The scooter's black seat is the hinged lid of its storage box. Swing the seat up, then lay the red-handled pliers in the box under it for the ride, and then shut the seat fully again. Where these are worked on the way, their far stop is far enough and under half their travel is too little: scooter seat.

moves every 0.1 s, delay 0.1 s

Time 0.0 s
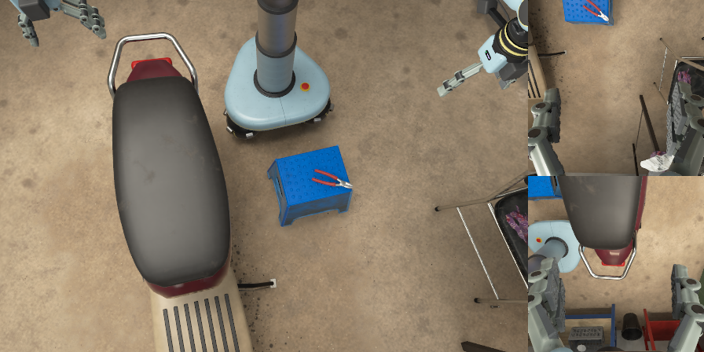C574 R404656365500600501403500477104e370587436 L603671346500600500597500523104e586629422

hold
R504502496497499499500 L497504502500497501500
R510505490493498497500 L493511503501493501500
R517509483490497495500 L488519505502490502500
R522511476486496494500 L484524507502487503500
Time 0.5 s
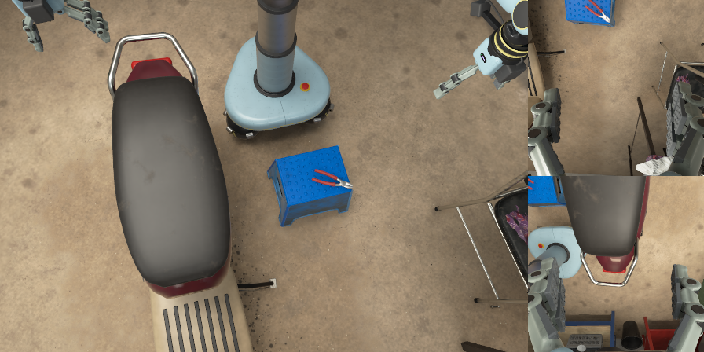C574 R406657363503600495403501475104e370588436 L601674346499600501596501529104e585630422

R528512471484496492500 L482526508502484503500
R531511471483496492500 L481527508503483503500
R533510471482496492500 L481528509503482504500
R535508471481497493500 L480527509503482504500
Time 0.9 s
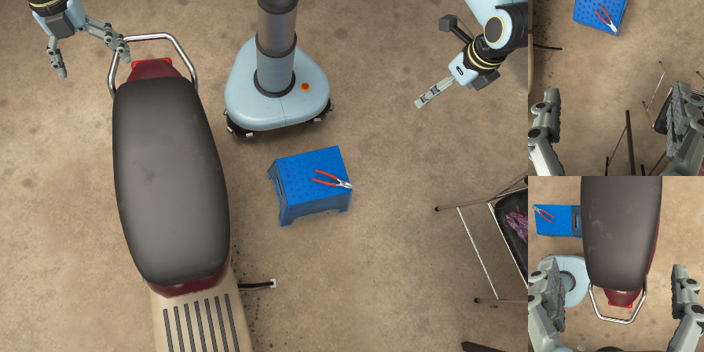C574 R417662351514596474405506469104e374607438 L594685349494600504587503550104e582634425

R537506471481497493500 L480526510503483503500
R538504472481498492500 L480526510503483503500
R539503473481498492500 L479526510503483503500
R540501474481499493500 L479525510503483503500
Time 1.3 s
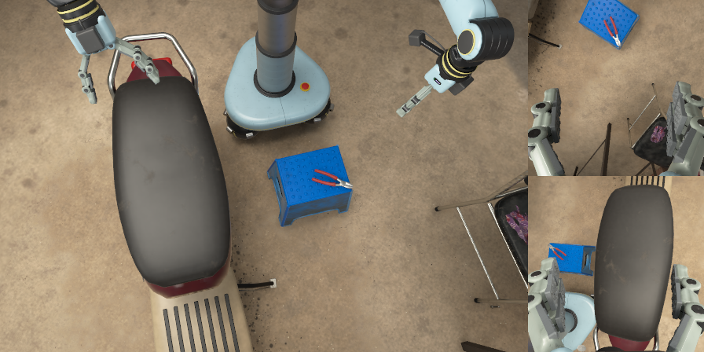C574 R432665339525584452407507464104e383625438 L585697353488599506571504570104e578638428

R541499476481499493500 L479525510503483503500
R542497477481500493500 L480524511503483503500
R542495479481501494500 L479523511503483503500
R543494480481502494500 L479522511504483503500
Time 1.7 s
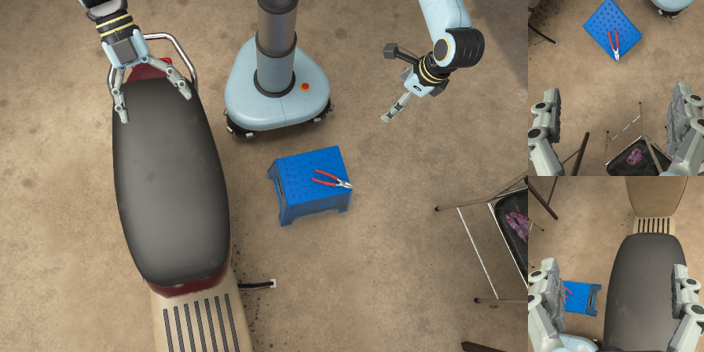C574 R449665329533566433408506462104e398643439 L576707357482598507551503586104e575642431

R544492482481503495500 L482520510503485502500
R545490483481503495500 L485516509502488502500
R546488485480504496500 L490510506501492502500
R547486487480505497500 L496504503501497501500
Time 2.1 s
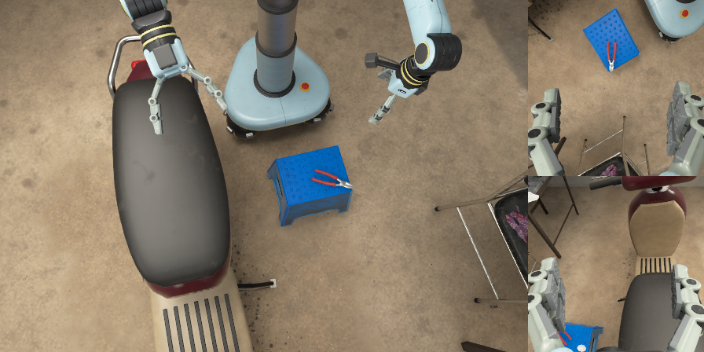C574 R468662322534544417407503464104e421657441 L569715361478597507533500594104e572645435

R548484490482506498500
R548482492483505499500
R543482495485505500500
R536484498488504501500
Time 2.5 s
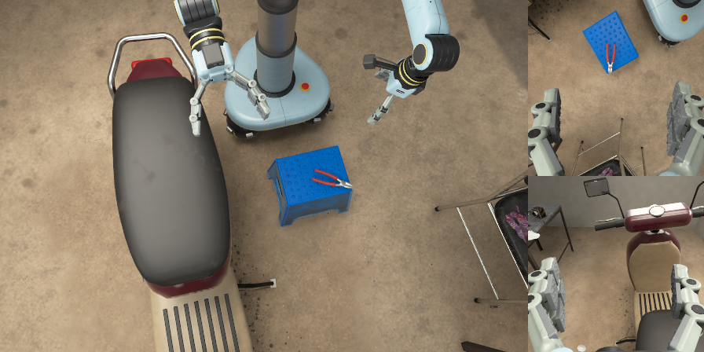C574 R487656317528521406404497471104e449664445 L569715362477597508532500595104e571646435

R524488499492502501500
R511494500
R502498500
hold
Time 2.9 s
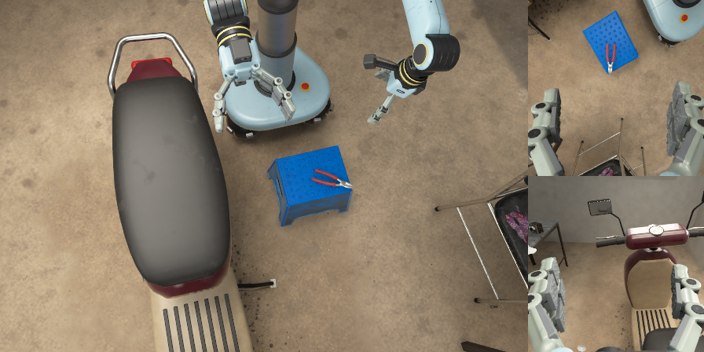C574 R496652317525513404404493474104e464663447 L569715362477597508532500595104e571646435

hold
R500501501 L500501500
R500504501e500504501 L500504500e500504500
R500509500e501509500 L500508500e500510500
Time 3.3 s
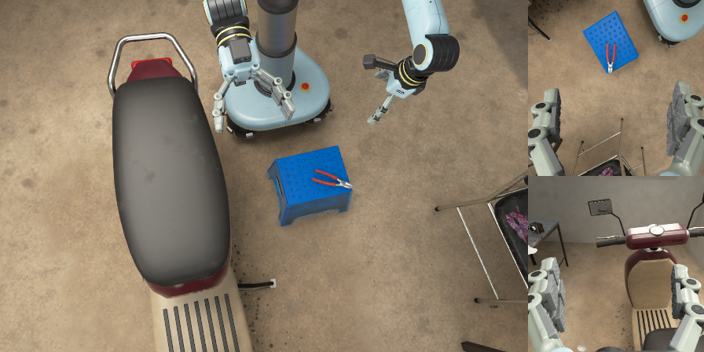C574 R496652317525513404404493474104e464663447 L569716362477597508532500595104e571645435

R500513500e501514500 L500513501e500515501
R500516500e501518500 L500517501e500518501
R500520501e500520501 L500520500e500521500
R500524501e500522501 L500524500e500522500
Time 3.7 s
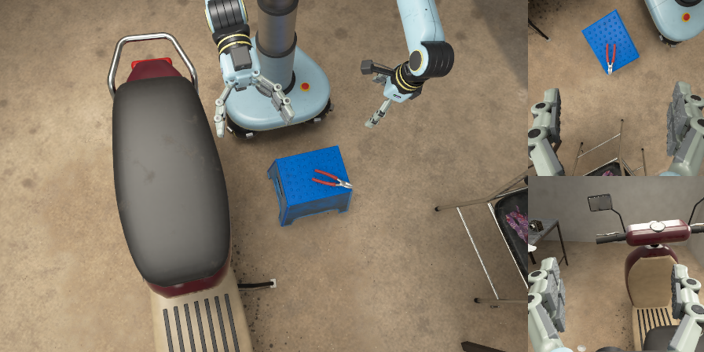C574 R496658317525513404404493474104e464668447 L569722362477597508532500595104e571651435

R500526500e500522501 L500526500e500522499
R500525500e500522501 L500526501e500522500
R500523500e500522500 L500522500e500522500
R500523501e500522501 L500522500e500522500
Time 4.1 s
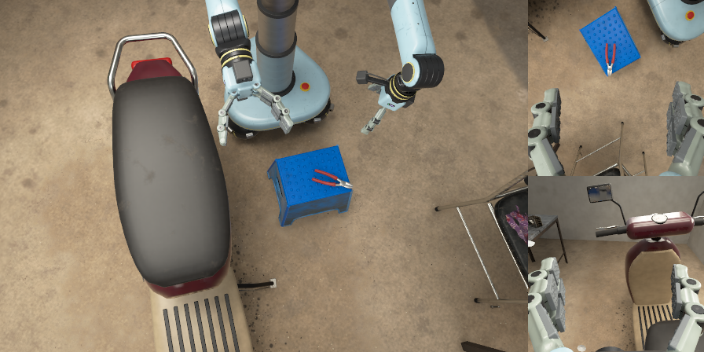C574 R496669317525513404404493474104e464678447 L569733362477597508532500595104e572660434

R500521500e500522500 L500521500e500523501
R500521500e500522500 L500521501e500523501
R500521500e500522500 L500521500e500522501
R500521501e500522501 L499521501e500522500
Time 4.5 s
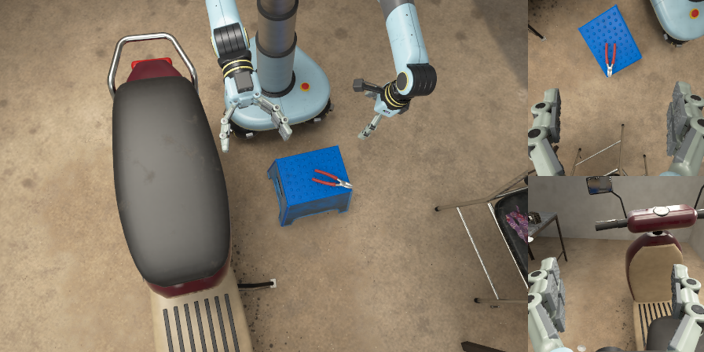C574 R496678317525513404404493474104e464687447 L569741362477597508532500595104e572669435

R499522501e500522501 L499522500e500522500
R500521500e500522500 L500522500e500523500
R500522500e500522500 L500523501e500523500
R500521500e501522500 L500521501e500523501
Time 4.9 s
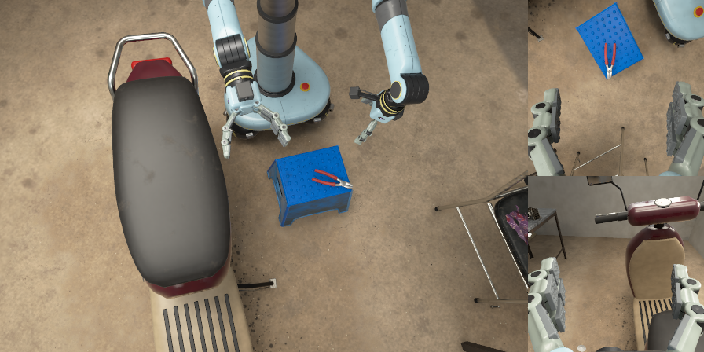C574 R496688317525513404404493474104e463696447 L569751362477597508532500595104e572678434

R500521501e500522501 L500520501e500523501
R500521501e500522500 L500521500e500522500
R500521500e501522500 L500521500e500522500
R500521500e500522500 L500521500e500523500
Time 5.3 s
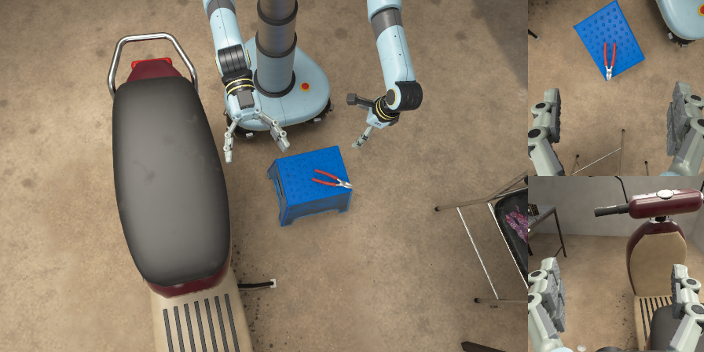C574 R496697317525513404404493474104e464705447 L569760362477597508532500595104e571688435

R500520500e501522500 L500520500e500523501
R500521501e501522500 L500521501e500523500
R500520501e501522500 L500521500e500523500
R500522500e500522500 L500522501e500523500
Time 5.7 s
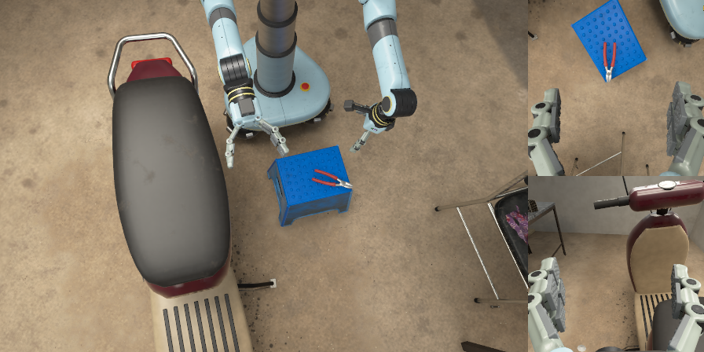C574 R496706317525513404404493474104e464714447 L569769362477597508532500595104e571697435

R500521500e500522500 L500521500e500523500
R500520500e500522500 L499521500e499523500
R500520501e501522500 L499521500e499524500
R500522500e501522500 L500521500e500524500
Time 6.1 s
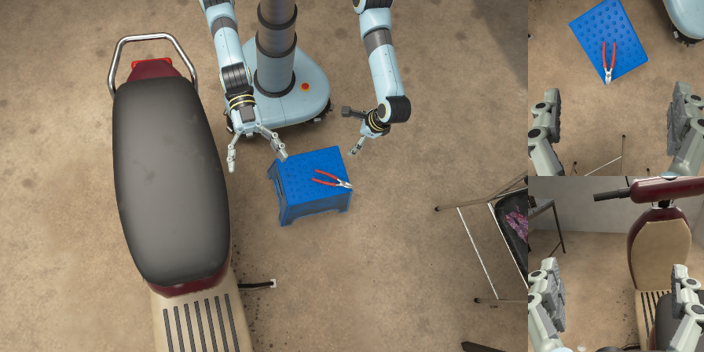C574 R496714317525513404404493474104e464723447 L569778362477597508532500595104e571707435

R500522500e500522500 L500521500e500524501
R500519500e501522500 L500519500e500524501
R499515501e501522499 L500515501e499525501
R500510501e501518499 L500510500e499520501
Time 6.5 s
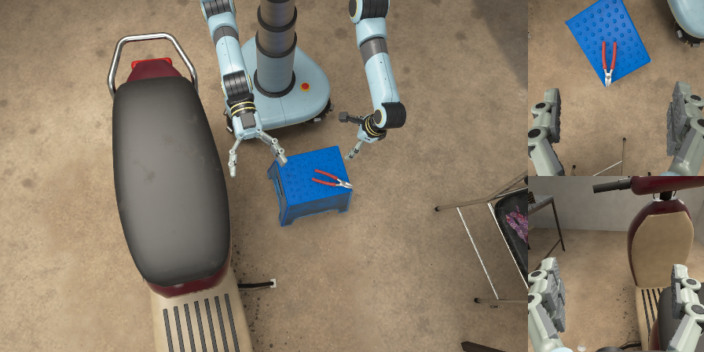C574 R496723317525513404404493474104e464732447 L569786362477597508532500595104e571716435

R500505500e501510499 L500506500e500511500
R500501500
hold
hold
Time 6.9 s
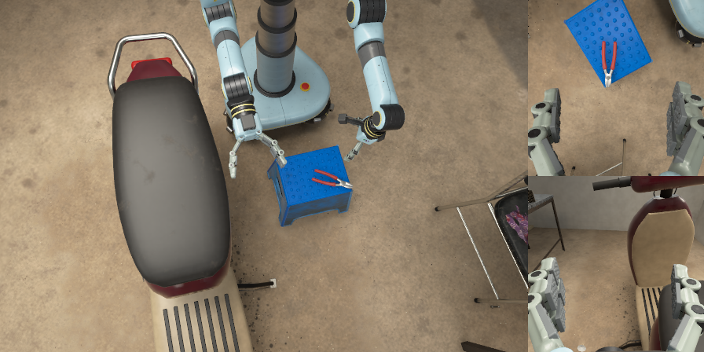C574 R496725317525513404404493474104e464737446 L569788362477597508532500595104e571722435

hold
hold
R500501500
R500503500 L500503500
R500507501e501507501 L500507500e500508500
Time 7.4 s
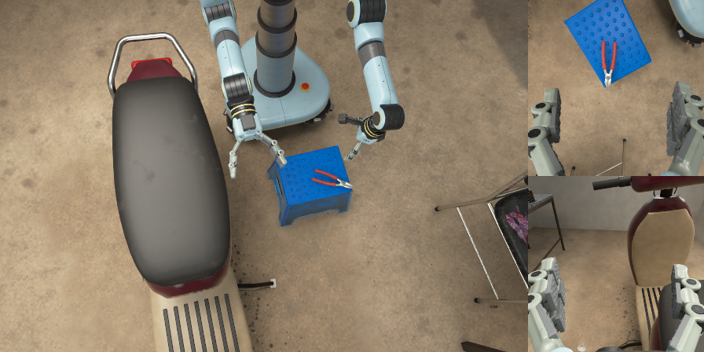C574 R496725317525513404404493474104e464737447 L569788362477597508532500595104e571722435

R500513501e501514501 L500512501e500515501
R500518500e501519500 L500517501e499521501
R500519500e501520500 L500520500e500522500
R500523500e500522501 L500524500e500523500
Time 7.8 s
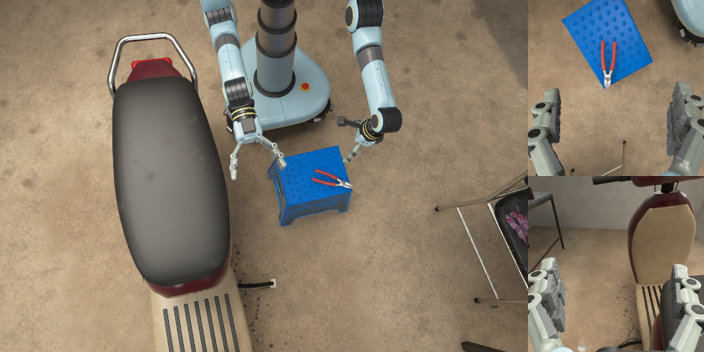C574 R496731317525513404404493474104e464742447 L569794362477597508532500595104e571727435

R500527500e500522502 L500527501e500524500
R500526500e500522501 L500526501e500524500
R500523501e501522501 L500523501e500524500
R500520501e501522500 L500520500e499524500
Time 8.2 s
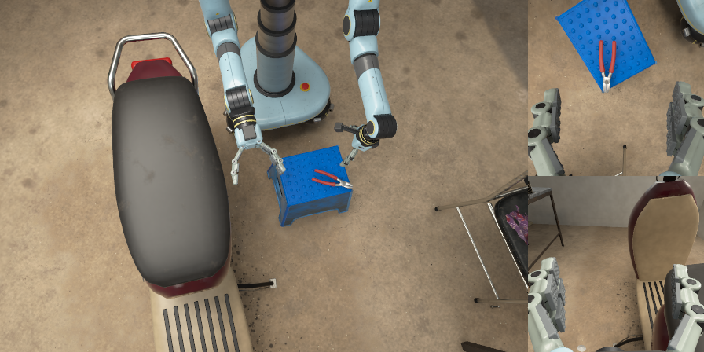C574 R496742317525513404404493474104e464751447 L569805362477597508532500595104e571737435

R500521500e501522500 L499521500e499524500
R500521500e501522500 L499521500e499524500
R500521500e501522500 L500521501501500500500e500524500
R500522501e501522500 L500522501e500524500
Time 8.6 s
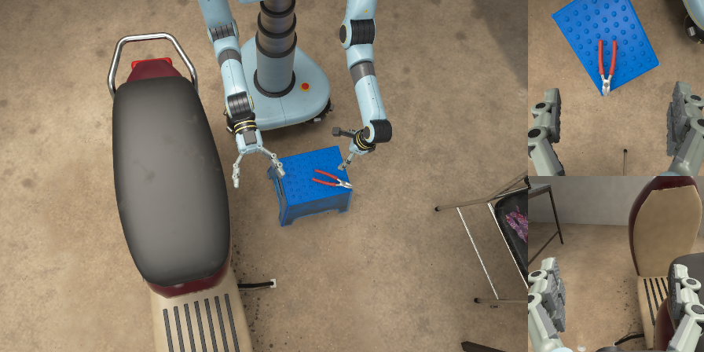C574 R496751317525513404404493474104e464760447 L569814362477597508532500595104e570747436

R500522500e501522500 L500522501e500525500
R500520500e501522500 L500521500e499525501
R500521500e501522500 L500521500e499525501
R500522501e501522500 L500522500e499525501
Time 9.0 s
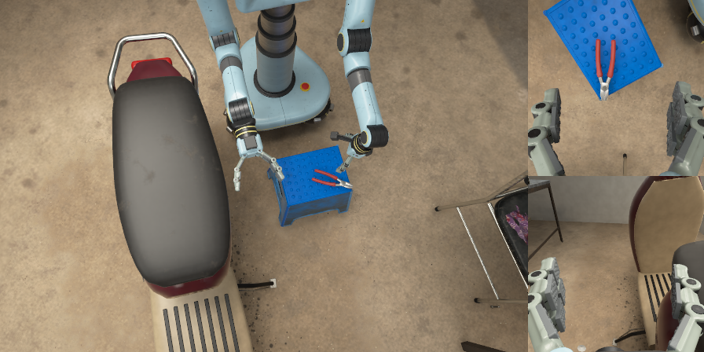C574 R496760317525513404404493474104e465769447 L569823362477597509532499595104e570757435

R500521501e501522500 L500521500e499525501
R500521500e501522500 L500521500e499525501
R500521500e501522499 L500521501e499525501
R499521500e501522500 L500521501e499525501
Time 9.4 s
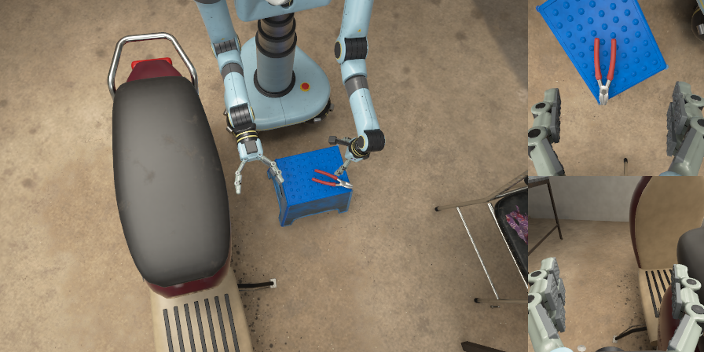C574 R496769317525513404404493474104e465778447 L569832362477597509532499595104e570767435

R499521501e501522500 L500521500e499525501
R500522501e501522500 L500522500e499525500
R500522500e502522500 L500522500e499525500
R500521500e502522499 L499521500e499525500
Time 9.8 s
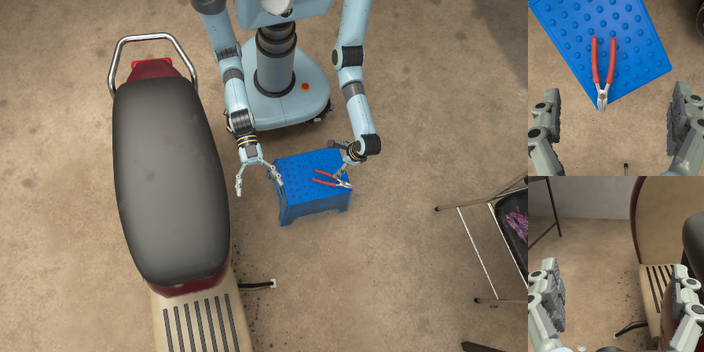C574 R496778317525513404404493474104e465788447 L569841362477597509532499595104e569777436

R500520500e502522499 L499520500e499526501
R500520500e502523500 L500520500e499526501
R500521500e502523500 L500522500e499526501
R500521500e502523500 L500522500e499526500
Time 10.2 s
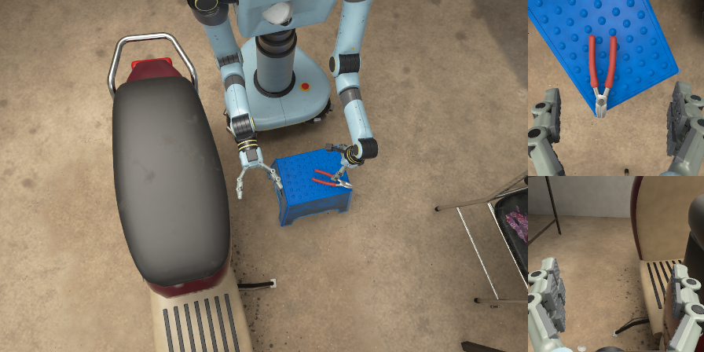C574 R496787317525513404404493474104e466797447 L569850362477597509532499595104e569788436

R500521501e502523500 L500522500e499526500
R500520501e502523500 L500519499e499526500
R500517500e503523499 L500517500e498526500
R500512500e503520498 L500512499499500500500e498523500
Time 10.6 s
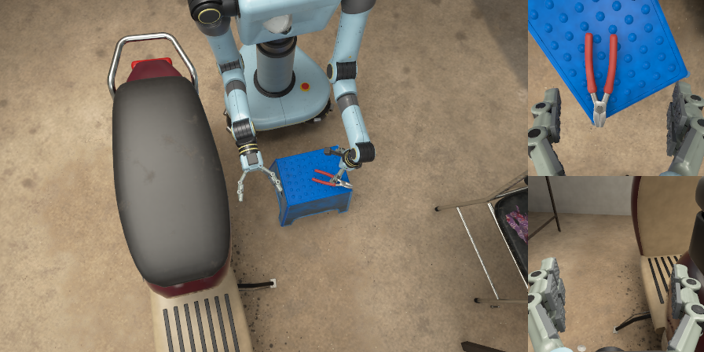C574 R496795317525513404404493474104e466807447 L569858362477597509532499595104e568799436

R500507500e502513499 L500508499e499515500
Re501506499 L500503499e500506500
hold
hold
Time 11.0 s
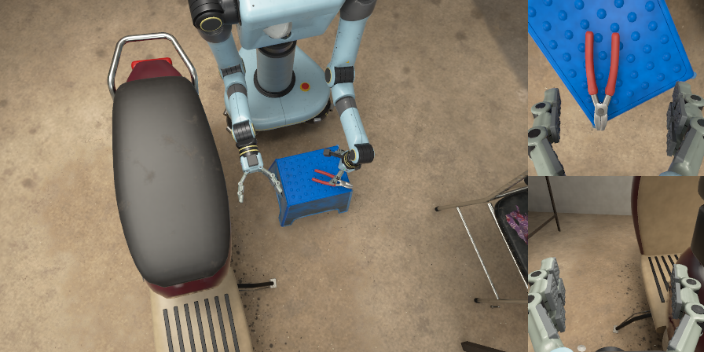C574 R496798317525513404404493474104e467812447 L569861362477597508532500595104e568806436

R499501500500501500500
R493499498499503500500
R486497496499506501500
R478495493498509501500
R474493492498511501500
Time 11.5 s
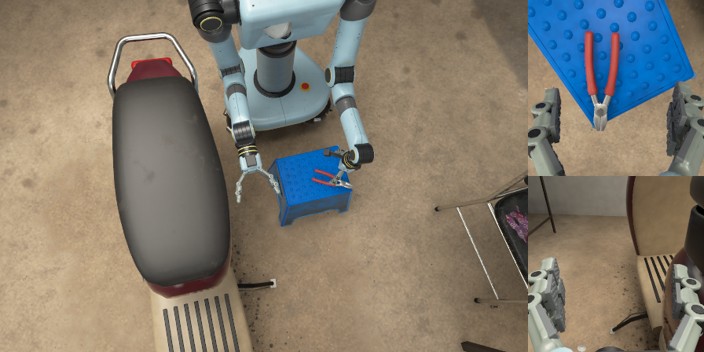C574 R493797316521512403403493478104e466813446 L569861362477597508532500595104e568806435

R473492492497512501500
R475490493497512502500
R480488494497510502500
R487486495496507503500
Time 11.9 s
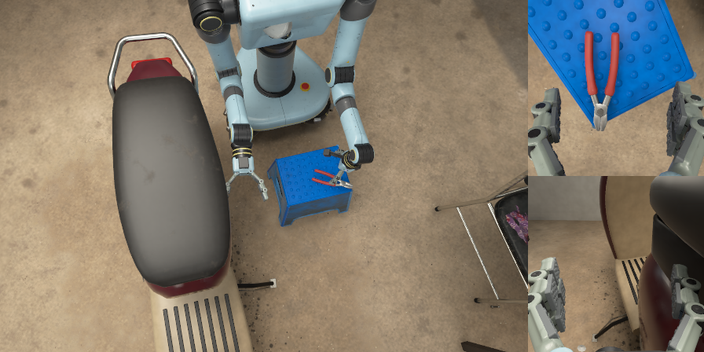C574 R482794312506509401401490494104e463813443 L569861362477597508532500595104e568806436

R494484497494505504500
R499483498491503506500
R501478497488502509500
R503469495485502512500
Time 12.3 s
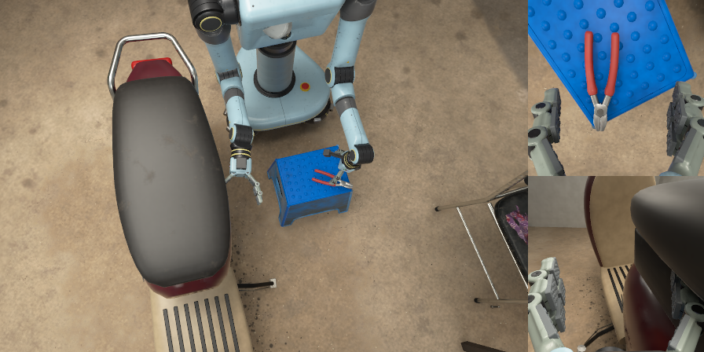C574 R479790311498502400401486502104e464813442 L569862362477597508532500595104e568806436

R505460493482501514500
R507460491482500515500
R508464489484500513500 L500500501
R508467488487500511500
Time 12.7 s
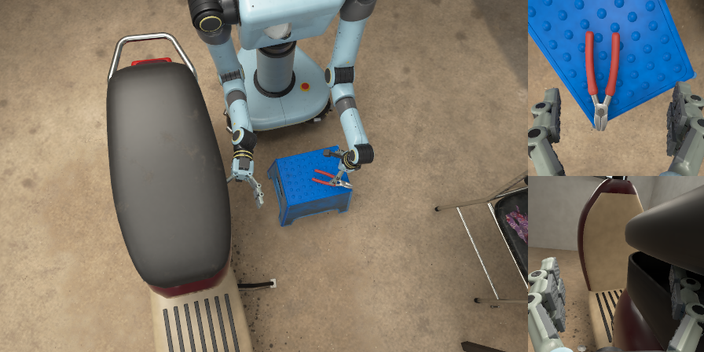C574 R479782308495482402403477509104e467813440 L569861361477597508532500595104e568806435

R508468486488501509500
R507468483489501508500
R507468480489502506500
R508468476490504504500
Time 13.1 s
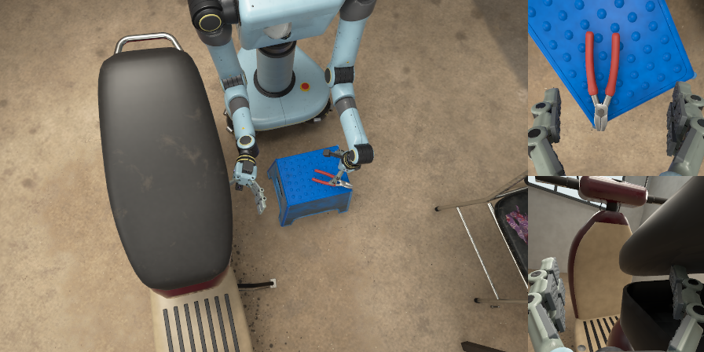C574 R481771303493466406405474517104e469812432 L569861361477597508532500595104e568806435

R508467471491505502500
R508466467492506500496
R505467464494508499500
R502470462496509498491
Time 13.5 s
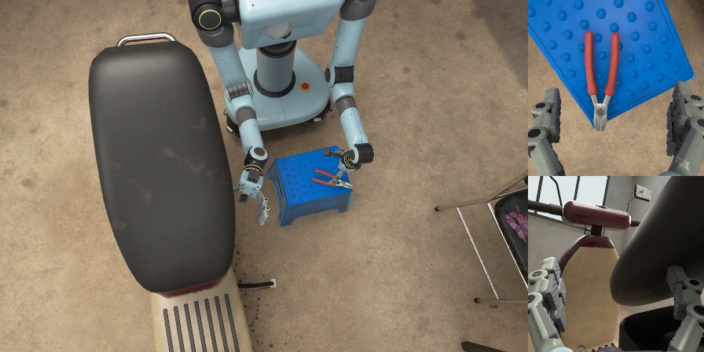C574 R483759295482452414407479531102e476808419 L569861362477597508532500595104e568806436

R498474460498509497500
R495477459500510497491
R491480459502511497500 L501500500
R491483460503511497493
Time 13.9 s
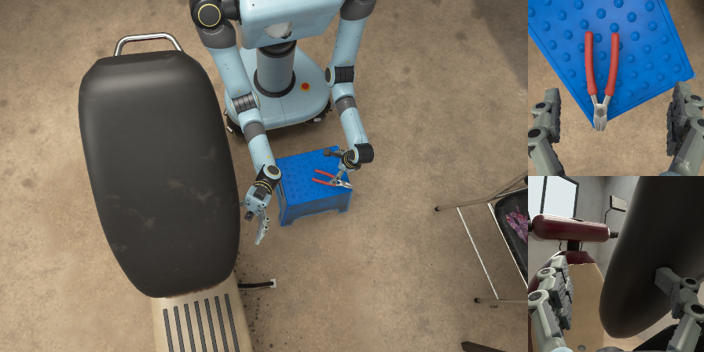C574 R483748282464447423413488549087e482798400 L569861362477597508532500595104e568806435

R491486462504511498500
R492489465506510498494
R494492468507508499500
R497495471507506500500
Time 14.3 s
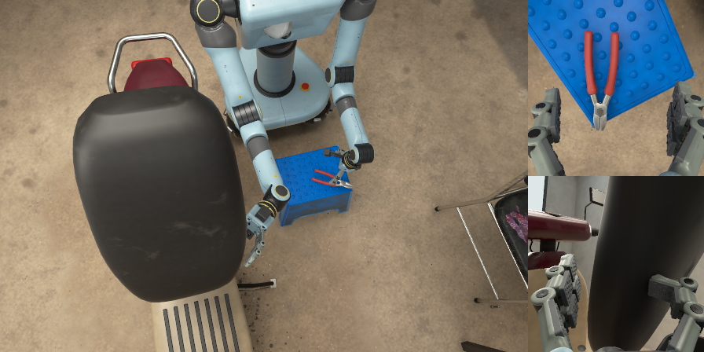C574 R480742269450450430423489563076e484784383 L569861362477597508532500595104e568806436

R499497476507504500500
R501498480507503500500
R503499482507502501507
R503500484507501501500
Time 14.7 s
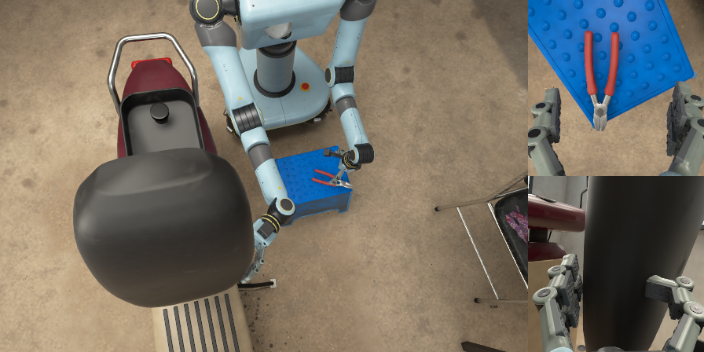C574 R480740259444456430428483568075e485772374 L569861362477597508532500595104e568806435

R502500486507500501500
R501500489506500501510
R501500491505499501500
R502501491505499501500
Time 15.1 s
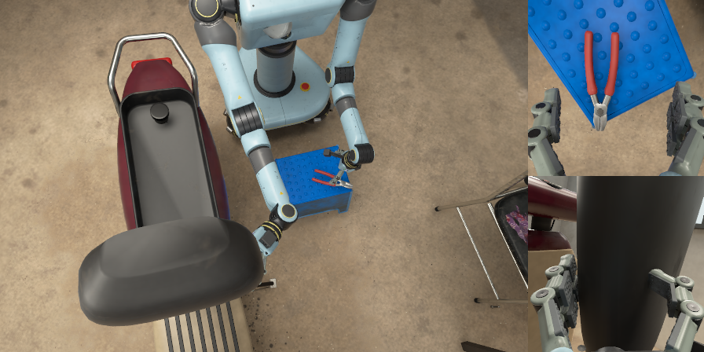C574 R481740254444461427430475567084e485765370 L569861362477597508532500595104e568806436

R501501492506499501500
R500499494505499500500 L499499500
R499498497504499500500
R500499496503499500500
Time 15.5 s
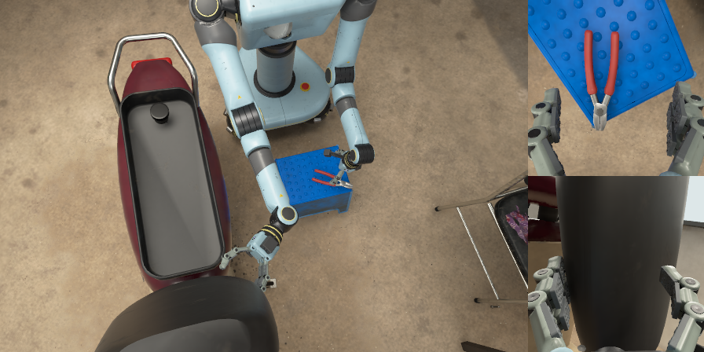C574 R482741250446466423429469563095e485762369 L569861362477597508532500595104e568806436

L501500500
R500499499
R500499500500500500492
L499499500
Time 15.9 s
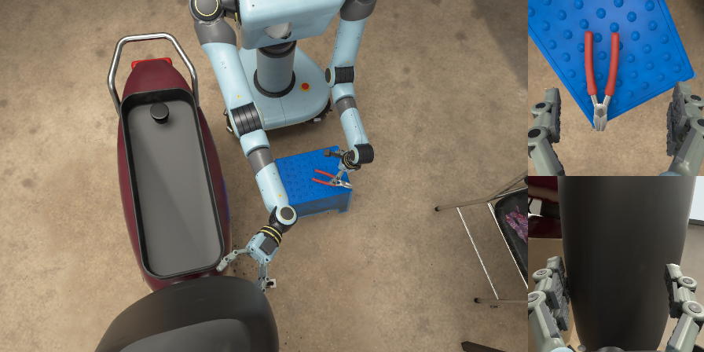C574 R482741249447468422428467562097e485761368 L569861362477597508532500595104e568806435

R500499501
hold
hold
R500498500500500500505 L499509496500500500489
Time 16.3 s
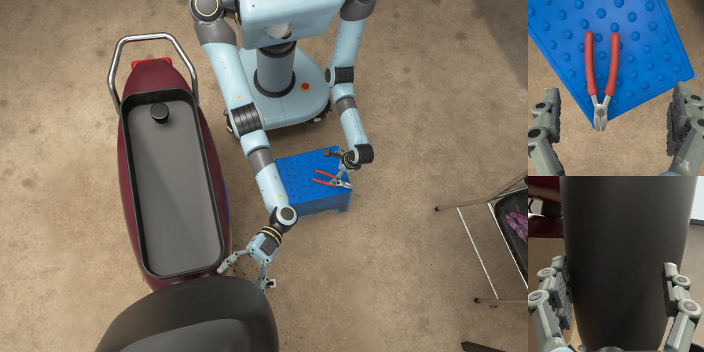C574 R482742248447468421428467562091e485761368 L569861362477597508532500595104e568806435

R501499500501500501511 L499521491500500500477
R503500501 L498530488
R507503503501500500508 L498533487499500500480
R513505510501499500500 L498531490
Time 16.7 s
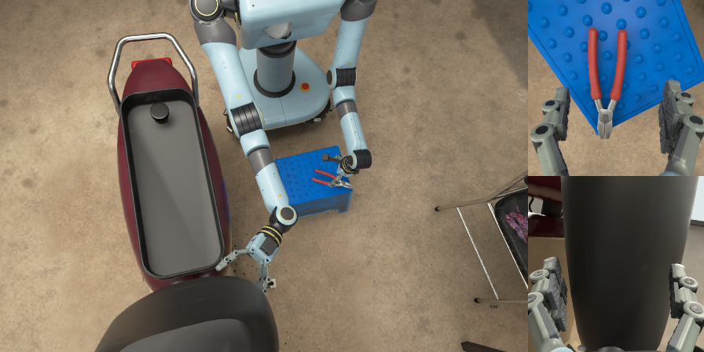C574 R482742248447469421429466561102e485761368 L568869358477597509532499595084e569804432

R517507517 L499527494
R517508520501500500500 L499521497
R514506518 L500515499
R508504512 L500508500
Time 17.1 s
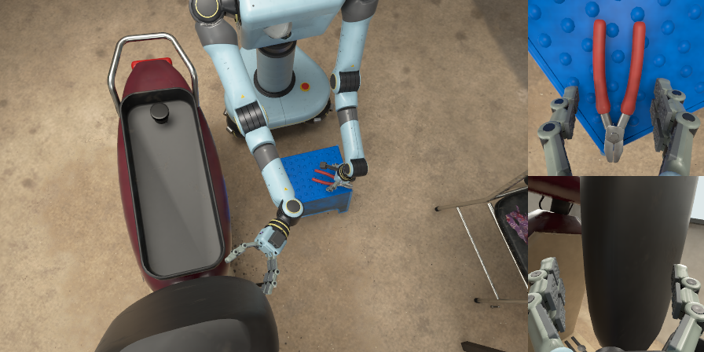C574 R488745254448470420428465560104e489768373 L567881356477597508532499595077e572801426

R503501505500500500500
R500499501 L500502501
L500502501500500500460
L500502501500500500460
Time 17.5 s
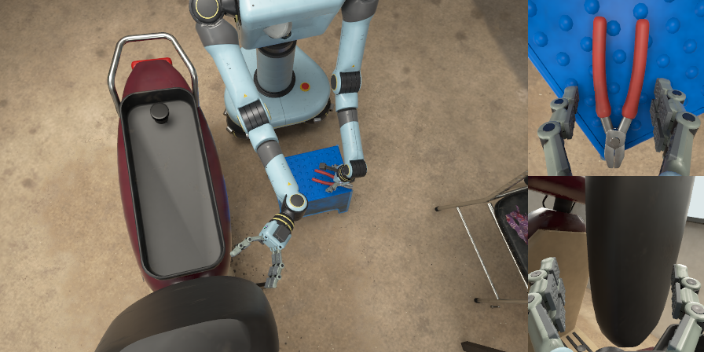C574 R490746257448471420428465560104e490770376 L568882355477597508532499595077e572801425

L500502500499500500460
L499502498498501501460
hold
hold
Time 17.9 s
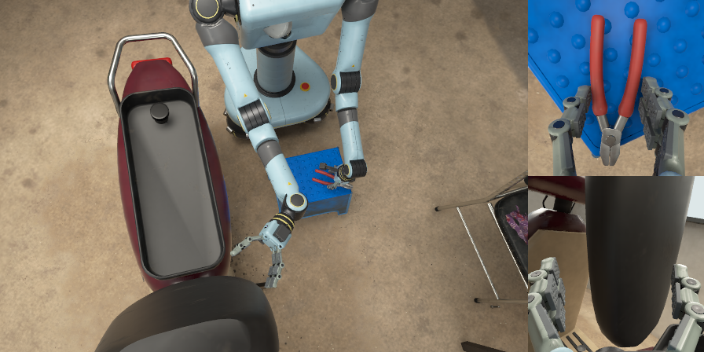C574 R491746257448471420428465560104e490770376 L568882356478597509532498595051e572800425

hold
hold
hold
R505499501502499496500 L498494500
R509499502504498491497 L498484499
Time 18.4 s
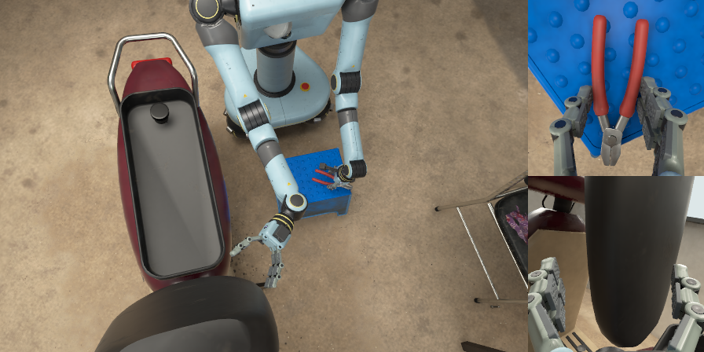C574 R490746257448471420428465560104e490770376 L568882355478597509532498595050e572800425

R513497504505496487500 L497471497499498503500
R514497504506495484500 L496464494500495505500
R514498504507493483500 L494461489501493508500
R513496503507492483497 L493461485502491511500
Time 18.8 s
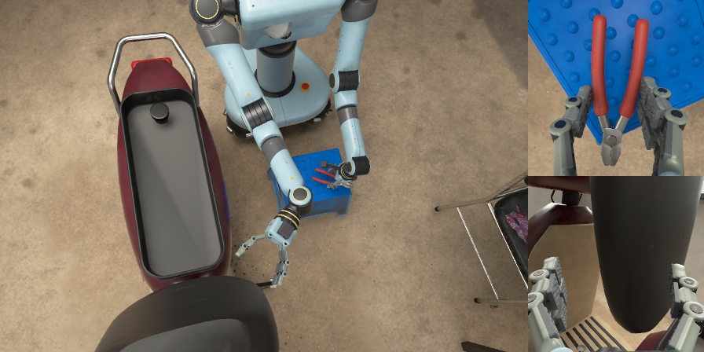C574 R495745258448485416420474554101e494770377 L567872354474596507529501596050e571802428

R512495503507491483500 L492459482502489514500
R511494503506490484500 L492458481502488515500
R510493503506489484500 L492456482503488516500
R509492503505489484496 L492455483503489517500
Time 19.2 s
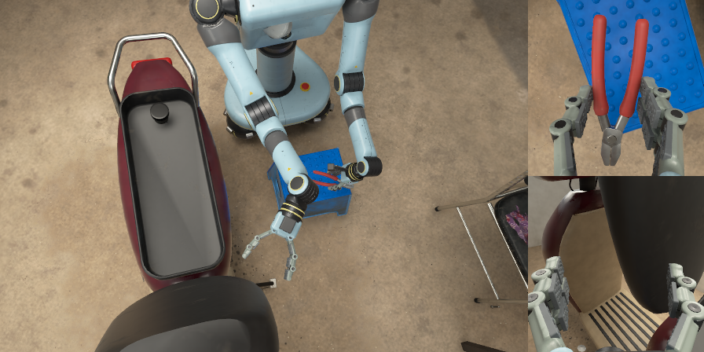C574 R500744259458506409410490541098e496770379 L564856347457590504514503599050e575799424

R510488503504488485500 L494453484503489517500
R511488504503486486500 L494451486503490517500
R512486506502485487500 L496448488504491517500
R513486508502484487496 L496447489504491518500
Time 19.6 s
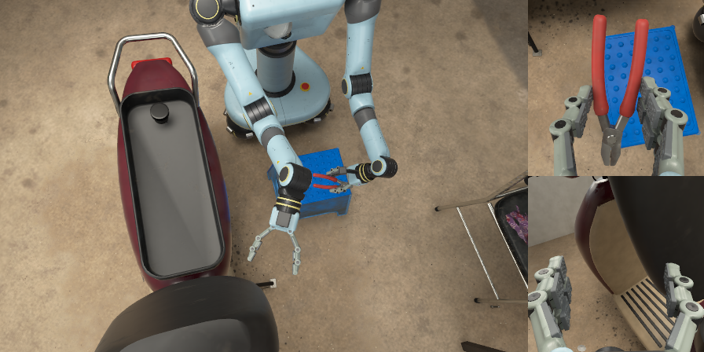C574 R505740260477519405403508525094e494771378 L561837341437577499498500600050e581796419

R515485510501483488500 L498446490505492518500
R516485512501483490500 L498445491505493518500
R518485515501482491500 L500444493505493518500
R519485517500482491497 L500442495505494519500
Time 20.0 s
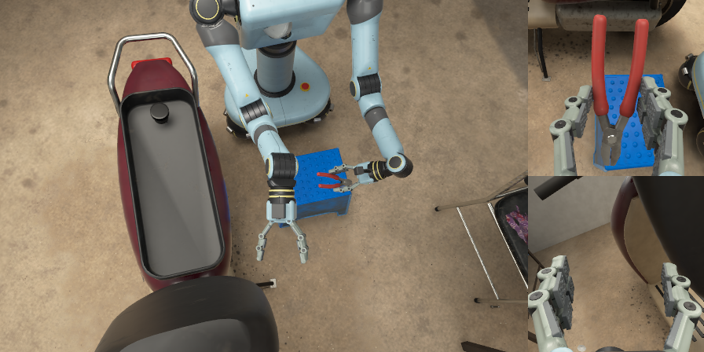C574 R511734264503523403403524503090e491772378 L560815336420560496488491599050e588792416

R520486519500481492500 L501441497506495519500
R521488521500481493500 L502441497506496519500
R522488524499481493500 L504441499506497519500
R523490527499480494497 L504440500507498519500
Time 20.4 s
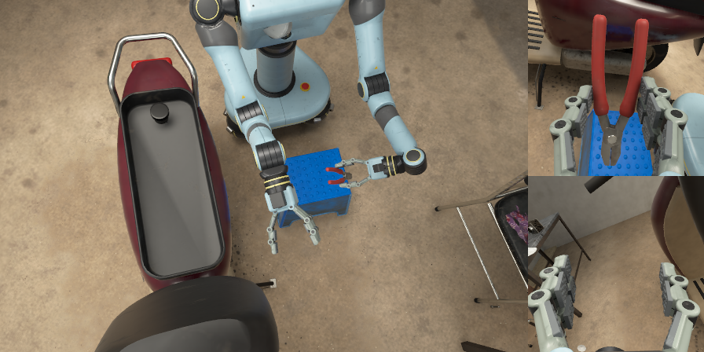C574 R519728272531521407409535478087e487774377 L560791335408538493484479596050e593789414

R523491529500480494500 L505440501507499518500
R523492531500480495500 L505440502507500518500
R523493533500480495500 L506440503508501518500
R523494535499479495500 L507440504508502518500
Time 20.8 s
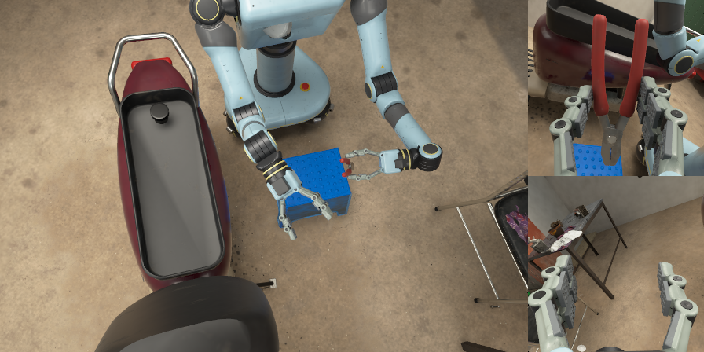C574 R529724284557516419422542454084e485777378 L562767335401514494489465593050e598785411

R522496537499479496500 L508441505508502518500
R521497538500480496497 L508444506507503517500
R520497540500480496500 L508452506506504514500
R520498541500479496496 L507462505505504511500
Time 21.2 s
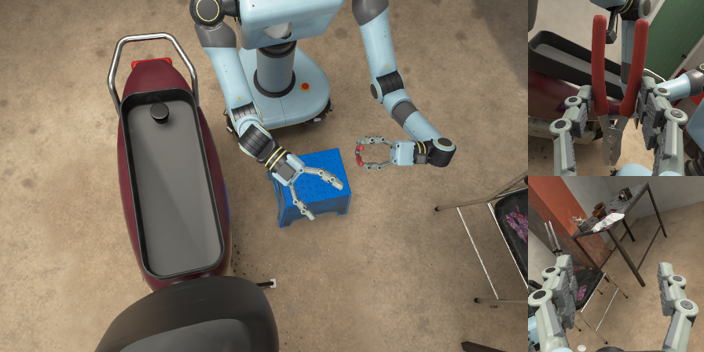C574 R538722299578511438441546434083e483780380 L566743337401490497502453588050e602780408

R518499542500479496500 L504478503504502507500
R516499543501479496500
R514499543501480496500
R513499541500481496500
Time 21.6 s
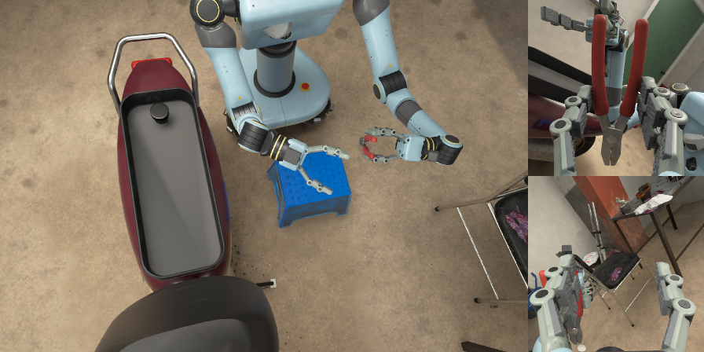C574 R545721316593506463465548420079e483783382 L568733338402479500510449586050e603778407

R510499536500483496500
R506500529501486497500
R503500517501492498500
hold
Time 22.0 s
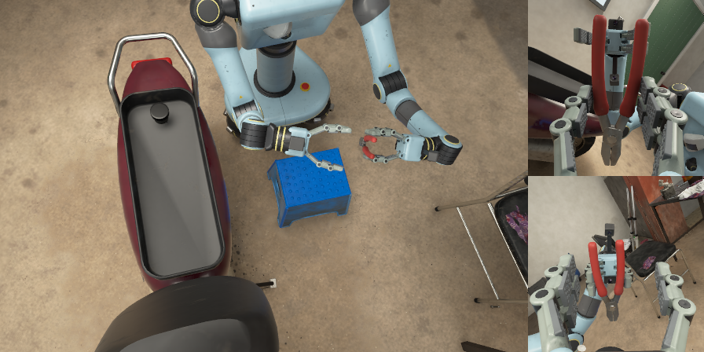C574 R549720331599500485487549414079e484785385 L568733338402479500510449586050e603778407

hold
hold
hold
hold
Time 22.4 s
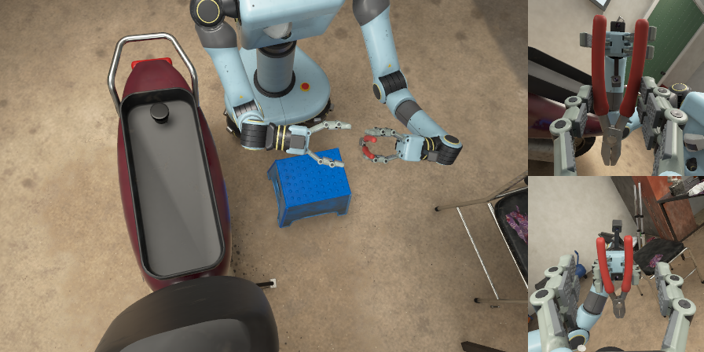C574 R549721333599499488490550414079e484785385 L567733338402479500510449586050e603778407

L499498501
hold
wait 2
R503500501500500500497 L497499501
R506500501499500500496 L493499502
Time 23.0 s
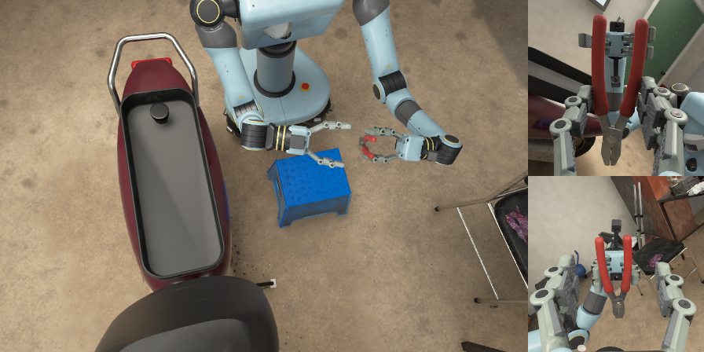C574 R550721333599500488489550414079e484785385 L567733338402479500510449586050e603778407

R509500501 L490499502
R510500501499500500500 L488499502
R511500501499500500500 L487499502
R511500501499500500497 L487499502
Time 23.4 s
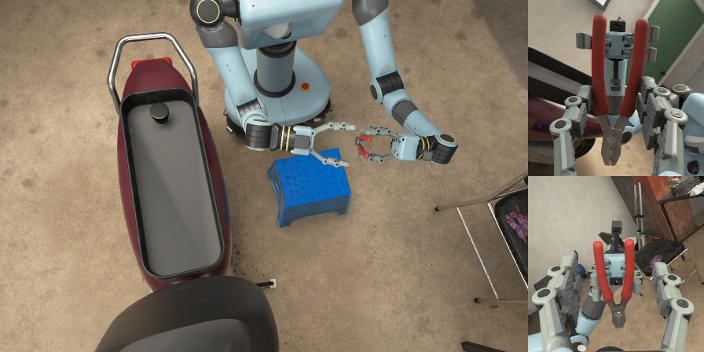C574 R553721333599499488490549414075e488785387 L564733338402479499510449586050e600780407

R510500501499500500500 L489499502
R508499501 L492499502
R504499501 L495499501
hold
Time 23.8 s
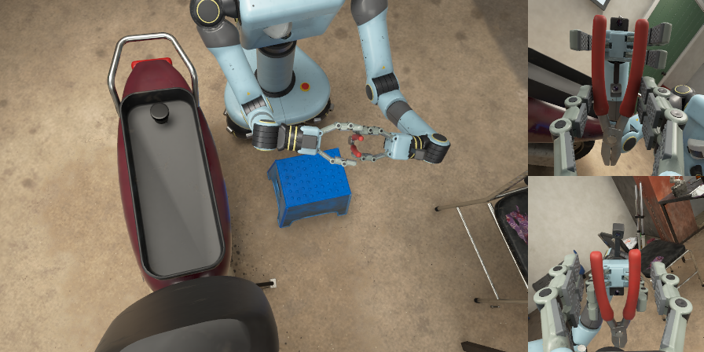C574 R557721333599499488490548413072e492784388 L559733339402479499510449586050e597781407

hold
R499499501500500500460
R499499501499500500460
R500499500499500500460
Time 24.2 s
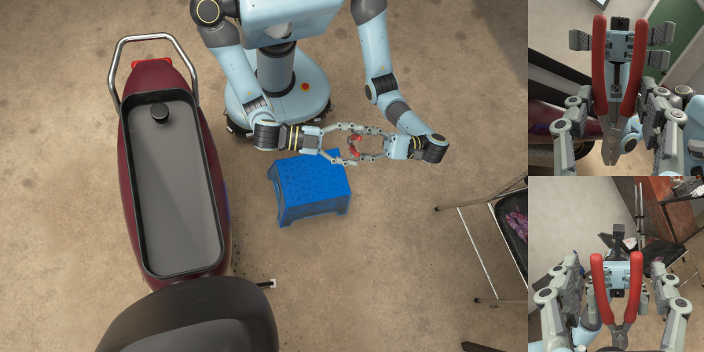C574 R557721333599499488490548413071e493784388 L559733339402479500510449586050e597781407

R500500500500500500468
hold
hold
hold
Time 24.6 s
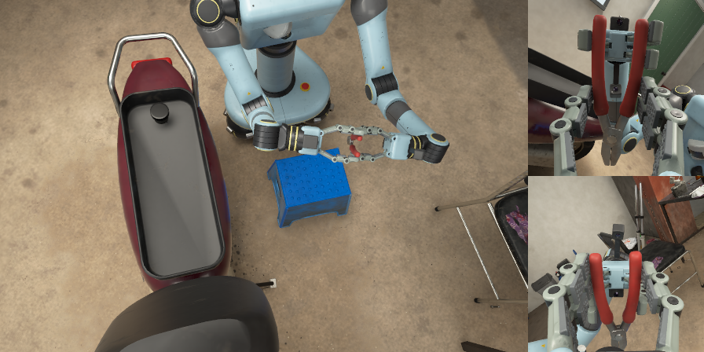C574 R557721333599499488490547413053e492784388 L559733339402479500510449586050e597782407

R500499501
hold
hold
hold
L500499501499500500530
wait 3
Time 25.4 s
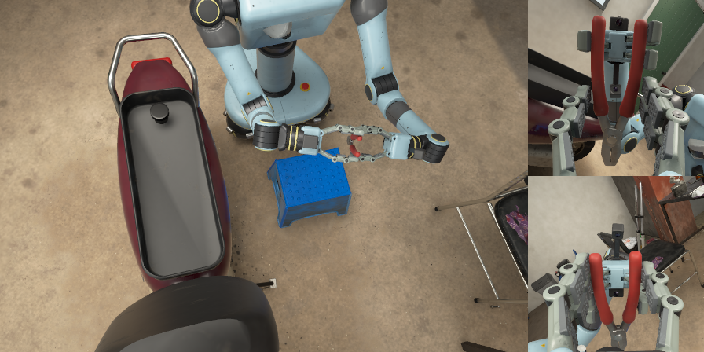C574 R557721333599499488490548413053e492784388 L559733339402479500510450586060e597781407

hold
hold
L501500501500500500503
L510502504
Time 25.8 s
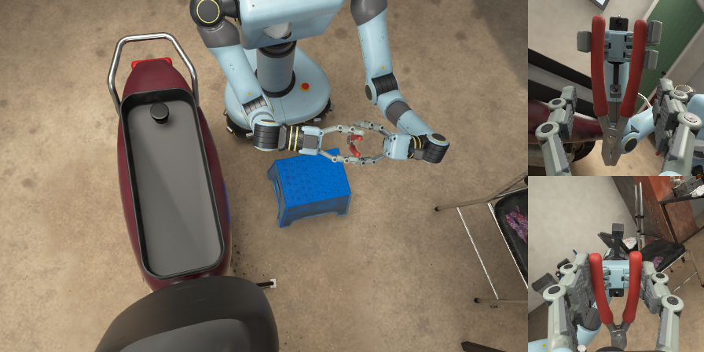C574 R557721333599499488490548413053e492784388 L559733339402479500510450586080e597781407

R499500500500500501500 L521505507500500500506
R496506492501502504500 L531507510
R491513483501504508500 L535508512
R486520474502506512500 L534507512500500500503
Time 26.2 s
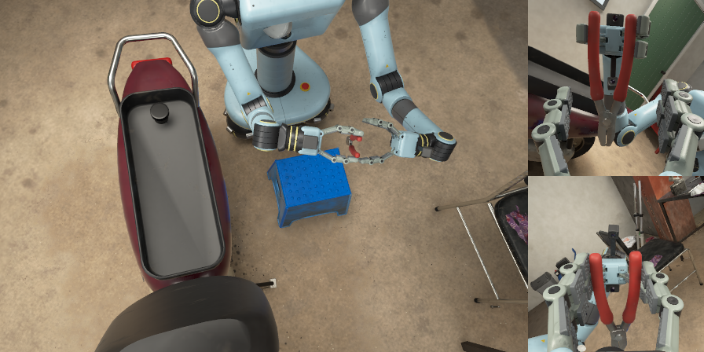C574 R557722332599502487488548413053e492784387 L567734341402479499510450586087e603782410

R481525469503507515500 L528505510
R476525465503508516500 L516503506
R472525464504509516500 L505501503
R469523463504510516500
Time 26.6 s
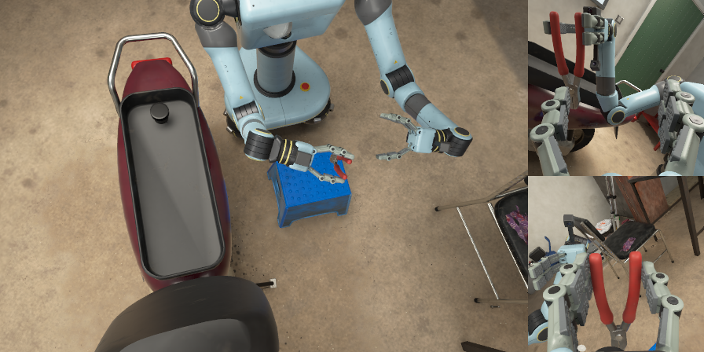C574 R550732319595522479471546416053e484781381 L578737345402479499510450586090e611782414

R466522464505511516500
R464520464505511516500
R462519466506511515500
R460517467507511514500
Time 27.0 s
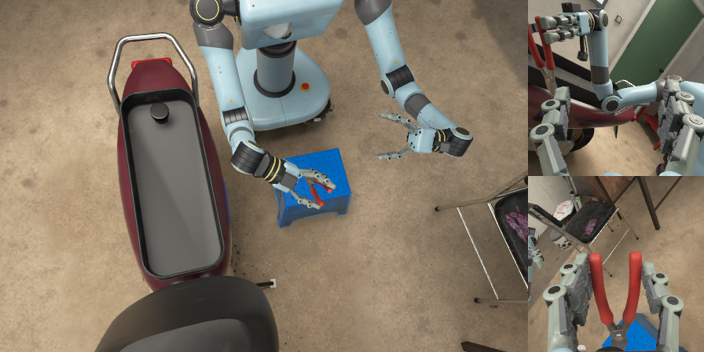C574 R536742304584544468449542425053e475776374 L578737345402479499510450586090e611782415

R457516468507512514500
R455515470507513514500
R454514473507513514500
R453513475508512513500
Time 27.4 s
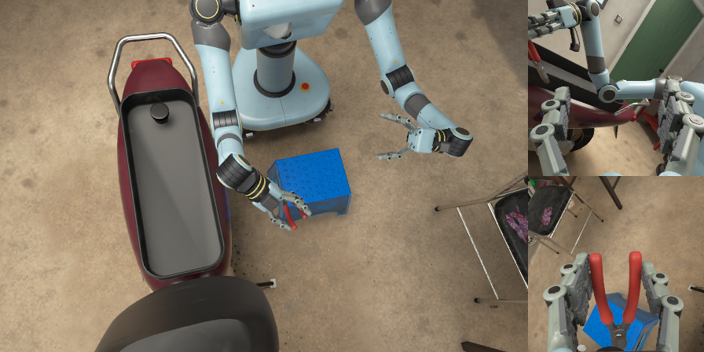C574 R519750291567563462430537438053e467769368 L578737345402479499510450586090e611782414

R452513477508512513500
R450513480508513512500
R450513483508513512500
R449513486509513512500
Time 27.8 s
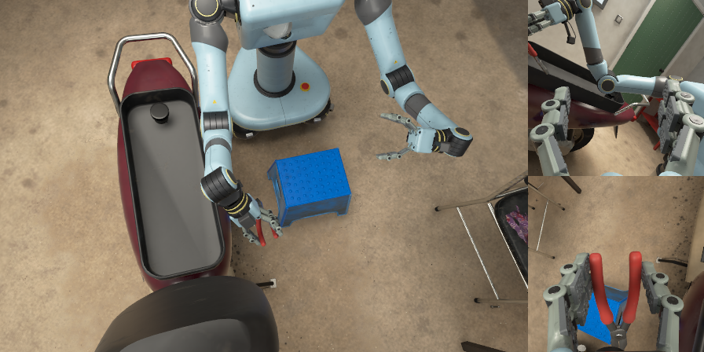C574 R499756281548578460415529456053e461762364 L578737345402479499510450586090e611782414

R448514489510513512500
R447514493510513512500
R447514495510512512500
R446514498510512511500
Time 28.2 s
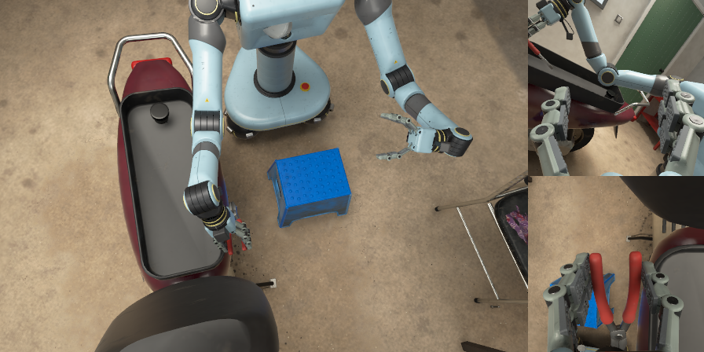C574 R477762275527590465405519475053e455755361 L578737345402479499510450586090e611782414

R446515501510512511500
R445515505510512511500
R446515508511511512500
R446516511511511511500
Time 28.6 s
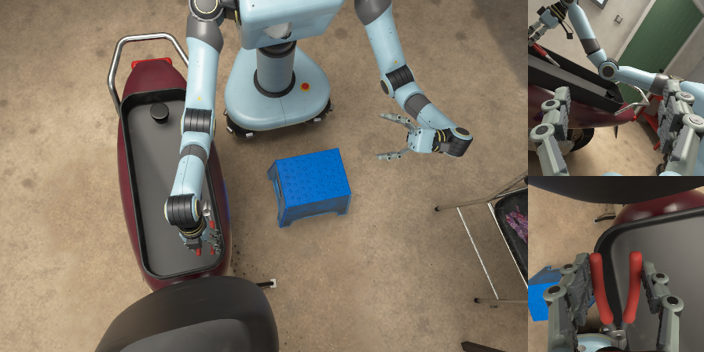C574 R455769275507597475400506493053e449750360 L578737345402479499510450586090e611782414

R448516513511511511500
R453519513509509509500
R461523511508507508500
R472529508505505506500
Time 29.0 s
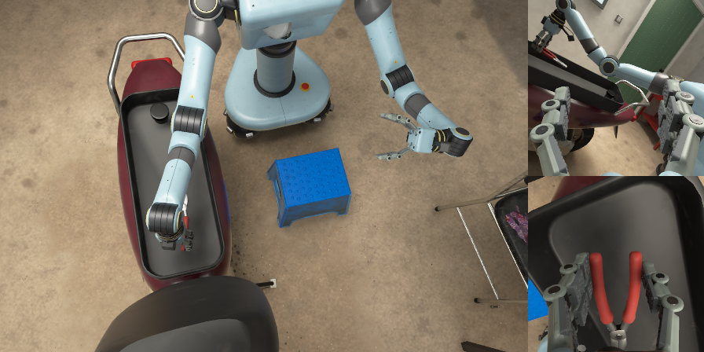C574 R434776280491599490401491507053e444747360 L578737345402479499510450586090e611782414

R482532504503503503500
R489533502
R494530501
R497523500
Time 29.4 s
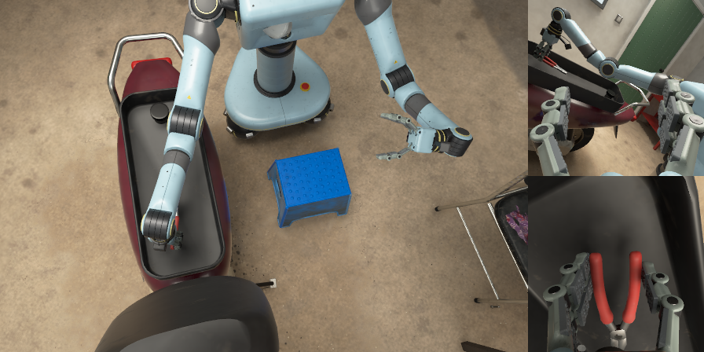C574 R425789282485599496402486512053e441751361 L578737345402479499510450586090e611782414

R498516500
R499507500
hold
hold
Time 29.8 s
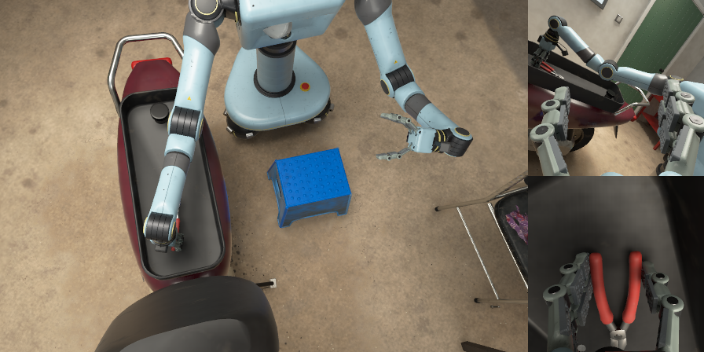C574 R423797282485599496402486512053e440754362 L578737345402479499510450586090e611782414

hold
R500499501
R500500501
R499502500
R499504500
R499504500
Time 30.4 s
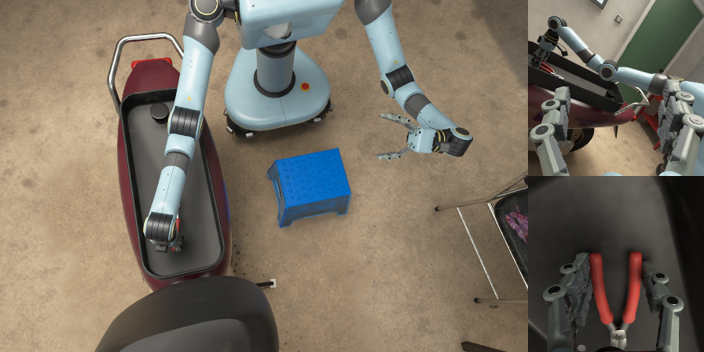C574 R423798282485599496402486512053e440754362 L578737345402479499510450586090e611782414

R500499501
hold
hold
hold
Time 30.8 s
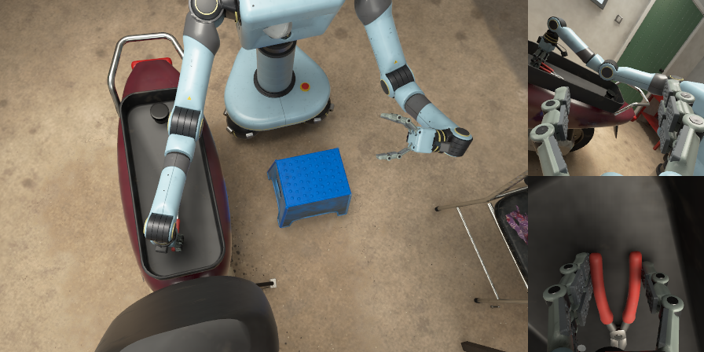C574 R423798281485599496402486512053e440754362 L578737345402479499510450586090e611782414

hold
hold
R500499500500500500519
R500499501
hold
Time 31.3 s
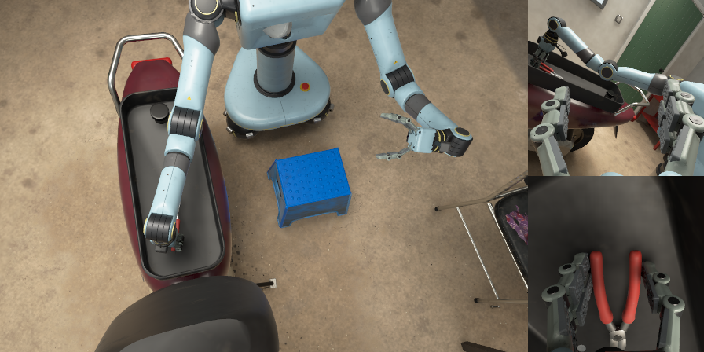C574 R423798281485599496402486512060e440753362 L578737345402479499510450586090e611782414

hold
hold
R501491500
R503477501500500501504
R508463501
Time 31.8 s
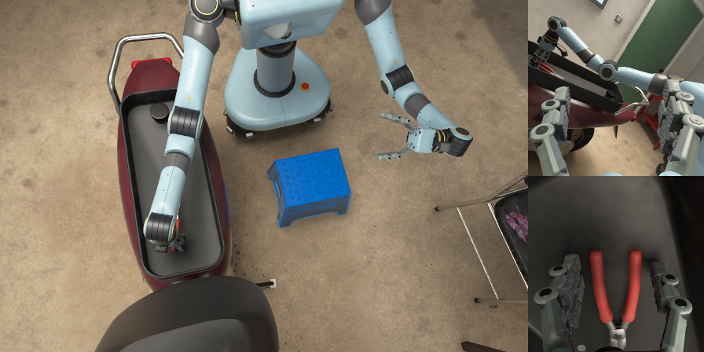C574 R423797282485599496402486512072e440753362 L578737345402479499510450586090e611782414

R512455500500500501503
R519457497498500503500
R529465494496501505500
R540477490494502508500
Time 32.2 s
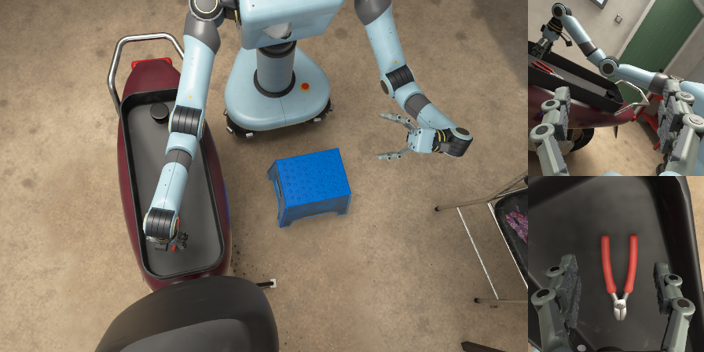C574 R428781281483598494402483512077e443748360 L578737345402479499510450586090e611782414

R548485487492502510505
R552490486490503512500
R552493488488504513500
R549494490487505513500
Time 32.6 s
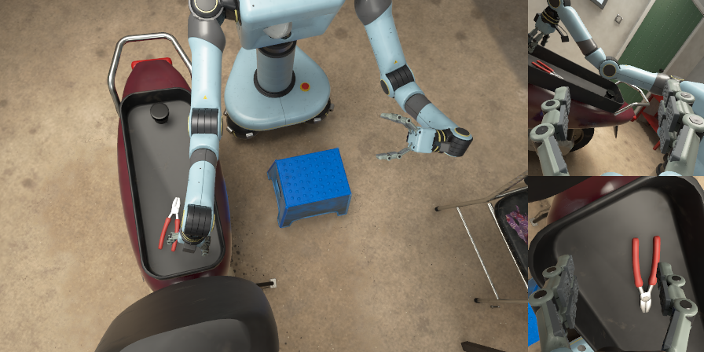C574 R446774276469594485406472517082e458748359 L578737345402479499510450586090e611782414

R545495492485505512505
R540496493484505511500
R535496495484504511500
R529496495484504511500
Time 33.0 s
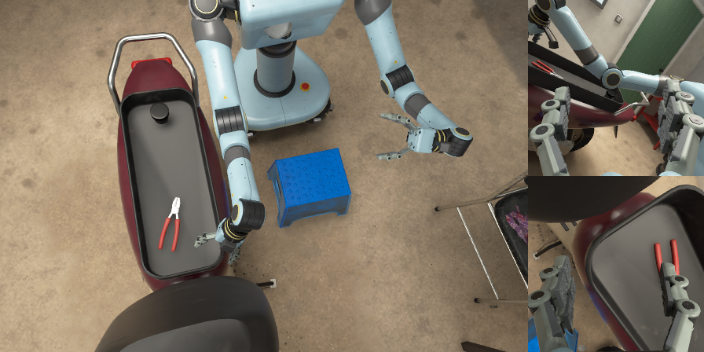C574 R465772272452582469413461531087e475753362 L578737345402479499510450586090e611782414

R524495496483504511504
R520495496483503511500
R517493496483502510500
R514492495482502510500
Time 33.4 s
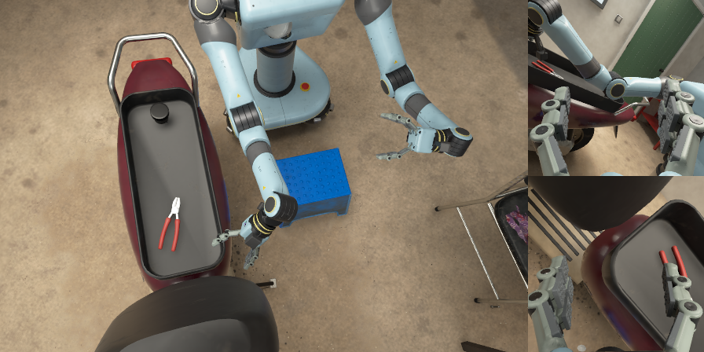C574 R476770271438564455422457546091e486758368 L578737345402479499510450586090e611782414

R512491495482501510504
R510490494482499510500
R509487494482498509500
R507485493482497509500
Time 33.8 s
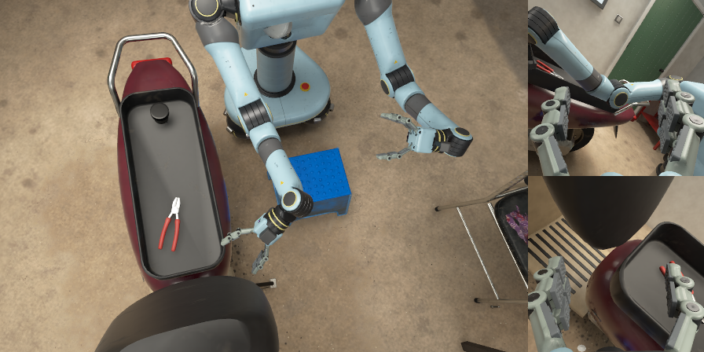C574 R481766268430542442428460557095e492763372 L578737345402479499510450586090e611782414

R506485493483497510504
R505484492483496510500
R506483492483494511500
R505481491484493511500
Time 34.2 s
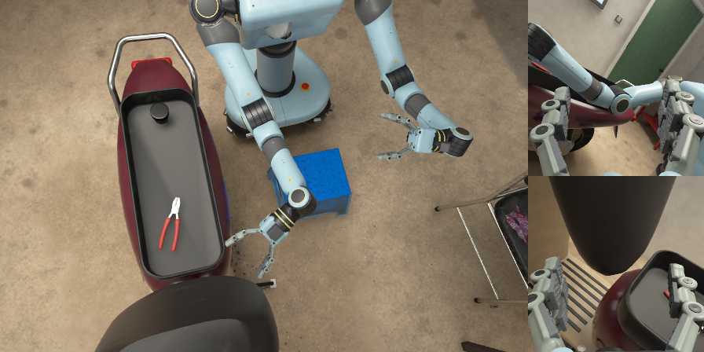C574 R484760265429517432431466564099e493767375 L578737345402479499510450586090e611782414

R505480491485492511503
R505479490485491511500
R506478491486490511500
R504479489488490510500
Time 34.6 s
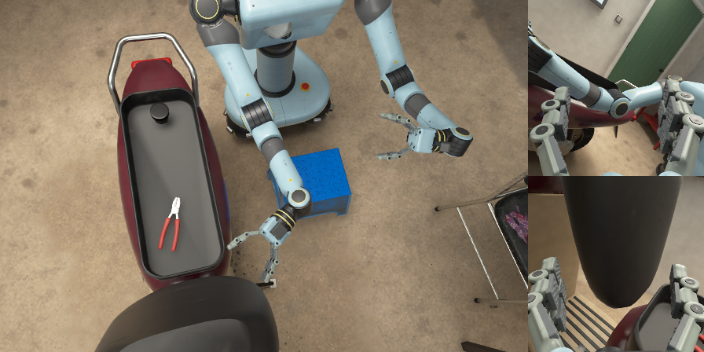C574 R487752261437490423428470563102e492771377 L578737345402479499510450586090e611782414

R501482488490491509500
R496485485493494507500
R491487483496496504500
R488488482498498502500
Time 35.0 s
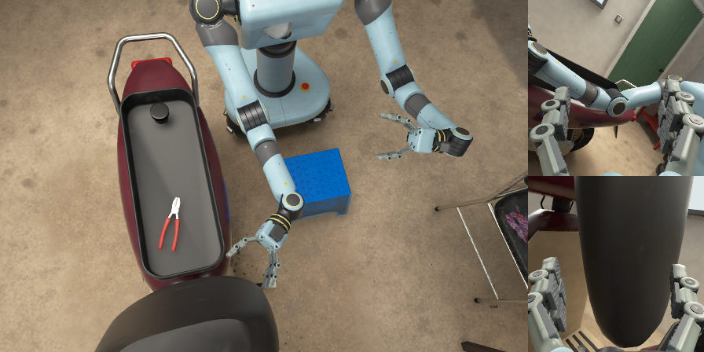C574 R488745256448472419425470559102e488771375 L578737345402479499510450586090e611782414

R486491482
R487492484
R488493486
R492495491
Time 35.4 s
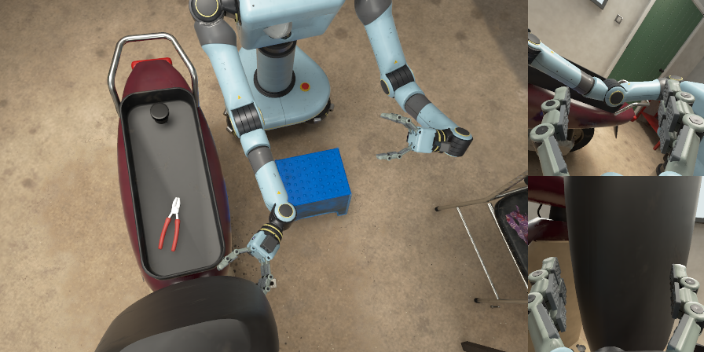C574 R483741248450469419425469558102e484763369 L578737345402479499510450586090e611782414

R496498496
hold
R500499501501500500485
R500499501
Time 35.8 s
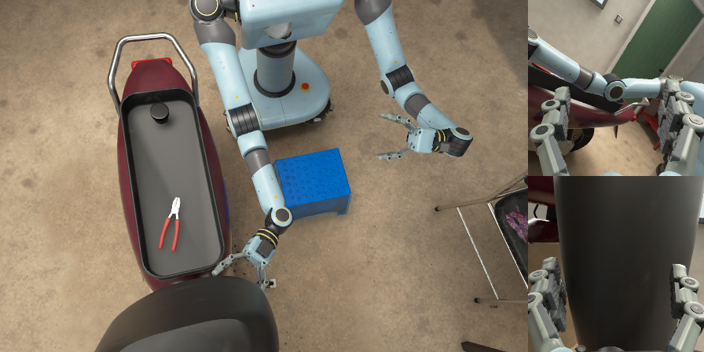C574 R481740246450469419424469558102e483760367 L578737345402479499510450586090e611782414

hold
hold
hold
R498498501
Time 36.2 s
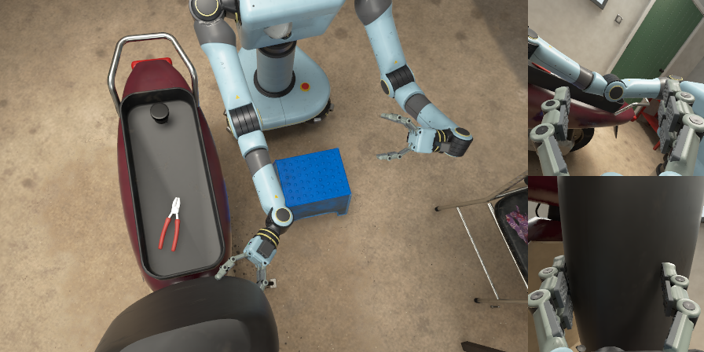C574 R481740245450470418424469557088e483760367 L578737345402479499510450586090e611782414

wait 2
R498498502499500500500 L500499501
R498497505497501499500
R497496509495502498500
R497494514493503497500
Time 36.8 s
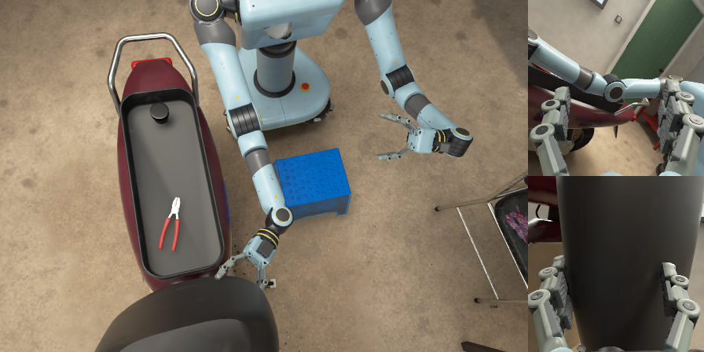C574 R481740246450469419424471558089e483760368 L578737345402479499510450586090e611782414

R496493518492503497500
R495493520491502497500
R493494522491501497500
R493497524491499498500
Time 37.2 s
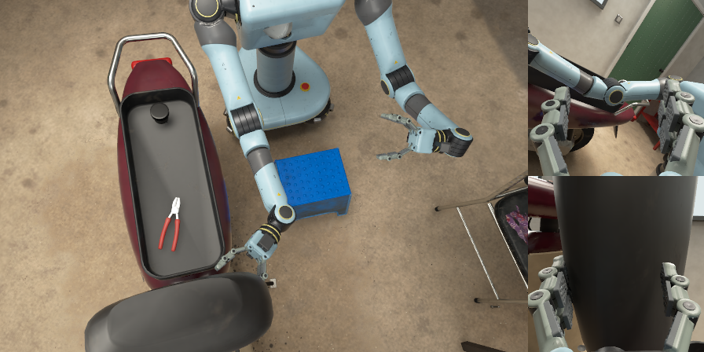C574 R481739251447463424424480562088e484765370 L578737345402479499510450586090e611782414

R493500526491498499500
R495504529492495500503
R499508531494493502506
R505511533495491503500
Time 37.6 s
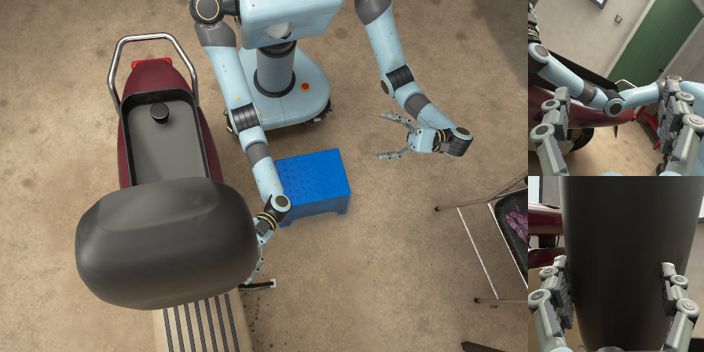C574 R478739261449456426421490560088e483778378 L578737345402479500510450586090e611781414

R509512535496489504504 L500499501
R510516536498487505500
R514517534500486507500
R516519531502486508500
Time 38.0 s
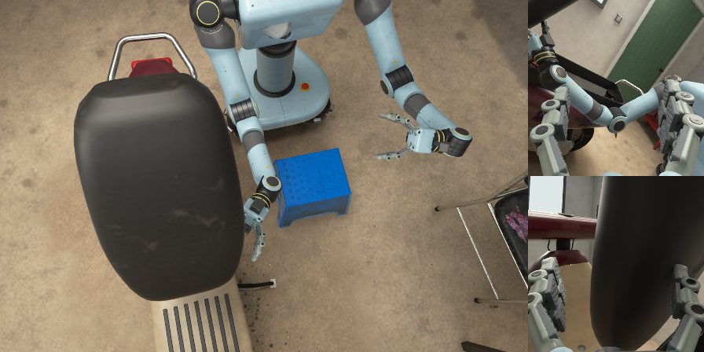C574 R479746276462451422413490549102e480794394 L577737345402479500510450586090e611782414

R514521530504487509503
R507524529506488510500
R502524527507489509500
R500524525508490509500
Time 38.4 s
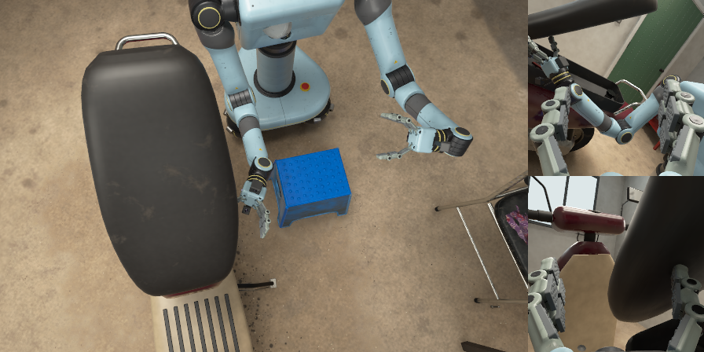C574 R483756289480453414407481532104e476805412 L578737345402479499510450586090e611782414

R501523522509491509500
R503520520509492508500
R504517517509494507500
R504514515509495505500
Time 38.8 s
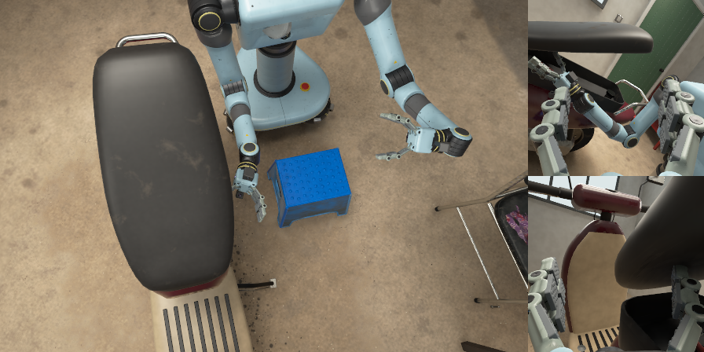C574 R481769299491464407405475519104e470811427 L578737345402479499510450586090e611782414

R503512514509496504500
R504510512508497504500
R504507510507498504500
R505502508505498504500
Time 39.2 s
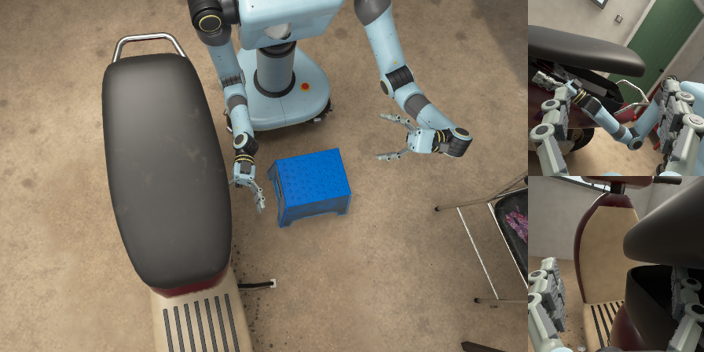C574 R480779305495480402403476510104e467812436 L578737345402479499510450586090e611782414

R505498506503498504500
R505494504501498505500
R504492504500499506500
R504490503499499506500
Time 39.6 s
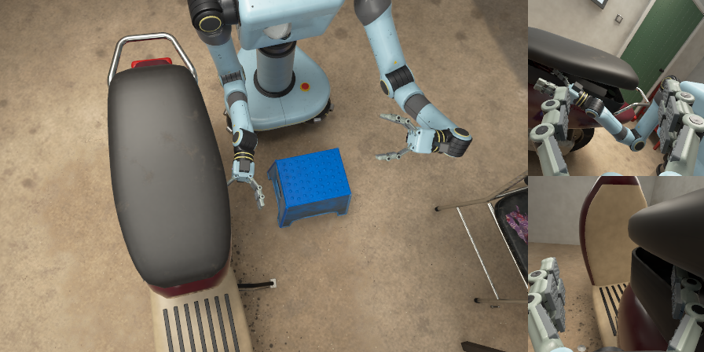C574 R480785307495491401402481506104e467812439 L577737345402479499510450586090e611782414

R504488503499499506500
R504487502498499507500
R504487502
R504487502497499507500
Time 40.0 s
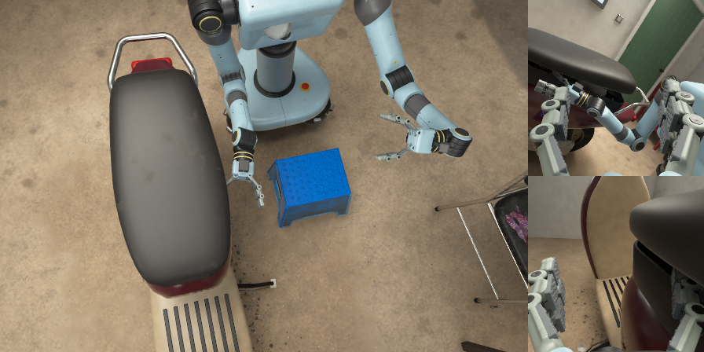C574 R480787308496495400401484505104e467812439 L578737345402479499510450586090e611782414

R504487502498499507500
R504487502
R504486502497499507500
R504486502
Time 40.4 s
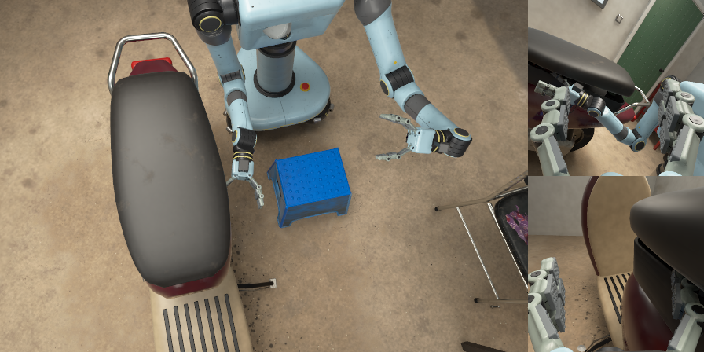C574 R480788308496498400401485504104e467813440 L577737345402479499510450586090e611782414

R503486502497500507500
R503487502497500507500
R503487502497499507500
R503486502497499507500
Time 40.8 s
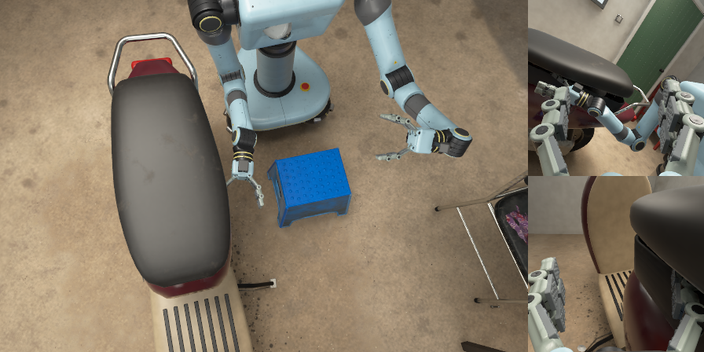C574 R479789308496499400401487504104e467813440 L578737345402479499510450586090e611782414

R503486502498499507500
hold
R503486502497500507500
R503487502497500507500
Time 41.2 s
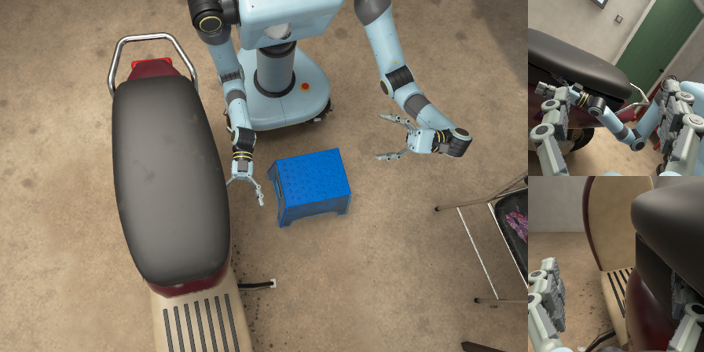C574 R479789308497501400401488503104e467813440 L578737345402479499510450586090e611782414

R503488502498500507500
R503488503498500507500
R503488503499500506500
R502492503500499505500
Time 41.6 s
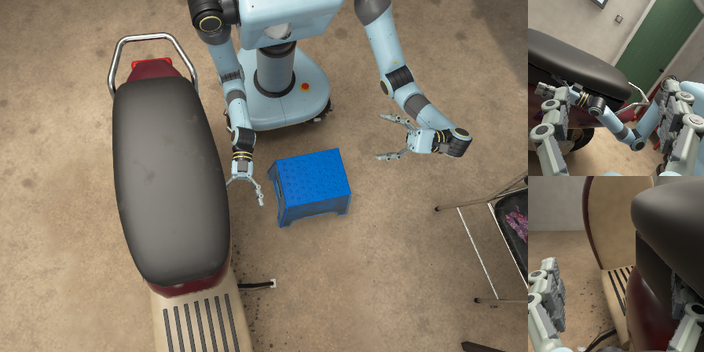C574 R479790308497503400401489503104e466813440 L578737345402479499510450586090e611782414

R502496503501499504500
R504502504502498503500
R507507505504497502500
R513513508505493501500 L500499500
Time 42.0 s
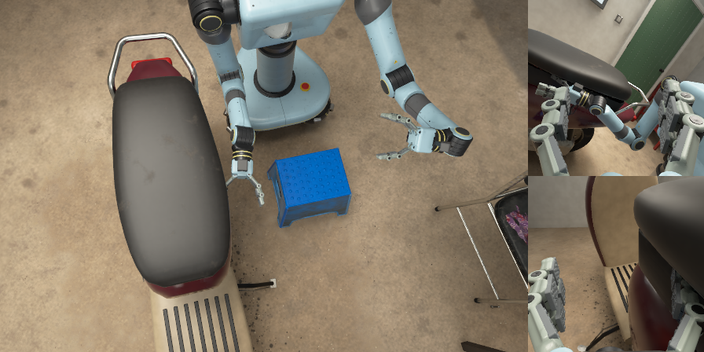C574 R481790309499505400401490500104e466813440 L578737345402479499510450586090e611782415

R518514510505489500500 L499499500
R523516510505486498500
R527520507506486496500
R531528502508488492500
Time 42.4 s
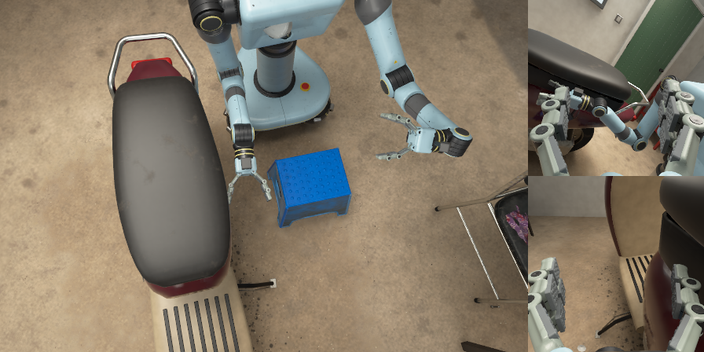C574 R487796313513512402401491486104e465813443 L578737345402479500510450586090e611782414

R530532499510491489500
R526531497510494489500
R520525498509495491500
R512514499
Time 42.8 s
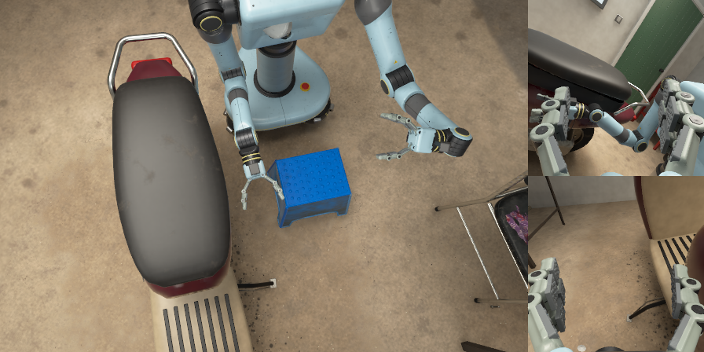C574 R499808313527521406404507474104e468812443 L578737345402479499510450586090e611782414

hold
R500500500
hold
L500499500
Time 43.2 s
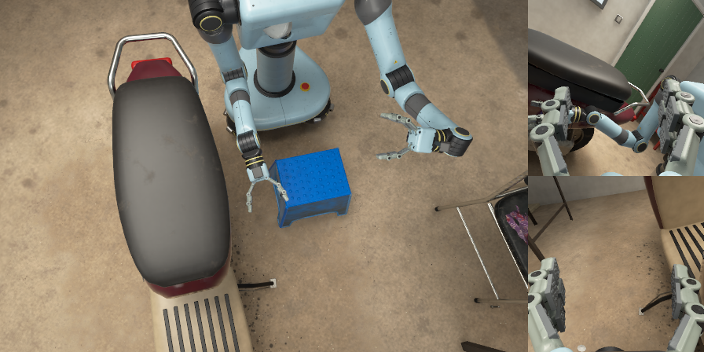C574 R502812313530524408405512472104e469812442 L578737345402479499510450586090e611782415

hold
hold
hold
hold
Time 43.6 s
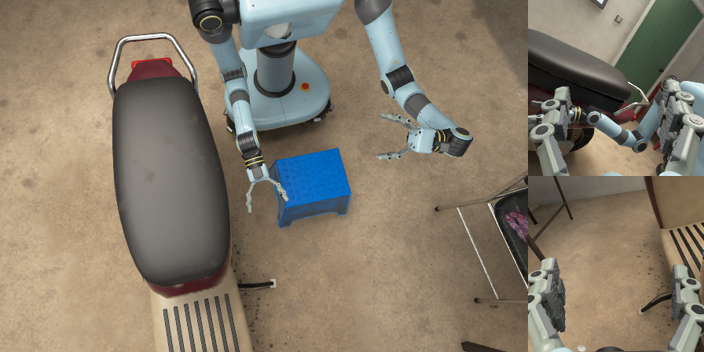C574 R502812313531524408405512472104e469812442 L578737345402479499510450586090e611782414

hold
hold
hold
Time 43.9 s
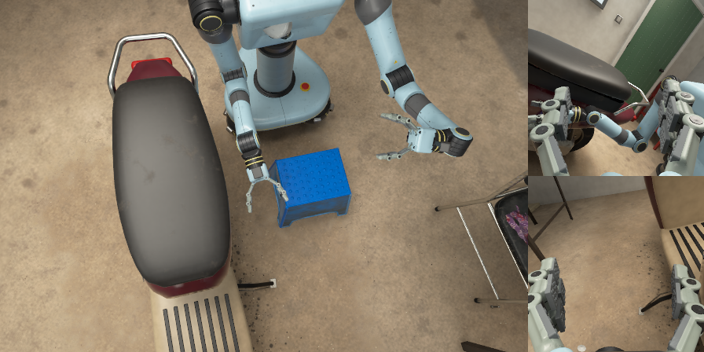C574 R502812313531524408405512472104e469812442 L578737345402479499510450586090e611782414

hold
hold
hold
hold
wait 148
done
